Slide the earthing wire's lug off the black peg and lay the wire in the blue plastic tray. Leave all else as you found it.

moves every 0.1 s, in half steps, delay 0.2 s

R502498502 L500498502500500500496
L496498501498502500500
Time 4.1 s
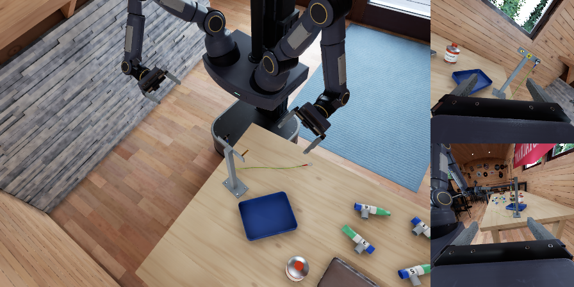C556 R428714452576507435435504424110e406652537 L539710383427507432436457564110e566633445

R500498502 L490496502496502497486
L475492502495506495500
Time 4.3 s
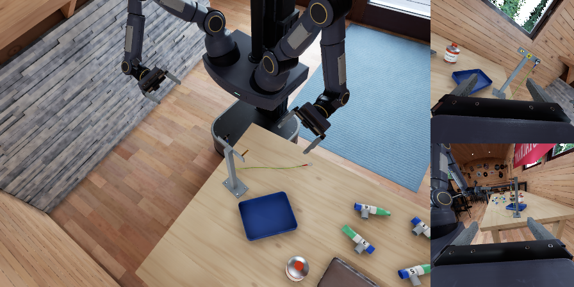C556 R428714452576507435435504424110e406652537 L539710383427507432436457564110e566633445

L459486502491510493483
L443482504488514488500
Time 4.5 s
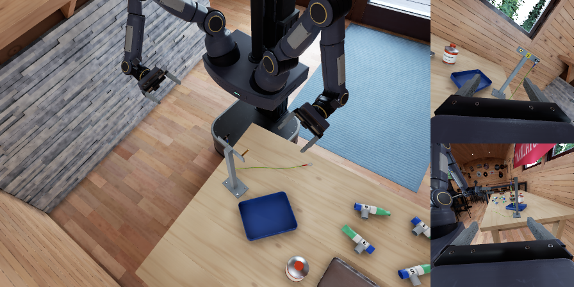C556 R428714452576507435435504424110e406652537 L537710383426507433437459565096e566633445

L429480504484518486479
L419478502480520483500
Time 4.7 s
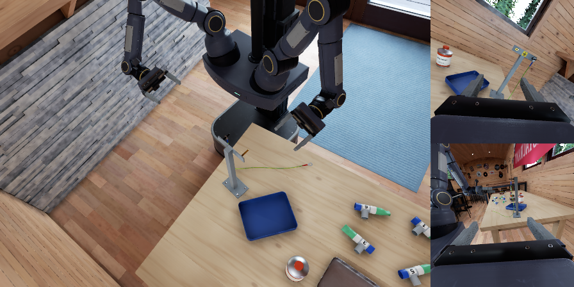C556 R428714452576507435435504424110e406652537 L532708383423507436438463570079e565632446

L415478502481520481478
L417476504481522481500
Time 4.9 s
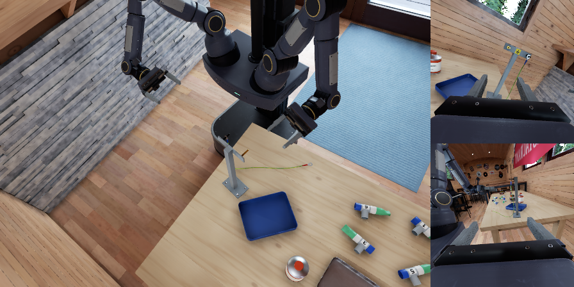C556 R428714452576507435435504424110e406652537 L523706384419508442442472576061e564630448

L419476504480522483486
L427480503484518486500
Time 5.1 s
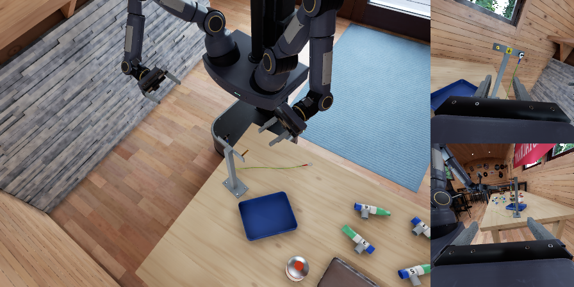C556 R428714452576507435435504424110e406652537 L514704384416510447446482582043e562629450

L441484503488514488497
L457486504489510490500
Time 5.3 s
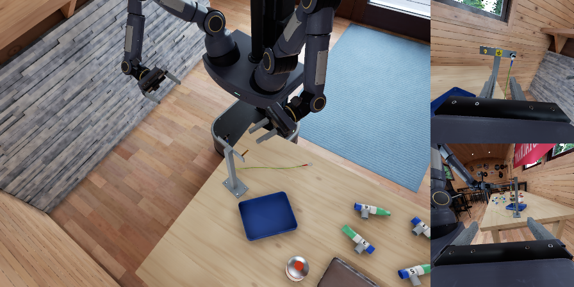C556 R428714452576507435435504424110e406652537 L505702384412511454453491588033e561629452

L473490502493508495500
L488494502
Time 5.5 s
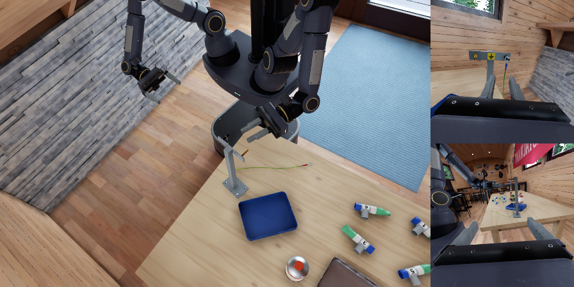C556 R428714452576507435435504424110e406652538 L499700384411513457457497590030e561628453

hold
hold
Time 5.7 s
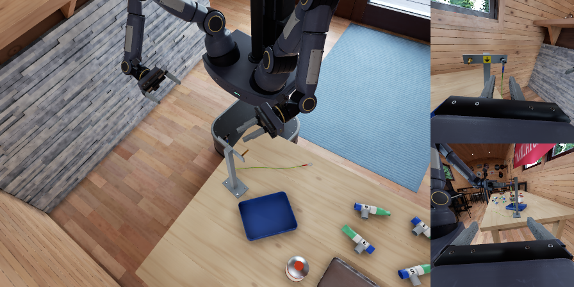C556 R428714452576507435435504424110e406652538 L496699384410514459459500591030e561628453

hold
hold
hold
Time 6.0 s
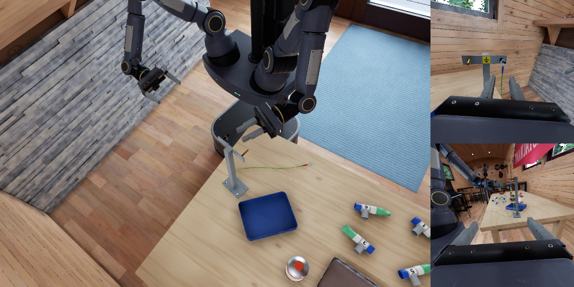C556 R428714452576507435435504424110e406652538 L496699384410514459459500591030e561628453

L504498503
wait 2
L500498502500500500497
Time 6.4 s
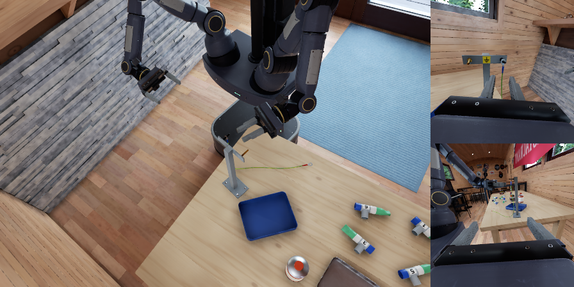C556 R428714452576507435435504424110e406652538 L496699384410514459459500591030e561628453

L494500499
L486500496
L475500490500500500493
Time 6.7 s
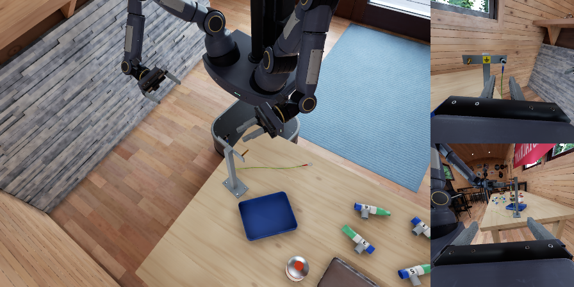C556 R428714452576507435435504424110e406652538 L496699384410514459459500591030e561628453

L466502487500500500491
L464504485
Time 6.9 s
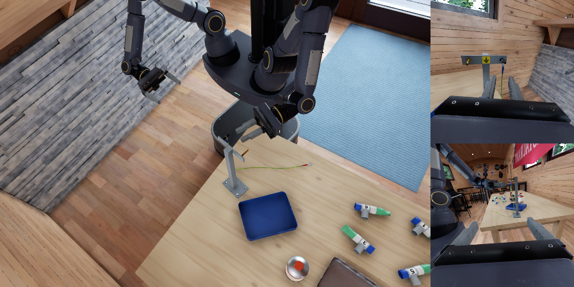C556 R428714452576507435435504424110e406652538 L495699384410514459459499591027e561628452

L466502487
L475502490
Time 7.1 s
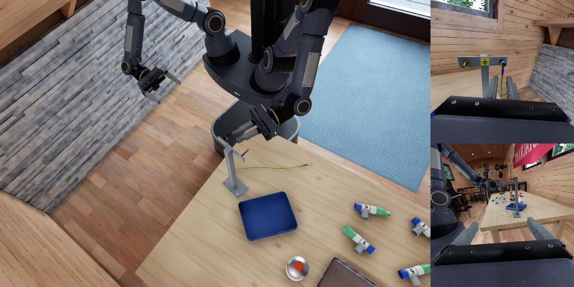C556 R428714452576507435435504424110e406652538 L491700382410514459459499591018e561629450

L484500496
L494500497
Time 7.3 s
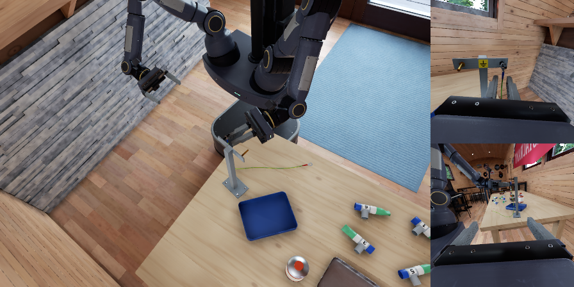C556 R428714452576507435435504424110e406652538 L487700380410514459459499591018e561630447

hold
hold
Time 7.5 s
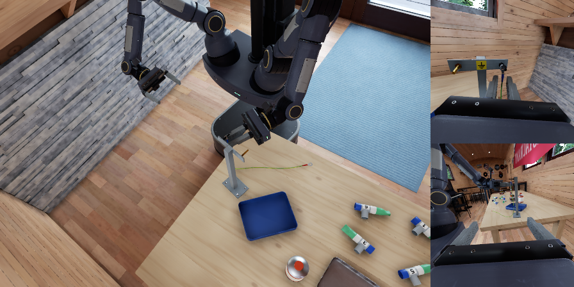C556 R428714452576507435435504424110e406652538 L485701379410514459459499591018e561631446

L502498502498500500482
hold
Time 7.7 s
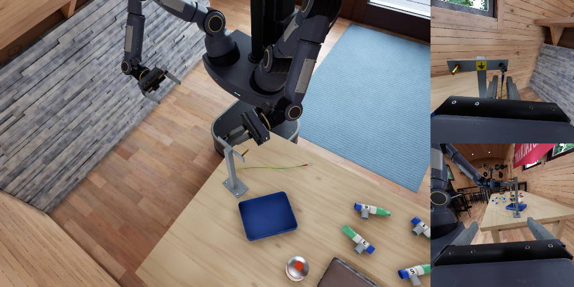C556 R428714452576507435435504424110e406652538 L485701379410514459459499591018e561631445

hold
hold
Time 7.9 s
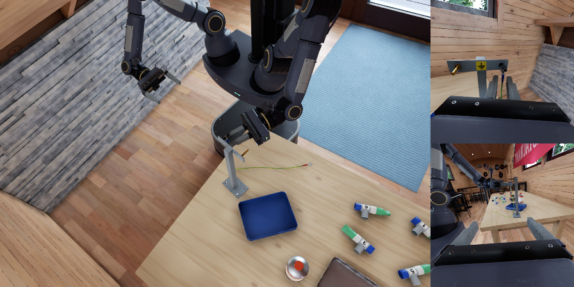C556 R428714452576507435435504424110e406652538 L485701379410514459459500591018e561631445

hold
hold
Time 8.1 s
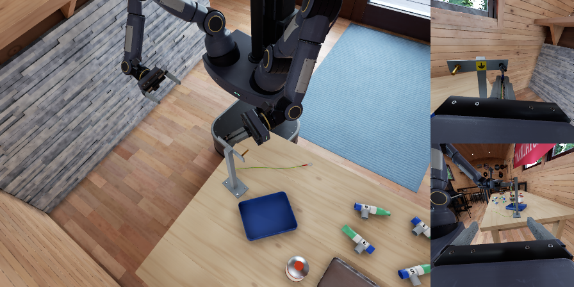C556 R428714452576507435435504424110e406652538 L485701379410514459459500591004e561631445

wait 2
L501496504
L503496505
L507496507
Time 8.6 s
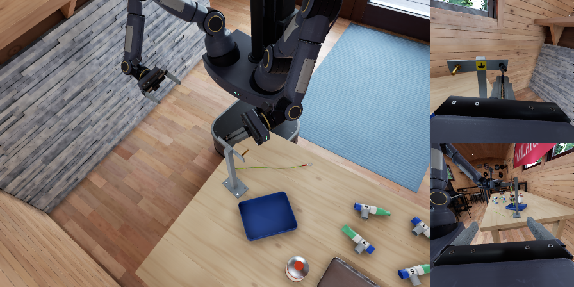C556 R428714452576507435435504424110e406652538 L485701379410514459459500591004e561631445

L511496510
L514496512
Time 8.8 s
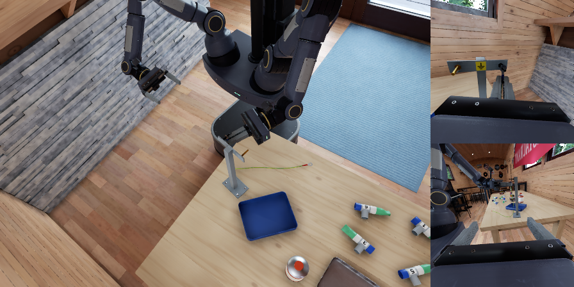C556 R428714452576507435435504424110e406652538 L485700380410514459459500591004e561631446

L516498514
L518498517
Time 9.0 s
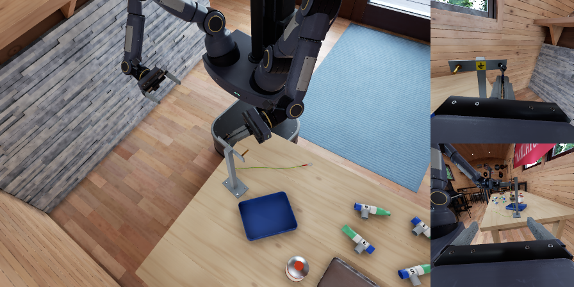C556 R428714452576507435435504424110e406652538 L486700381410514459459500591004e561630447

L519494519
L524488518
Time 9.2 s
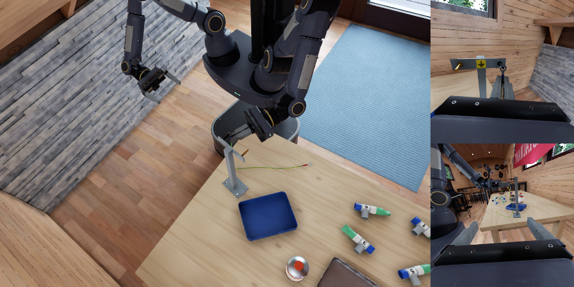C556 R428714452576507435435504424110e406652538 L488700382410514459459500591004e561630448

L530478515500498500500
L539466510
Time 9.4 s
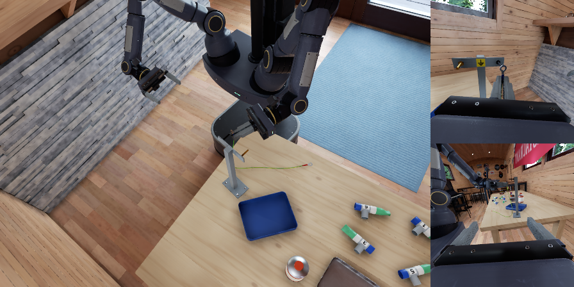C556 R428714452576507435435504424110e406652538 L490699384410514459459500591004e561629451

L544452504500496500500
L551440499500494500500
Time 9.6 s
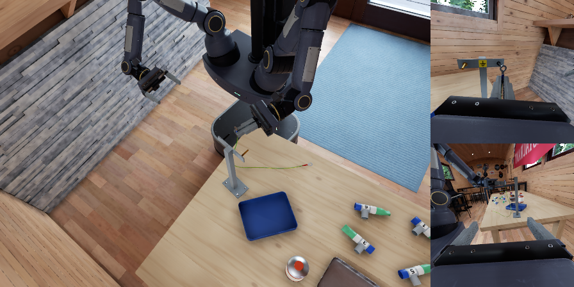C556 R428714452576507435435504424110e406652538 L494697385410514458458500591004e561627455

L555430498500494500500
L557426494500494498500
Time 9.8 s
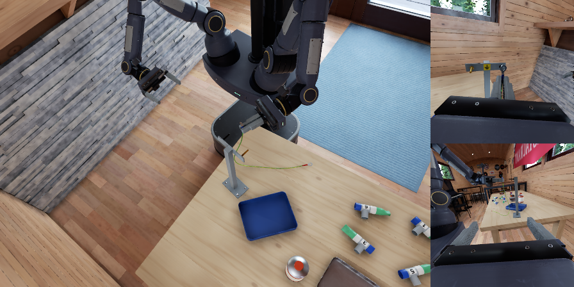C556 R428714452576507435435504424110e406652538 L499691385411514457456500590004e560626461

L560426491500494498500e478492551
L558428488500494500500e478496537
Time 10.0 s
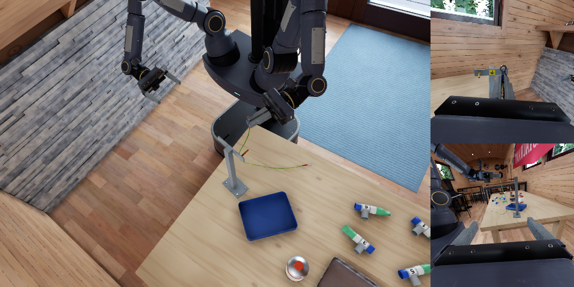C556 R428714452576507435435504424110e406652537 L505683385412514455454500589004e558624469

L559428486500496500500
L559426486502496498500
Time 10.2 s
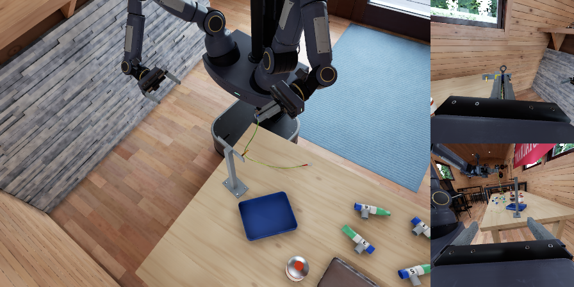C556 R428714452576507435435504424110e406652537 L512676384413515453452500588004e556623475

L557426486502494498500
L555424484500494498500
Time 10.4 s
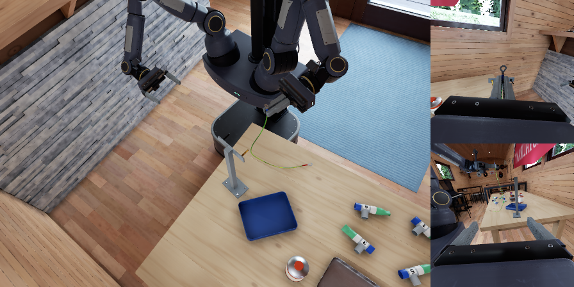C556 R428714452576507435435504424110e406652537 L518668382414516452451500587004e554623478

L551422481500496498500
L547420481500496498500
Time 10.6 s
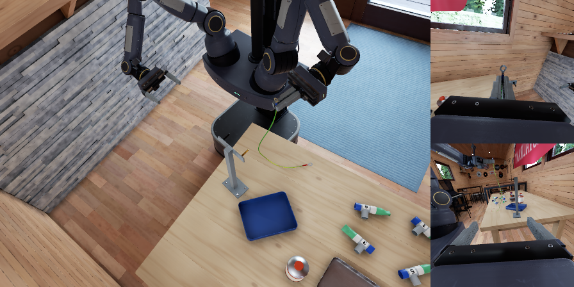C556 R428714452576507435435504424110e406652538 L524660380415517450449499586004e553623480

L544414478500496500500
L538410477500496500500
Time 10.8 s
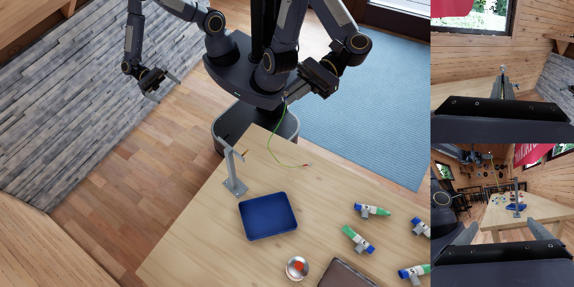C556 R428714452576507435435504424110e406652538 L529651378416518449448500585004e553623480

L530412474500496500500
L522410473500496500500
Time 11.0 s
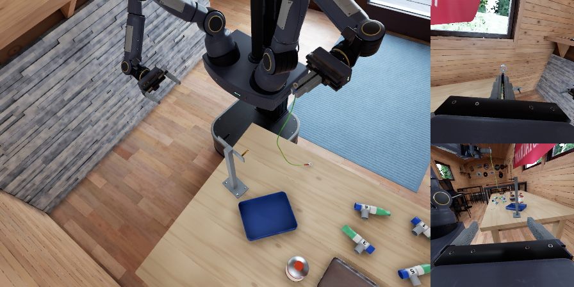C556 R428714452576507435435504424110e406652538 L534642375417519448446500584004e553623479

L515416468500494500500
L506422462
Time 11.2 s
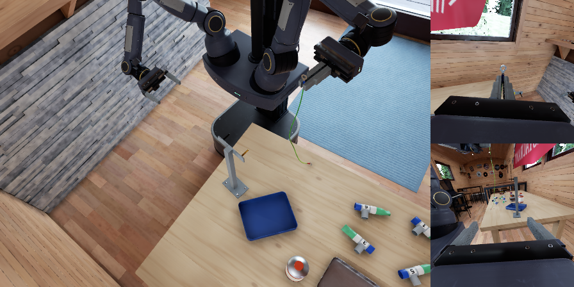C556 R428714452576507435435504424110e406652538 L537632372418520446445500584004e554623476

L496432459498494502500
L483446453498494502500
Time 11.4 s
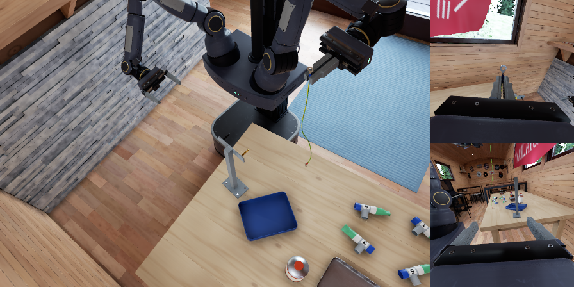C556 R428714452576507435435504424110e406652538 L538623368419520445444500583004e555624473

L471460447498494502500
L464474444498494502500
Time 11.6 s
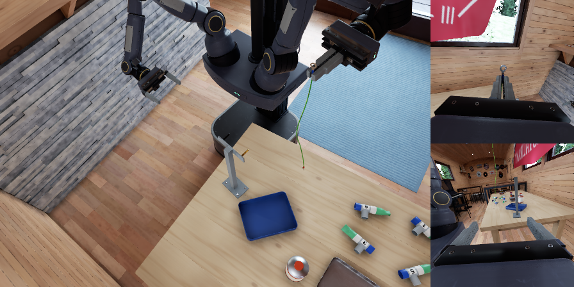C556 R428714452576507435435504424110e406652538 L537616364420520443442500582004e557624469

L460486446498494502500
L459494449498496502500
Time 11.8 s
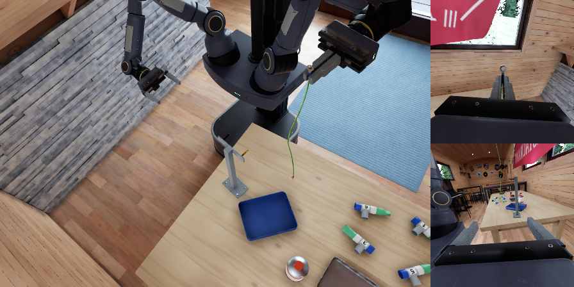C556 R428714452576507435435504424110e406652538 L533613357421519442441500581004e559625464

L462498456498496502500
L470502467498496502500
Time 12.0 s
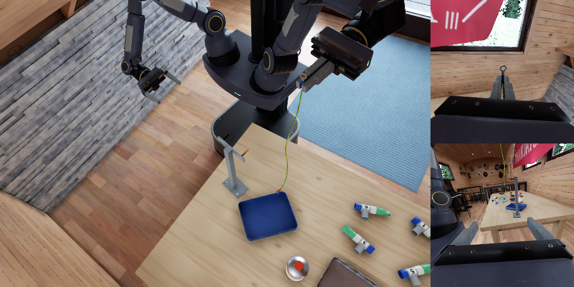C556 R428714452576507435435504424110e406652538 L528612351422519440439500579004e560626460

L481502481
L491500491
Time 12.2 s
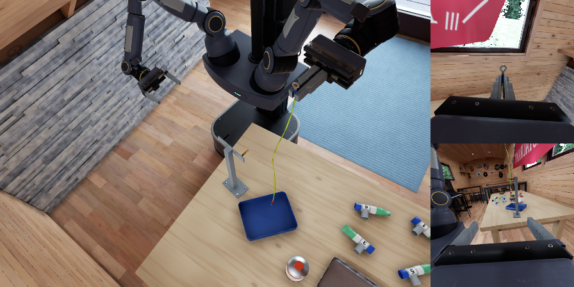C556 R428714452576507435435504424110e406652538 L524612346423518439438500579004e560627456

hold
hold
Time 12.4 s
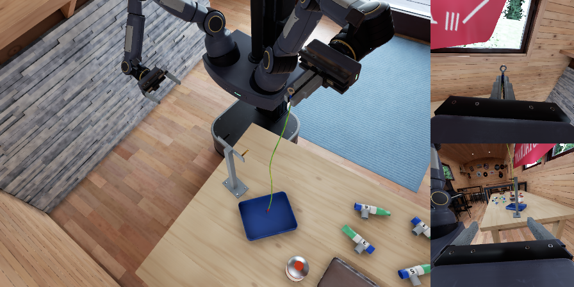C556 R428714452576507435435504424110e406652538 L523612344423518439438500578004e561628454

hold
hold
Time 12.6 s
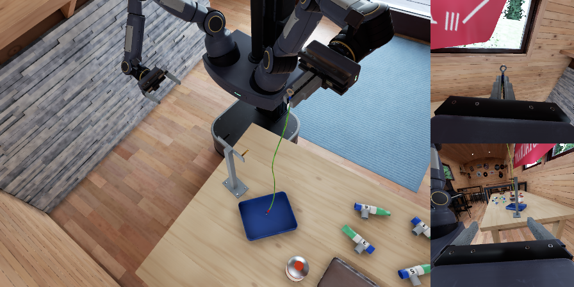C556 R428714452576507435435504424110e406652538 L522612344423518439438500578004e561628453

hold
hold
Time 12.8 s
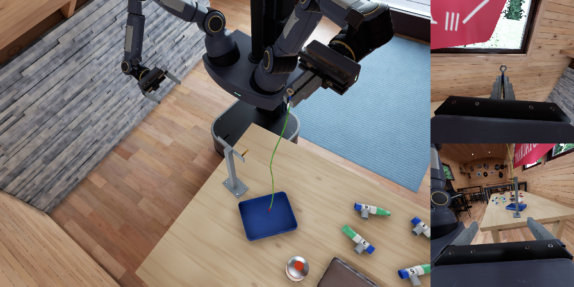C556 R428714452576507435435504424110e406652538 L522612344423517439438500578004e561628453

hold
hold
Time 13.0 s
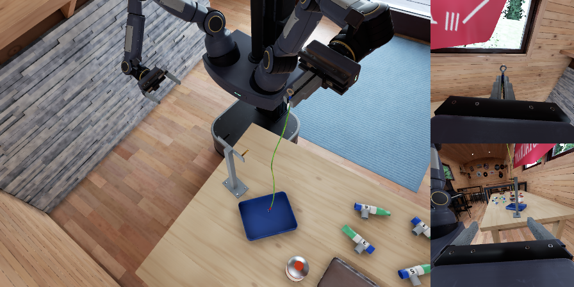C556 R428714452576507435435504424110e406652538 L522612344423518439438500578004e561628453

hold
hold
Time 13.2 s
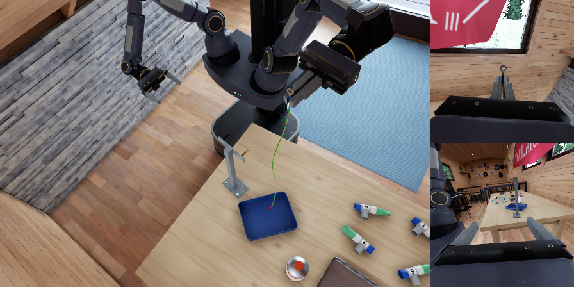C556 R428714452576507435435504424110e406652538 L522612344423518439438500578004e561628453

hold
hold
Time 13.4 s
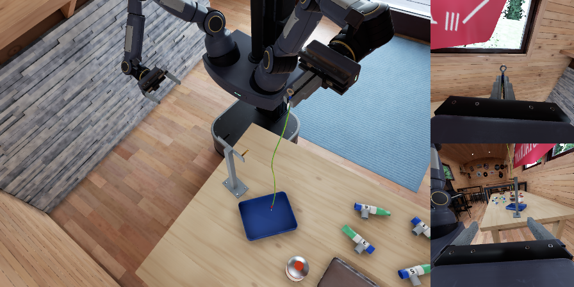C556 R428714452576507435435504424110e406652538 L522612344423518439438500578004e561628453

hold
hold
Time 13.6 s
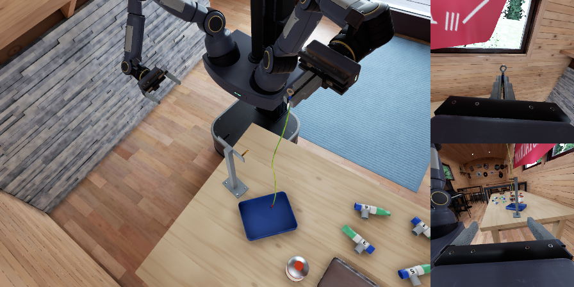C556 R428714452576507435435504424110e406652538 L522612344423518439438500578004e561628453

hold
hold
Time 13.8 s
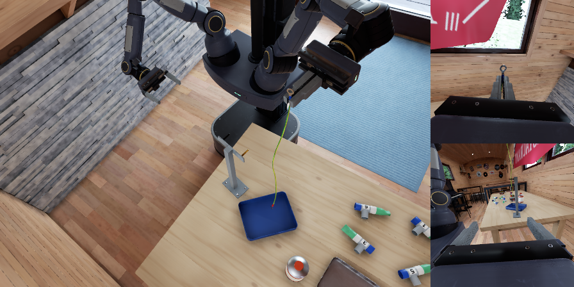C556 R428714452576507435435504424110e406652538 L522612344423518439438500578004e561628453

hold
hold
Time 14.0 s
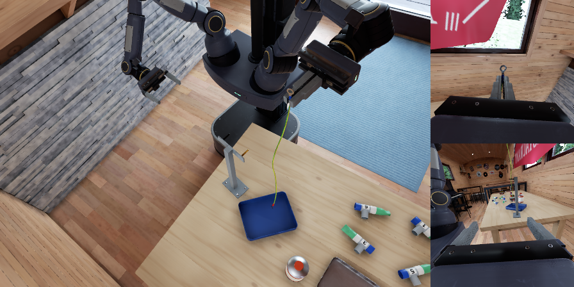C556 R428714452576507435435504424110e406652538 L522612344423518439438500578004e561628453

hold
hold
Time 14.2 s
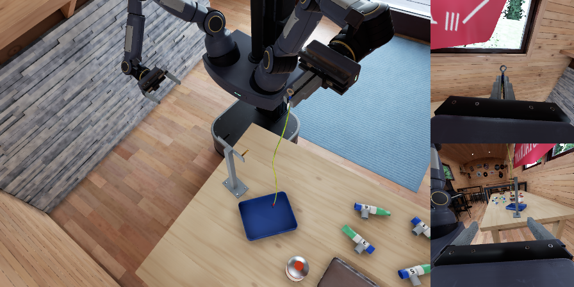C556 R428714452576507435435504424110e406652538 L522612344423518439438500578004e561628453

hold
hold
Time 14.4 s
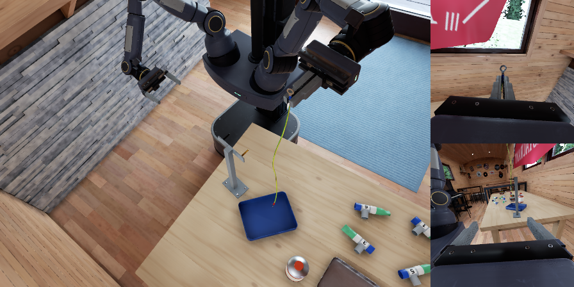C556 R428714452576507435435504424110e406652538 L522612344423518439438500578004e561628453

hold
hold
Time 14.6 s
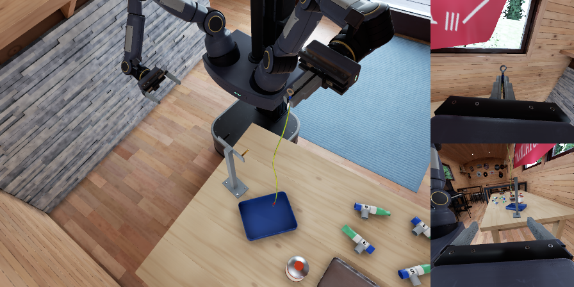C556 R428714452576507435435504424110e406652538 L522612344423518439438500578004e561628453

hold
hold
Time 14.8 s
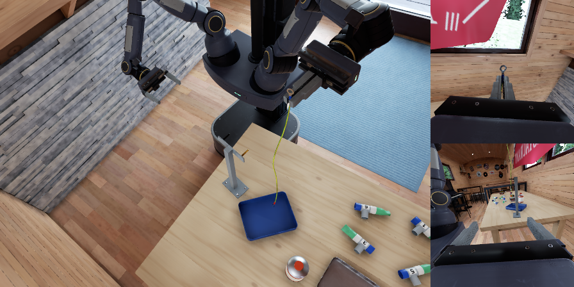C556 R428714452576507435435504424110e406652538 L522612344423518439438500578004e561628453

hold
hold
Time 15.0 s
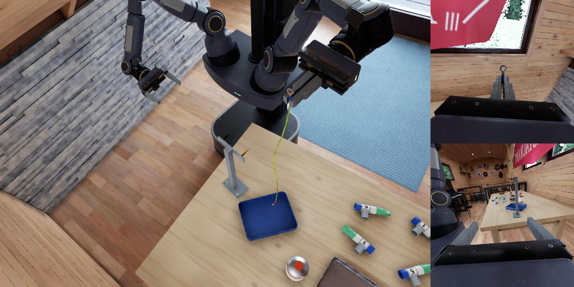C556 R428714452576507435435504424110e406652538 L522612344423518439438500578004e561628453

hold
hold
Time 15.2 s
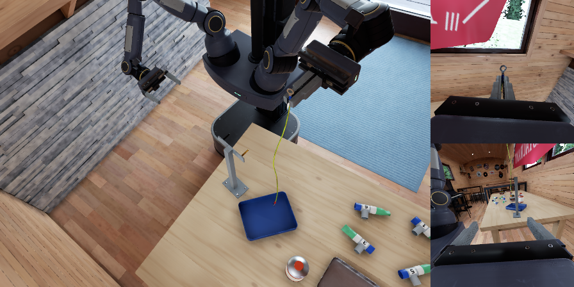C556 R428714452576507435435504424110e406652538 L522612344423518439438500578004e561628453

hold
hold
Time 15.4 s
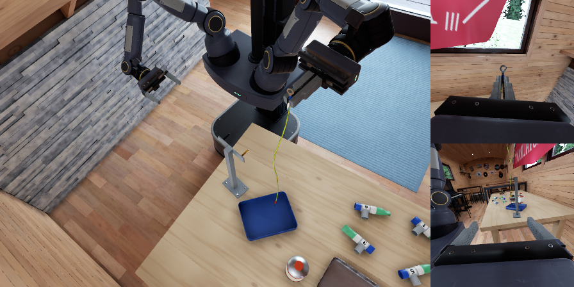C556 R428714452576507435435504424110e406652538 L522612344423518439438500578004e561628453

hold
hold
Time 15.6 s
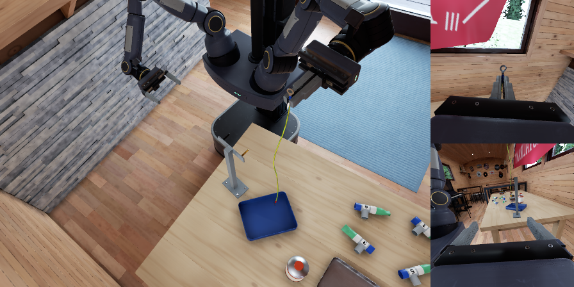C556 R428714452576507435435504424110e406652538 L522612344423518439438500578004e561628453

hold
hold
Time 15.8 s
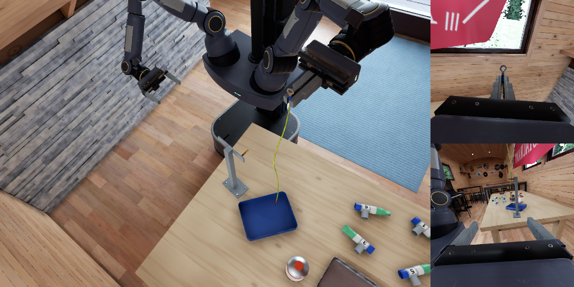C556 R428714452576507435435504424110e406652538 L522612344423518439438500578004e561628453

hold
hold
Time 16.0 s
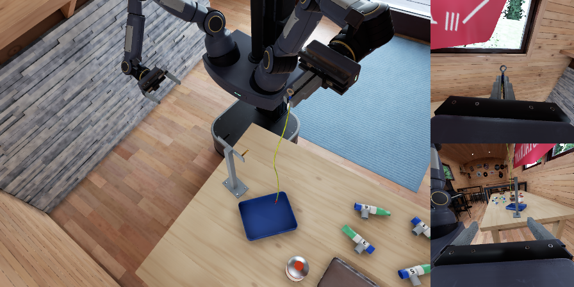C556 R428714452576507435435504424110e406652538 L522612344423518439438500578004e561628453

hold
hold
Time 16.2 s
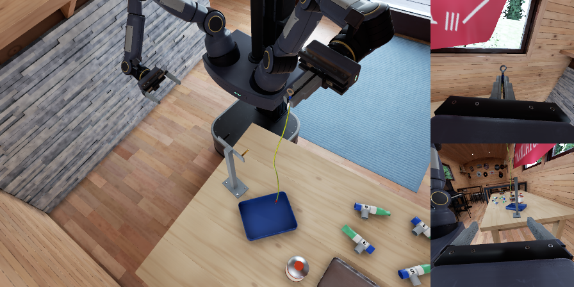C556 R428714452576507435435504424110e406652538 L522612344423518439438500578004e561628453

hold
hold
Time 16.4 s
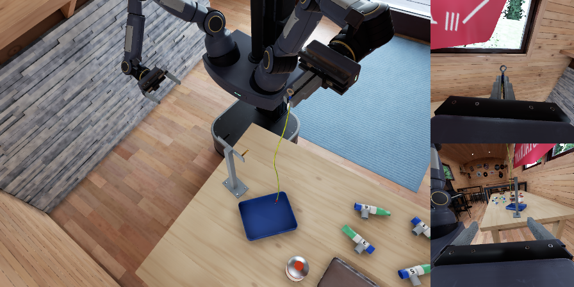C556 R428714452576507435435504424110e406652538 L522612344423518439438500578004e561628453

hold
hold
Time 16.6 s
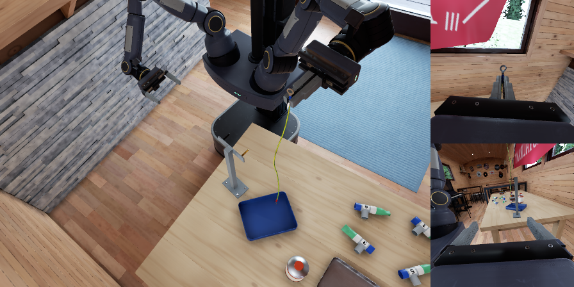C556 R428714452576507435435504424110e406652538 L522612344423518439438500578004e561628453

hold
hold
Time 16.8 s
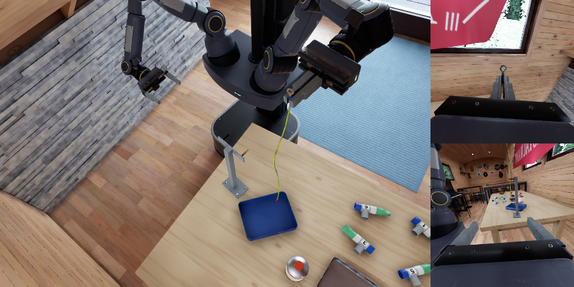C556 R428714452576507435435504424110e406652538 L522612344423518439438500578004e561628453

hold
hold
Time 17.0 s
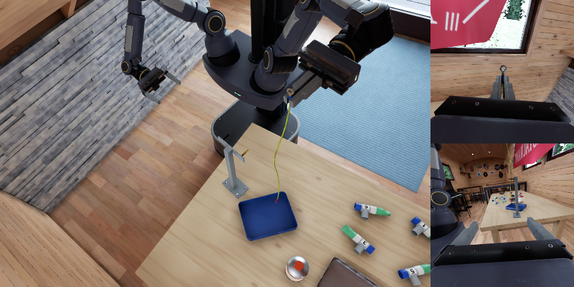C556 R428714452576507435435504424110e406652538 L522612344423518439438500578004e561628453

hold
hold
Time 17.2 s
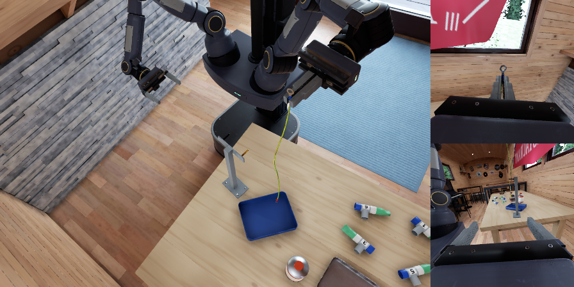C556 R428714452576507435435504424110e406652538 L522612344423518439438500578004e561628453

hold
L492510497498500498500
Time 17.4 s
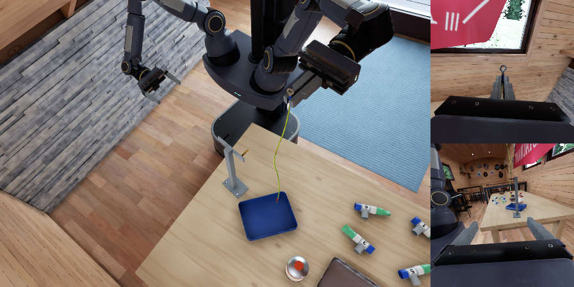C556 R428714452576507435435504424110e406652538 L522612344423518439438500578004e561628453

L481524489497502495500
L467542479493506491500
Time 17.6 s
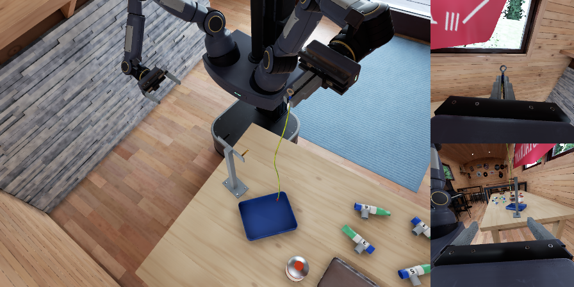C556 R428714452576507435435504424110e406652538 L522612344423518439438501578004e561628453

L458558472492508487500
L454572467490510482500
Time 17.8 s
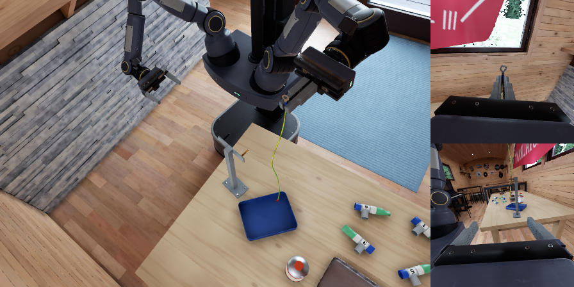C556 R428714452576507435435504424110e406652538 L519616342423518439439503579004e561628453

L456580467491510480500
L462586470491508480500
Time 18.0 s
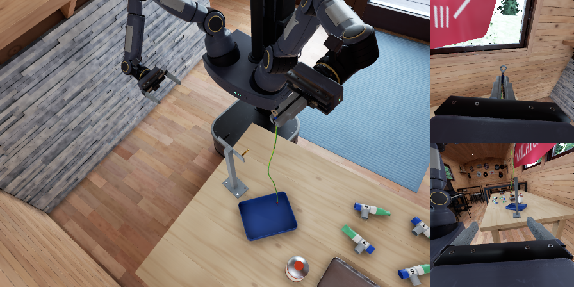C556 R428714452576507435435504424110e406652538 L514623338422521441442509581004e561629450

L473588476490506482500e506512473
L484588484492504483500e509510479
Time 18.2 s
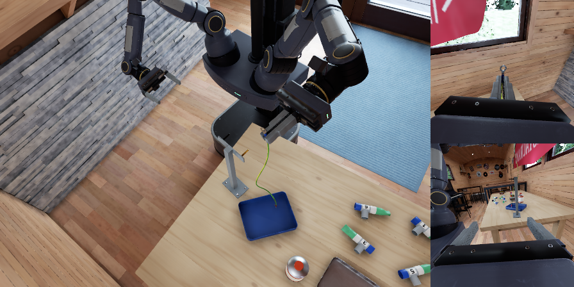C556 R428714452576507435435504424110e406652538 L510633334421525443446517583004e561631445

L495588491495504481500
L499586504495504481500
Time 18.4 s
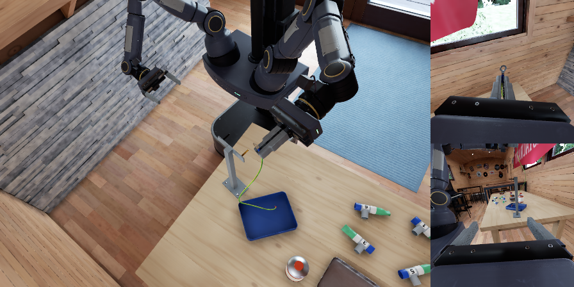C556 R428714452576507435435504424110e406652538 L507642331422528444449523583004e561632443

L506584513495504481500
L511584524493504481500
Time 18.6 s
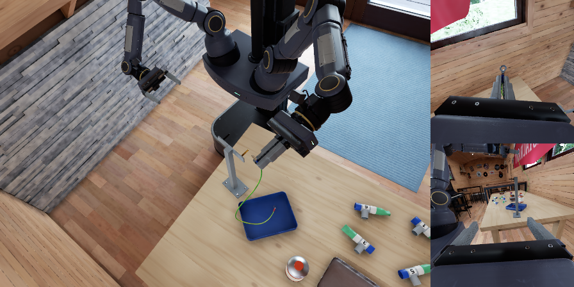C556 R428714452576507435435504424110e406652538 L506652331423533445452528583004e562633441

L511584534493504481500
L512582542493504481500
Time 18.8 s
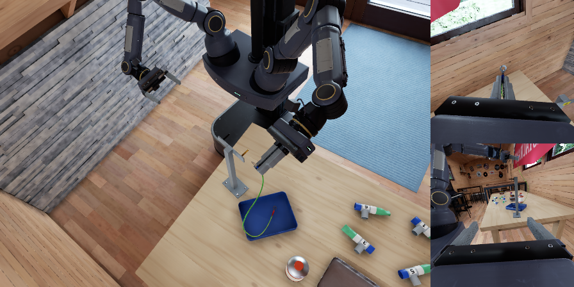C556 R428714452576507435435504424110e406652538 L507662332425537445456534583004e562633441

L515580549493506481500
L519582551491506480500
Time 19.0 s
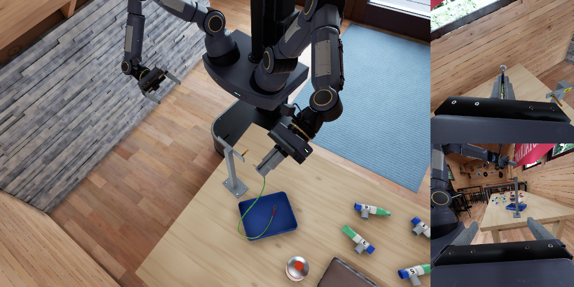C556 R428714452576507435435504424110e406652538 L508671336427540445459539583004e562632444

L523580550491508480500
L526576546490508482500
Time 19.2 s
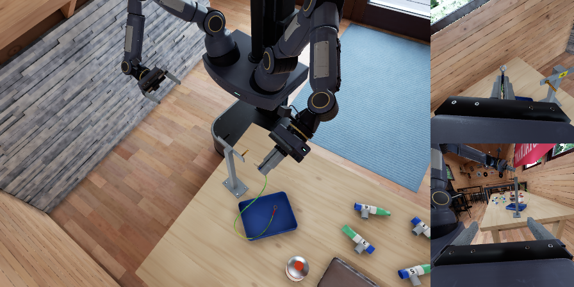C556 R428714452576507435435504424110e406652538 L510680341429544445464545582004e562631446

L530576541490508482500
L535574534492508483500
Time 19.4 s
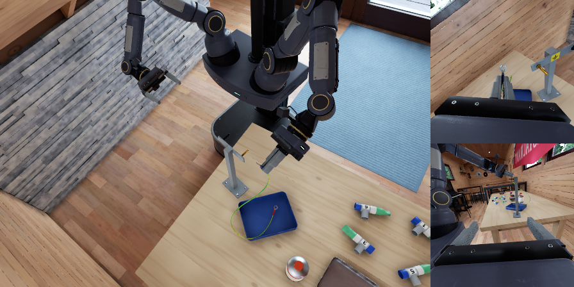C556 R428714452576507435435504424110e406652538 L512689346430547445470550581004e562630449

L543572526492510483500
L550566517490510482500
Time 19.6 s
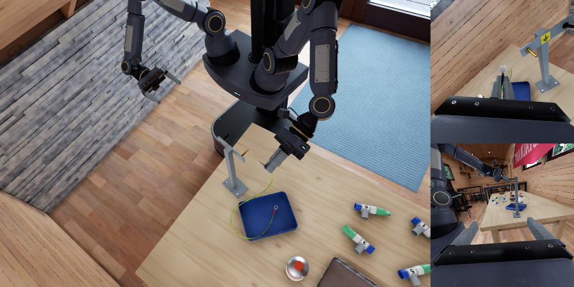C556 R428714452576507435435504424110e406652537 L516697350432549445475555580004e562629450

L558560506490510482500
L563556497492510483500
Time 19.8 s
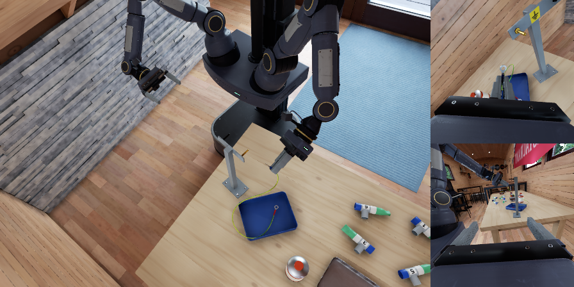C556 R428714452576507435435504424110e406652537 L521705353433552446482559579004e563630449

L569550486494508485500
L574546477492508485500
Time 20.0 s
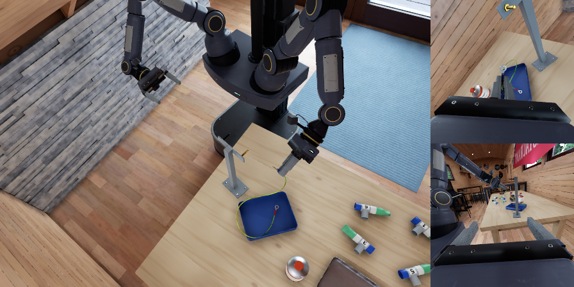C556 R428714452576507435435504424110e406652537 L527712353435554447489563577004e564631446

L573538470492510485500
L568534466492510483500
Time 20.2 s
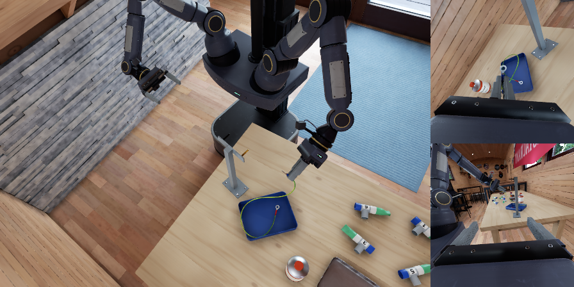C556 R428714452576507435435504424110e406652537 L535718351436556448495565576004e566634442

L560530464492510483500e525534465
L546526464492510485500
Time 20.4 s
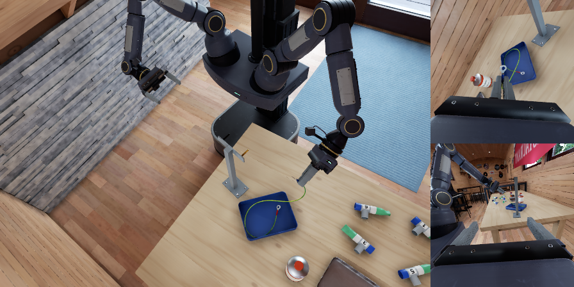C556 R428714452576507435435504424110e406652538 L543722347437559449502567574004e568637438

L532522464492510485500
L513520466492510485500
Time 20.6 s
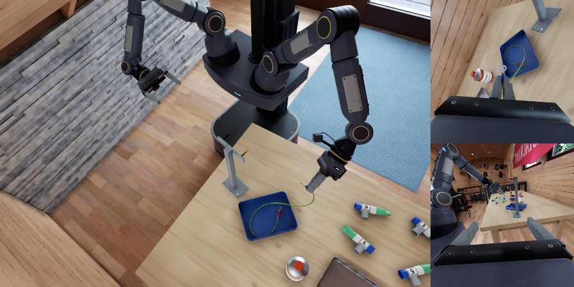C556 R428714452576507435435504424110e406652538 L549725343439561450509569572004e571640434

L498518471494510485500
L483518479494512485500
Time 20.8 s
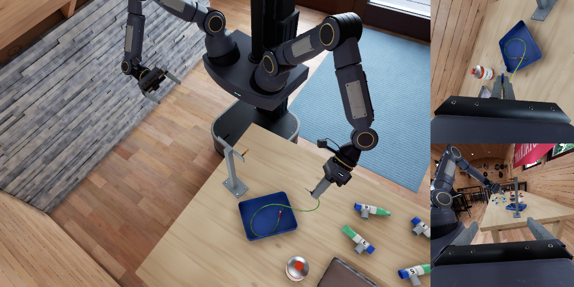C556 R428714452576507435435504424110e406652538 L552728339441563450516570570004e573644430

L470518485494512485500
L454520493494512485500
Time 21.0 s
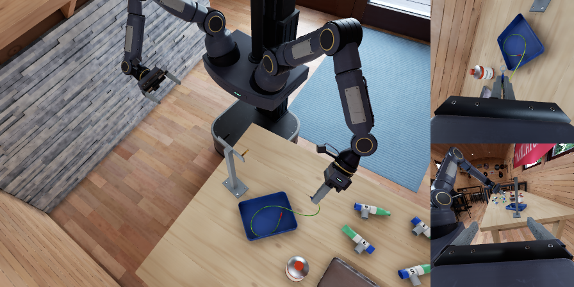C556 R428714452576507435435504424110e406652538 L551730335442566452523570567004e573646427

L441522499496510485500
L428526508496510485500
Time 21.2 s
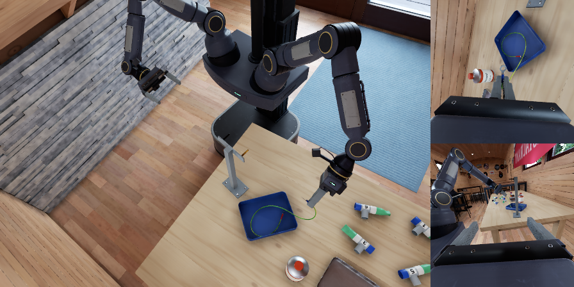C556 R428714452576507435435504424110e406652538 L547733334444568453530570565004e572647425

L424528511496512485500
L420532510498512484500
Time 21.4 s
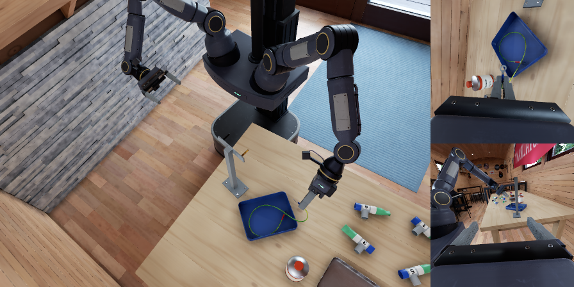C556 R428714452576507435435504424110e406652538 L540736334446570454537569562004e570647424

L416538506498512484500
L417544500498512486500
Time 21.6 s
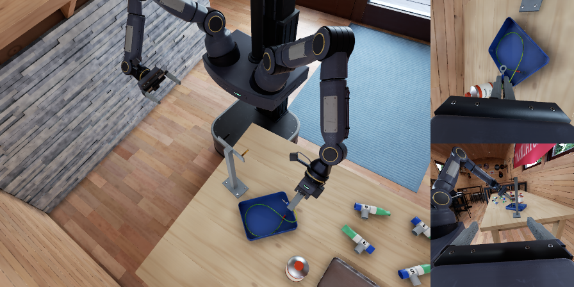C556 R428714452576507435435504424110e406652538 L531739335447573456544568559004e567647423

L424548495500512486500
L433546490500512486500
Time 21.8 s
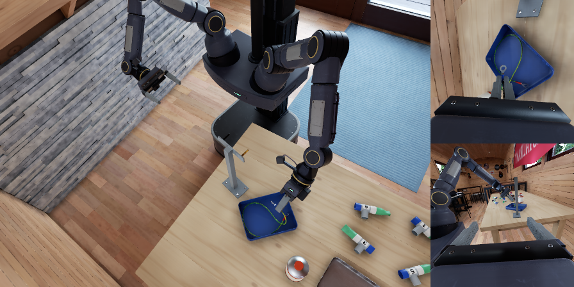C556 R428714452576507435435504424110e406652538 L522744335450576458550565557004e563648420

L443540490500510488500
L461530490499508492500
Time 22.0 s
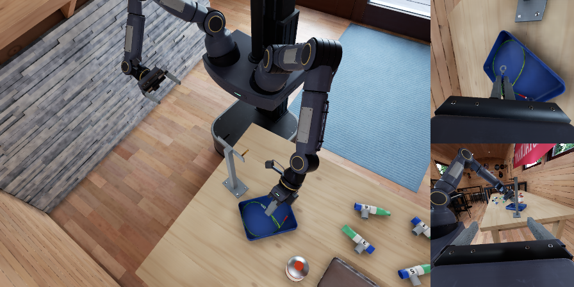C556 R428714452576507435435504424110e406652538 L514749334452578460556562555004e558651416

L475520494501506494500
L488508498
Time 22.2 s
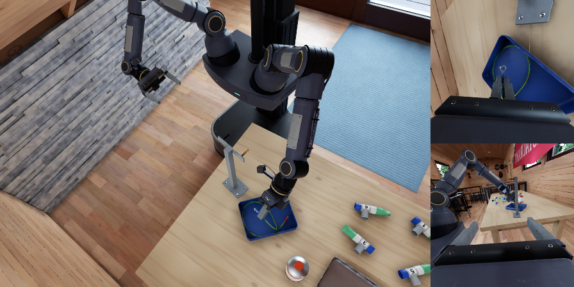C556 R428714452576507435435504424110e406652538 L508754333454580462561560552004e553654412

L496500499
hold
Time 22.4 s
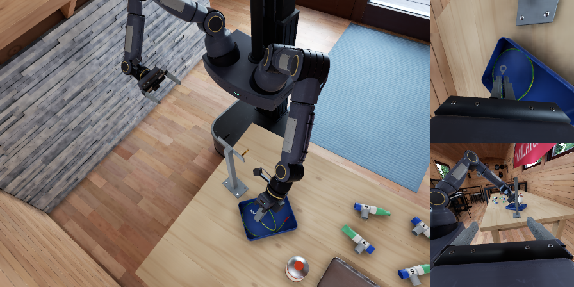C556 R428714452576507435435504424110e406652538 L506756332455581463563558551004e550656410

hold
hold
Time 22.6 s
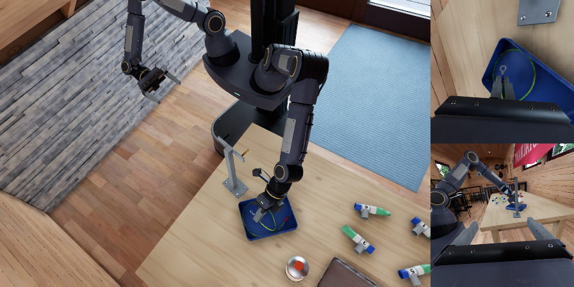C556 R428714452576507435435504424110e406652538 L505756332455581463563558552004e549656410

hold
hold
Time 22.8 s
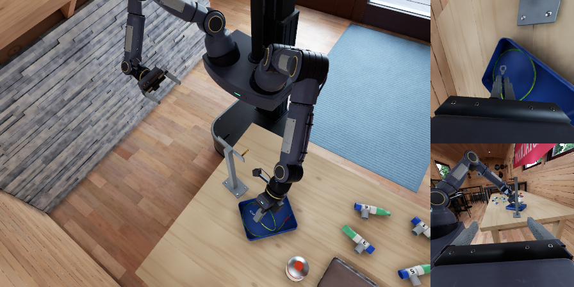C556 R428714452576507435435504424110e406652538 L505756332455581463563558552004e549656410

hold
hold
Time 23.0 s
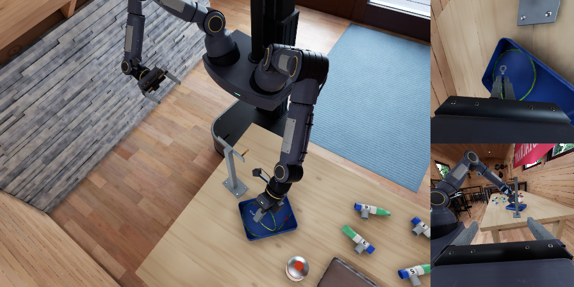C556 R428714452576507435435504424110e406652538 L505756332455581463563558552004e549656410

hold
hold
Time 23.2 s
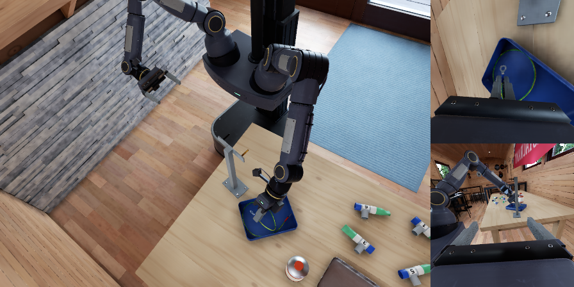C556 R428714452576507435435504424110e406652538 L505756332455581463563558552004e549656410

hold
hold
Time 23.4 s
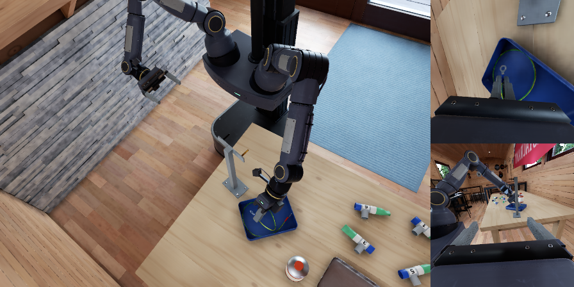C556 R428714452576507435435504424110e406652538 L505756332455581463563558552004e549656410

L500498502500500500518
hold
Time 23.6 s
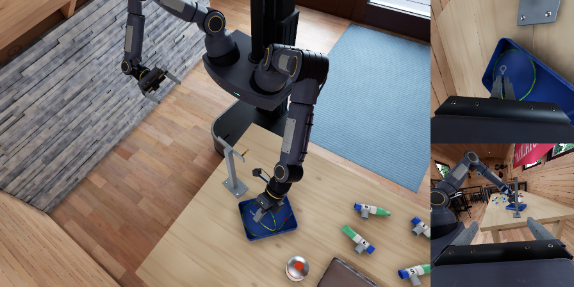C556 R428714452576507435435504424110e406652538 L505756332455581463563558552004e549656410

hold
hold
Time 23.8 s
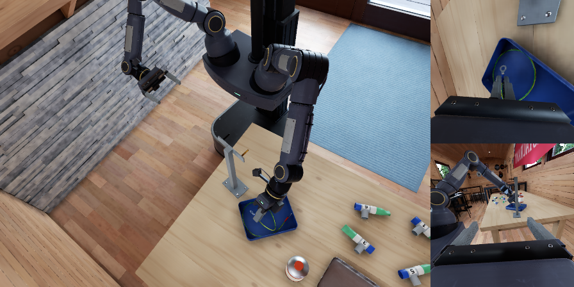C556 R428714452576507435435504424110e406652538 L505756332455581463563558552004e549656410

hold
L502498502
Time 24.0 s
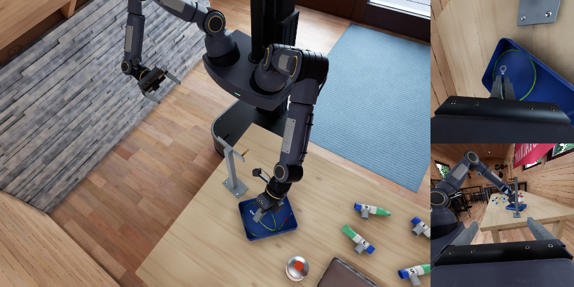C556 R428714452576507435435504424110e406652538 L505756332455581463563558552012e549656410

hold
hold
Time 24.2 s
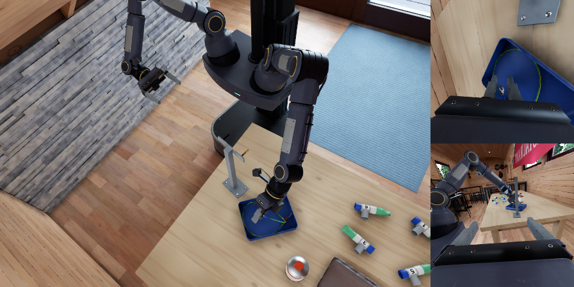C556 R428714452576507435435504424110e406652538 L505756332455581463563558552022e549656410

hold
hold
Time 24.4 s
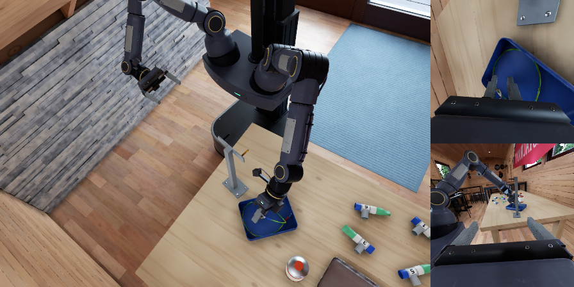C556 R428714452576507435435504424110e406652538 L506756332455581463563558552022e549656410

hold
L500498502
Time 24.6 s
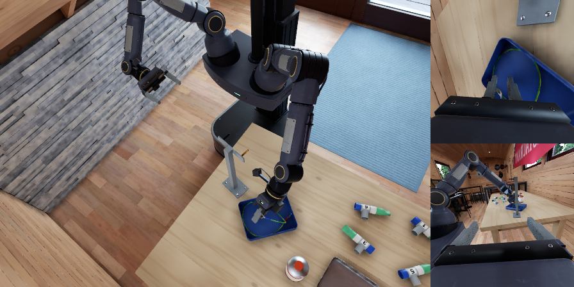C556 R428714452576507435435504424110e406652538 L506756332455581463563558552022e549656410

hold
hold
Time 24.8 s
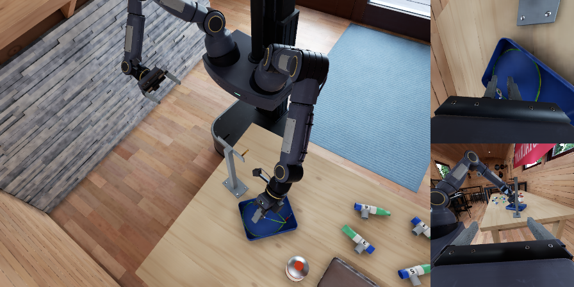C556 R428714452576507435435504424110e406652538 L506756332455581463563558552022e549656410

L500498502
L500498502500500500491
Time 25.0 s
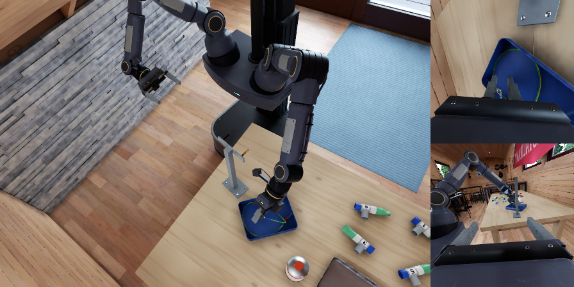C556 R428714452576507435435504424110e406652538 L505756332455581463563558552022e549656410

hold
hold
hold
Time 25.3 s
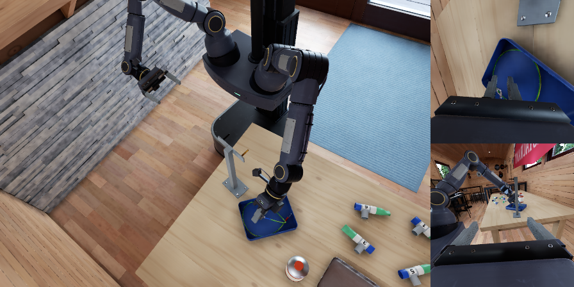C556 R428714452576507435435504424110e406652538 L505756332455581463563558552022e549656410

hold
hold
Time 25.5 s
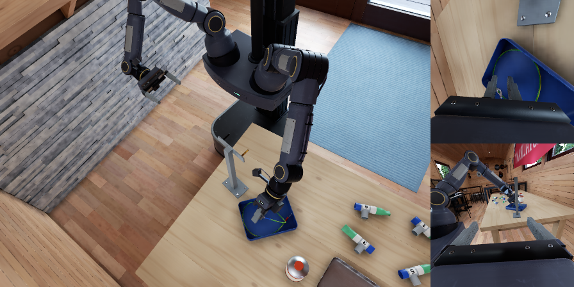C556 R428714452576507435435504424110e406652538 L505756332455581463563558552018e549656410

L500498502500500500487
hold
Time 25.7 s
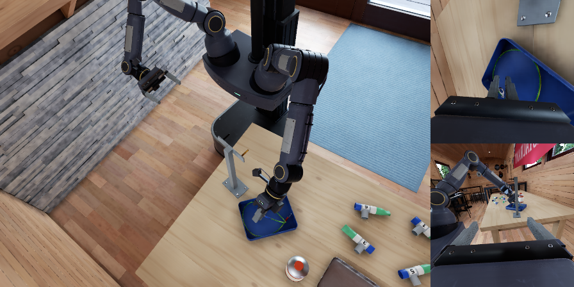C556 R428714452576507435435504424110e406652538 L505756332455581463563558552013e549656410

hold
hold
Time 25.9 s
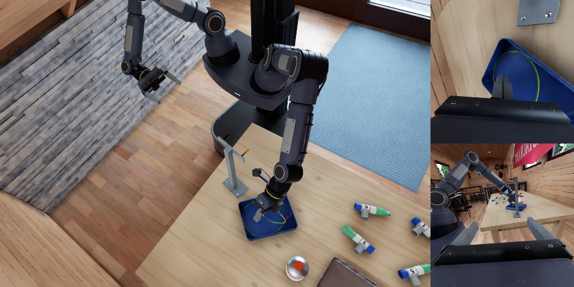C556 R428714452576507435435504424110e406652538 L505756332455581463563558552001e549656410

hold
hold
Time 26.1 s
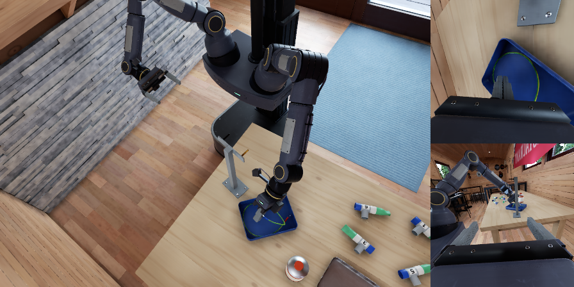C556 R428714452576507435435504424110e406652538 L505756332455582463563558552001e549656410

L502496502501496504500
L500496502503492508500
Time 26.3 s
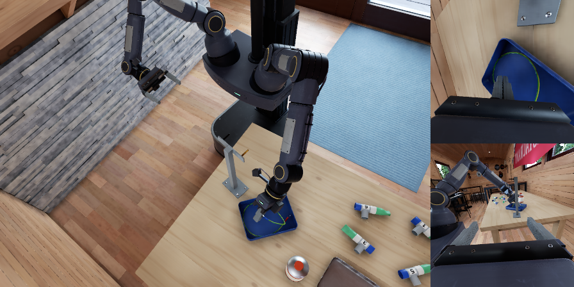C556 R428714452576507435435504424110e406652538 L505756332455582463563558552001e549656410

L500496502506488513500
L500496502508488515500
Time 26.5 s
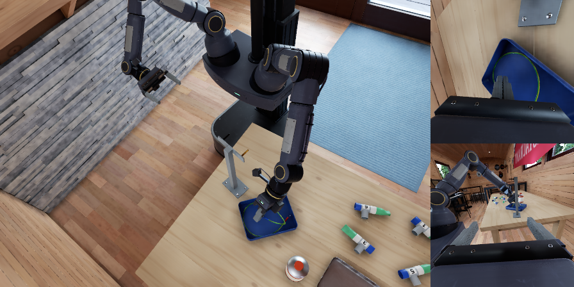C556 R428714452576507435435504424110e406652538 L505756332454581463561559554001e550656410

L498496502508486515500
L498496502510486518500
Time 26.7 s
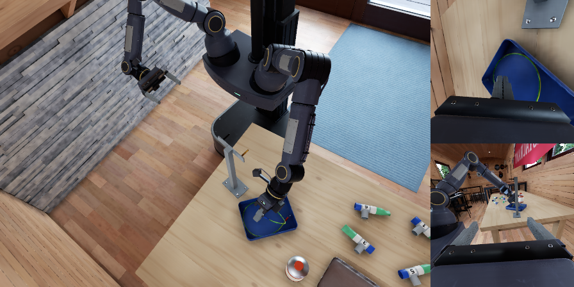C556 R428714452576507435435504424110e406652538 L505755332452579463555560558001e551656410

L496496501511486520500
L498498498513484520500
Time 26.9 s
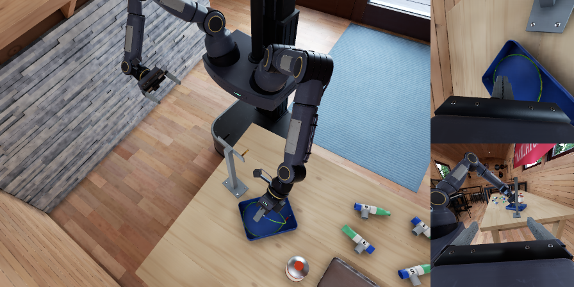C556 R428714452576507435435504424110e406652538 L505755332449578463548561562001e552657409

L496498497513484520500
L497498495513484520500
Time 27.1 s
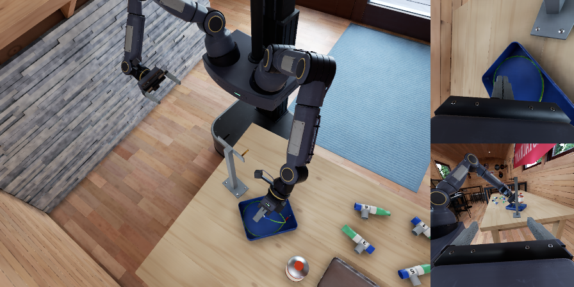C556 R428714452576507435435504424110e406652538 L504755332445575464540562568001e554658409

L495496495517484523500
L495498493517486523500
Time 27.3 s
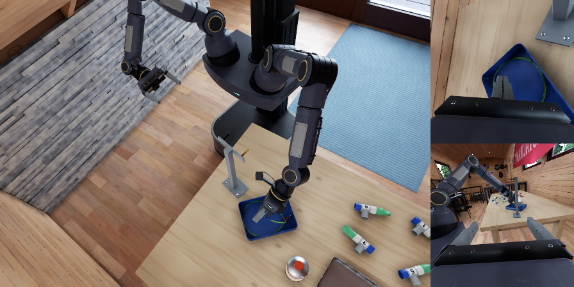C556 R428714452576507435435504424110e406652538 L504755331442573464531561573001e556660408

L495500493517486521500
L495500491517486521500
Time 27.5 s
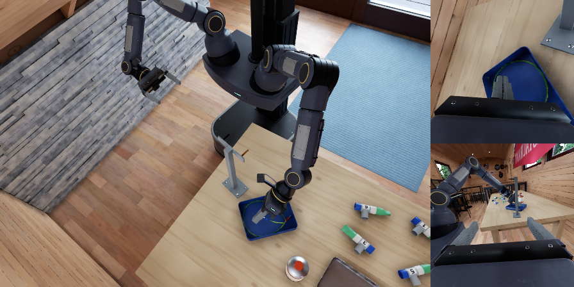C556 R428714452576507435435504424110e406652538 L503755330438570465521558579001e557661407

L493502491519486521500
L494502489519488519500
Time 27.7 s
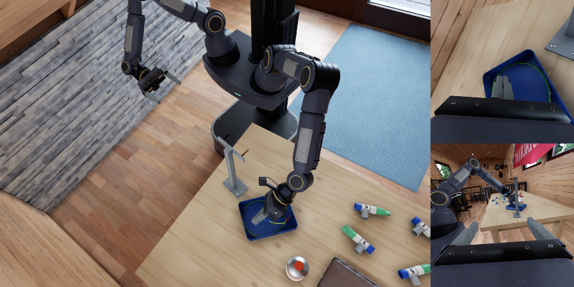C556 R428714452576507435435504424110e406652538 L503755329434568467513554583001e557663406

L494502489517490519500
L494500489518490517500
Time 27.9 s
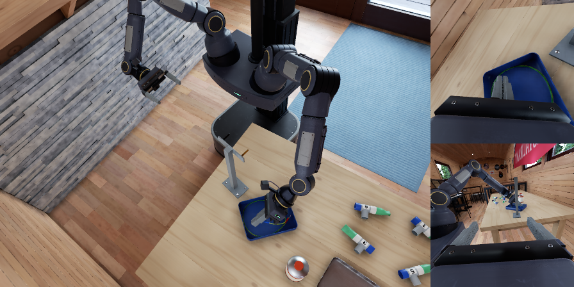C556 R428714452576507435435504424110e406652538 L502756328431565468504548588001e558666405

L494500489518490515500
L493500491516492514500
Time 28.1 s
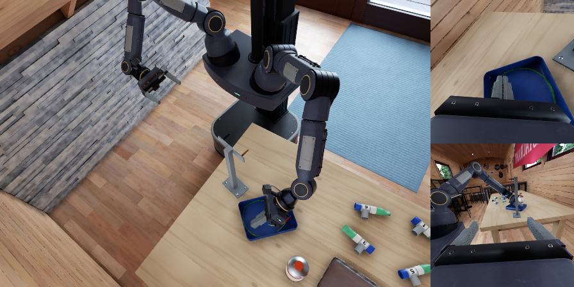C556 R428714452576507435435504424110e406652538 L501756326428562470498542591001e558669403

L495502491514494512500
L497502493511494510500
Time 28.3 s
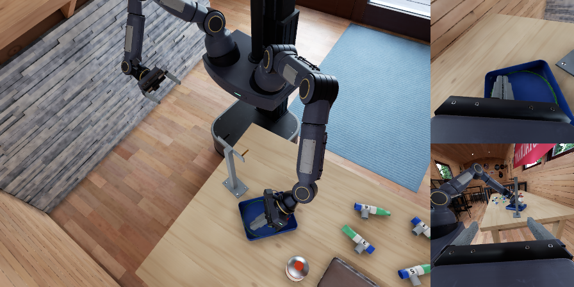C556 R428714452576507435435504424110e406652538 L501756325425560472493535593001e557671402

L496500497
L500498500502498502500
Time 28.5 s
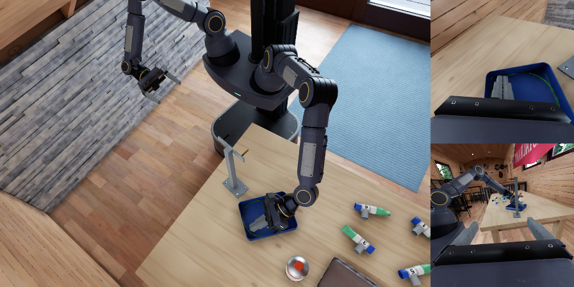C556 R428714452576507435435504424110e406652538 L500757324423558473489530595001e557674401

hold
hold
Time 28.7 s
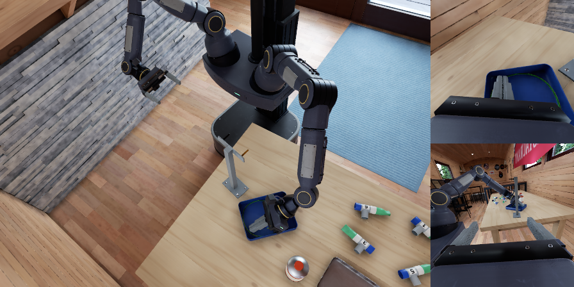C556 R428714452576507435435504424110e406652538 L500757324423558473488528595001e557675400

L500498502500500500513
hold
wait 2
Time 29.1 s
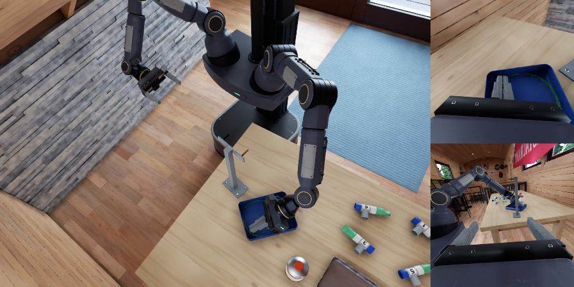C556 R428714452576507435435504424110e406652538 L500757323423558473487528595001e557675400

hold
L500496502
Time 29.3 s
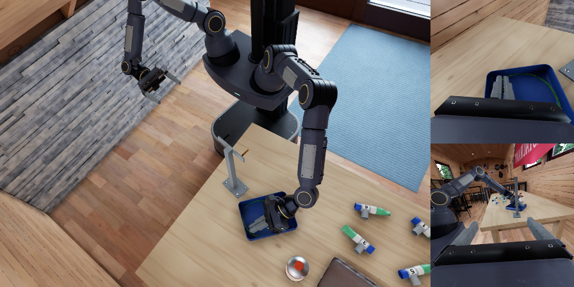C556 R428714452576507435435504424110e406652538 L500757323423558473487528595010e557675400

hold
hold
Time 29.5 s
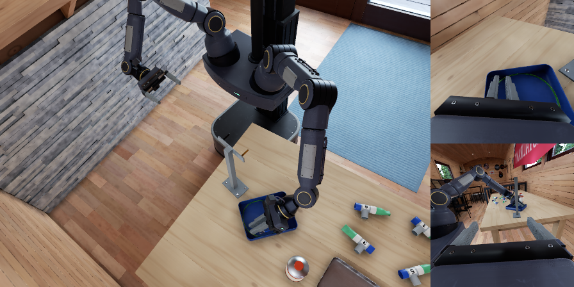C556 R428714452576507435435504424110e406652538 L500757323423558473487528595014e557675400

hold
hold
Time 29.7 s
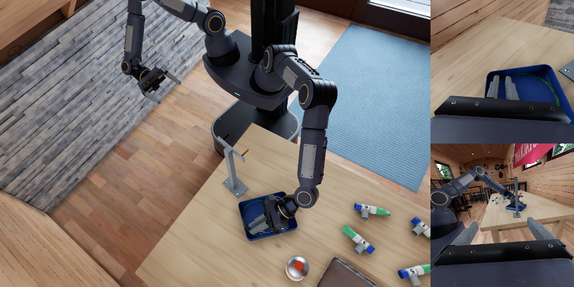C556 R428714452576507435435504424110e406652538 L500757323423558473487528595014e557675400

hold
L499490504
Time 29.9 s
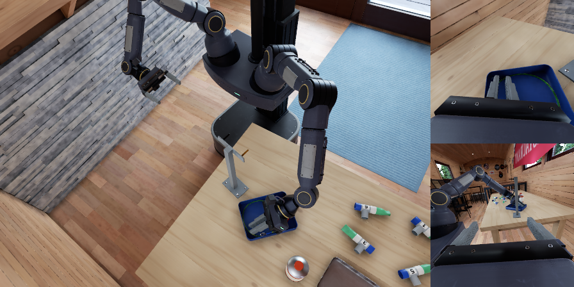C556 R428714452576507435435504424110e406652538 L500757323423558473487528595014e557675400

L499482506500500498500
L501468508501500496500
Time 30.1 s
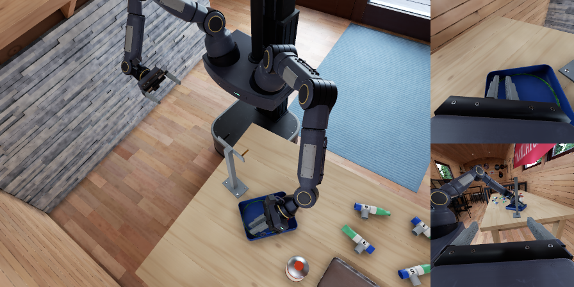C556 R428714452576507435435504424110e406652538 L500757323423558473487527595014e557675400

L504456511503498494505
L512450514505496491500
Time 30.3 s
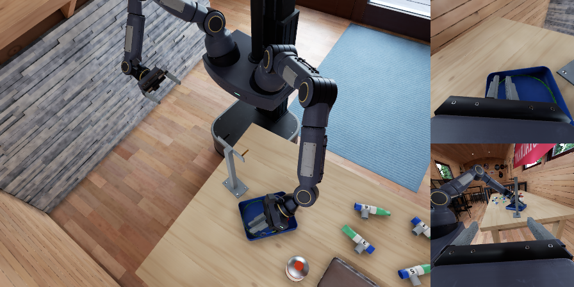C556 R428714452576507435435504424110e406652538 L500755324423558473487527595014e557673401

L518446513506494489513
L529438512510488485500
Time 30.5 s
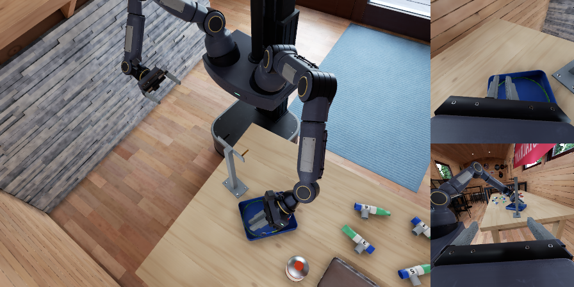C556 R428714452576507435435504424110e406652538 L501750325425561473487526596014e556669403

L540432514515484480508
L546426517517482478500
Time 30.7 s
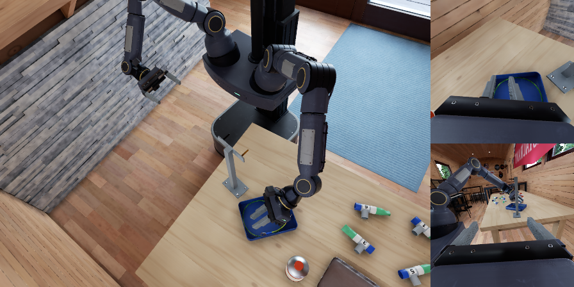C556 R428714452576507435435504424110e406652538 L503744326429565473485524596027e555663406

L548426517517480478508
L548430515515480478500
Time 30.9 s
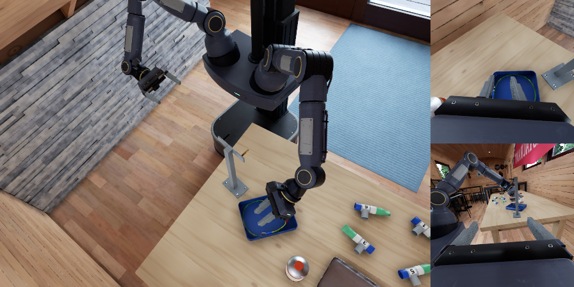C556 R428714452576507435435504424110e406652538 L508736328436572472481520596035e553656410

L546432515515482478505
L538440514515486482500
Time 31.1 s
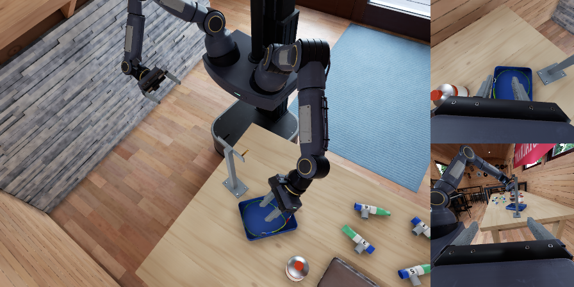C556 R428714452576507435435504424110e406652538 L513728329444578472474516595043e550650415

L531454511512488486500
L521468507508492489500
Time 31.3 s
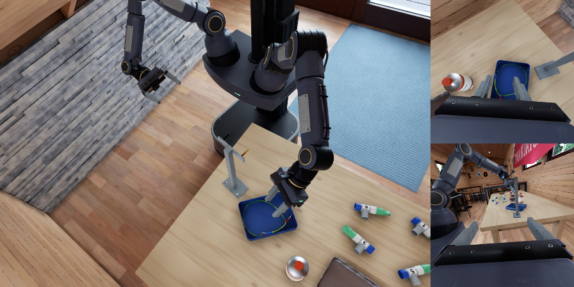C556 R428714452576507435435504424110e406652538 L518721331453584473469512594048e548645419

L511480506503496494500
hold
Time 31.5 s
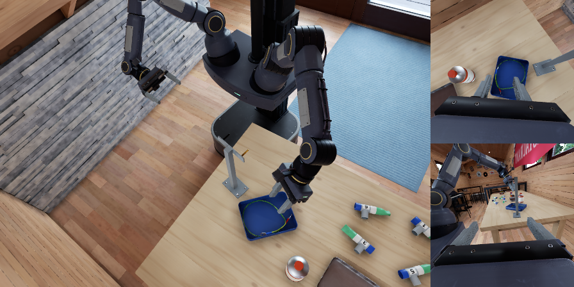C556 R428714452576507435435504424110e406652538 L521717332458587475466510593048e547643421

L501496504500500498503
hold
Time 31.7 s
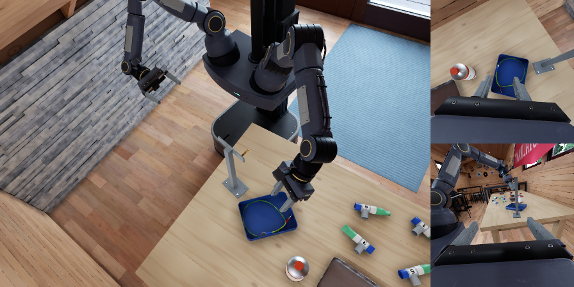C556 R428714452576507435435504424110e406652538 L522715332460588475465510593048e547643422

hold
hold
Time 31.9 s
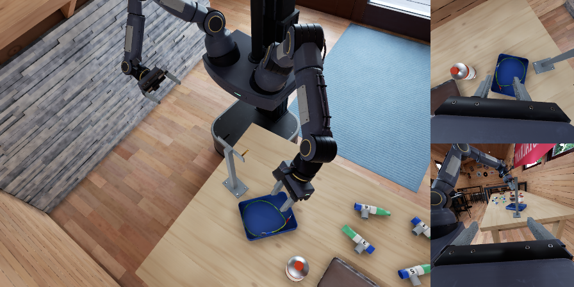C556 R428714452576507435435504424110e406652538 L522715332460588476465510593048e547642422

L502498502500500500503
hold
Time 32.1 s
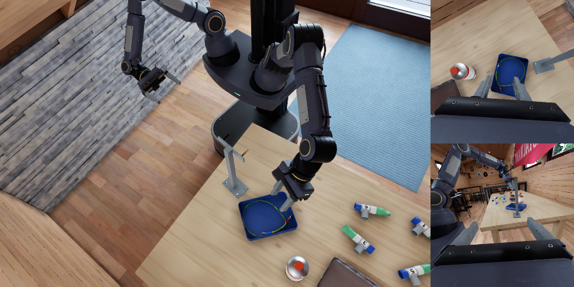C556 R428714452576507435435504424110e406652538 L522715332460588475465510593050e546642422

hold
hold
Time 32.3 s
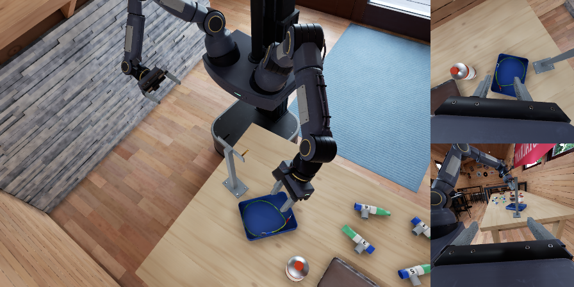C556 R428714452576507435435504424110e406652538 L522715332460588476465510593051e546642422

hold
hold
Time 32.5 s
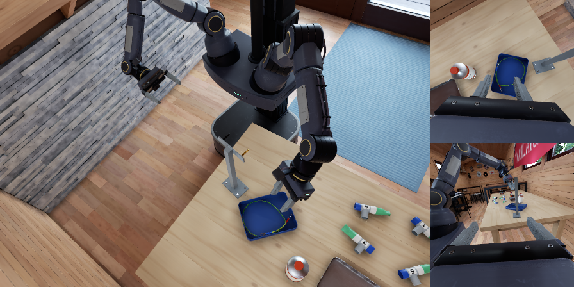C556 R428714452576507435435504424110e406652538 L522715332460588476465510593051e546642422

hold
hold
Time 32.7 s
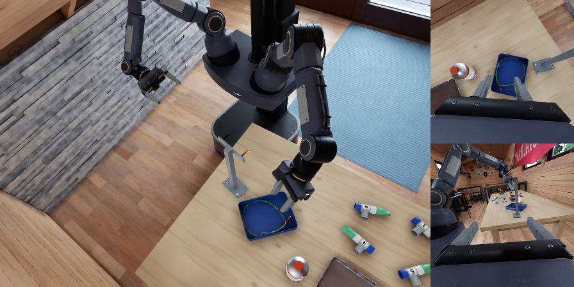C556 R428714452576507435435504424110e406652538 L522715332460588476465510593051e546642422

hold
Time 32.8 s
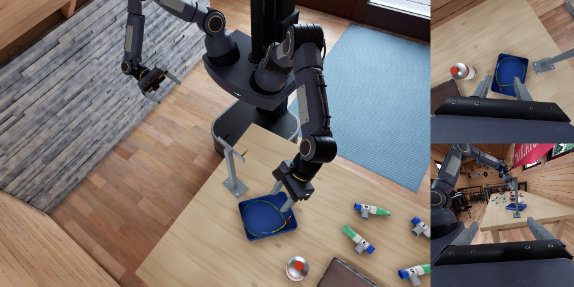C556 R428714452576507435435504424110e406652538 L522715332460588476465510593051e546642422

hold
hold
hold
hold
hold
hold
hold
L500498502
done
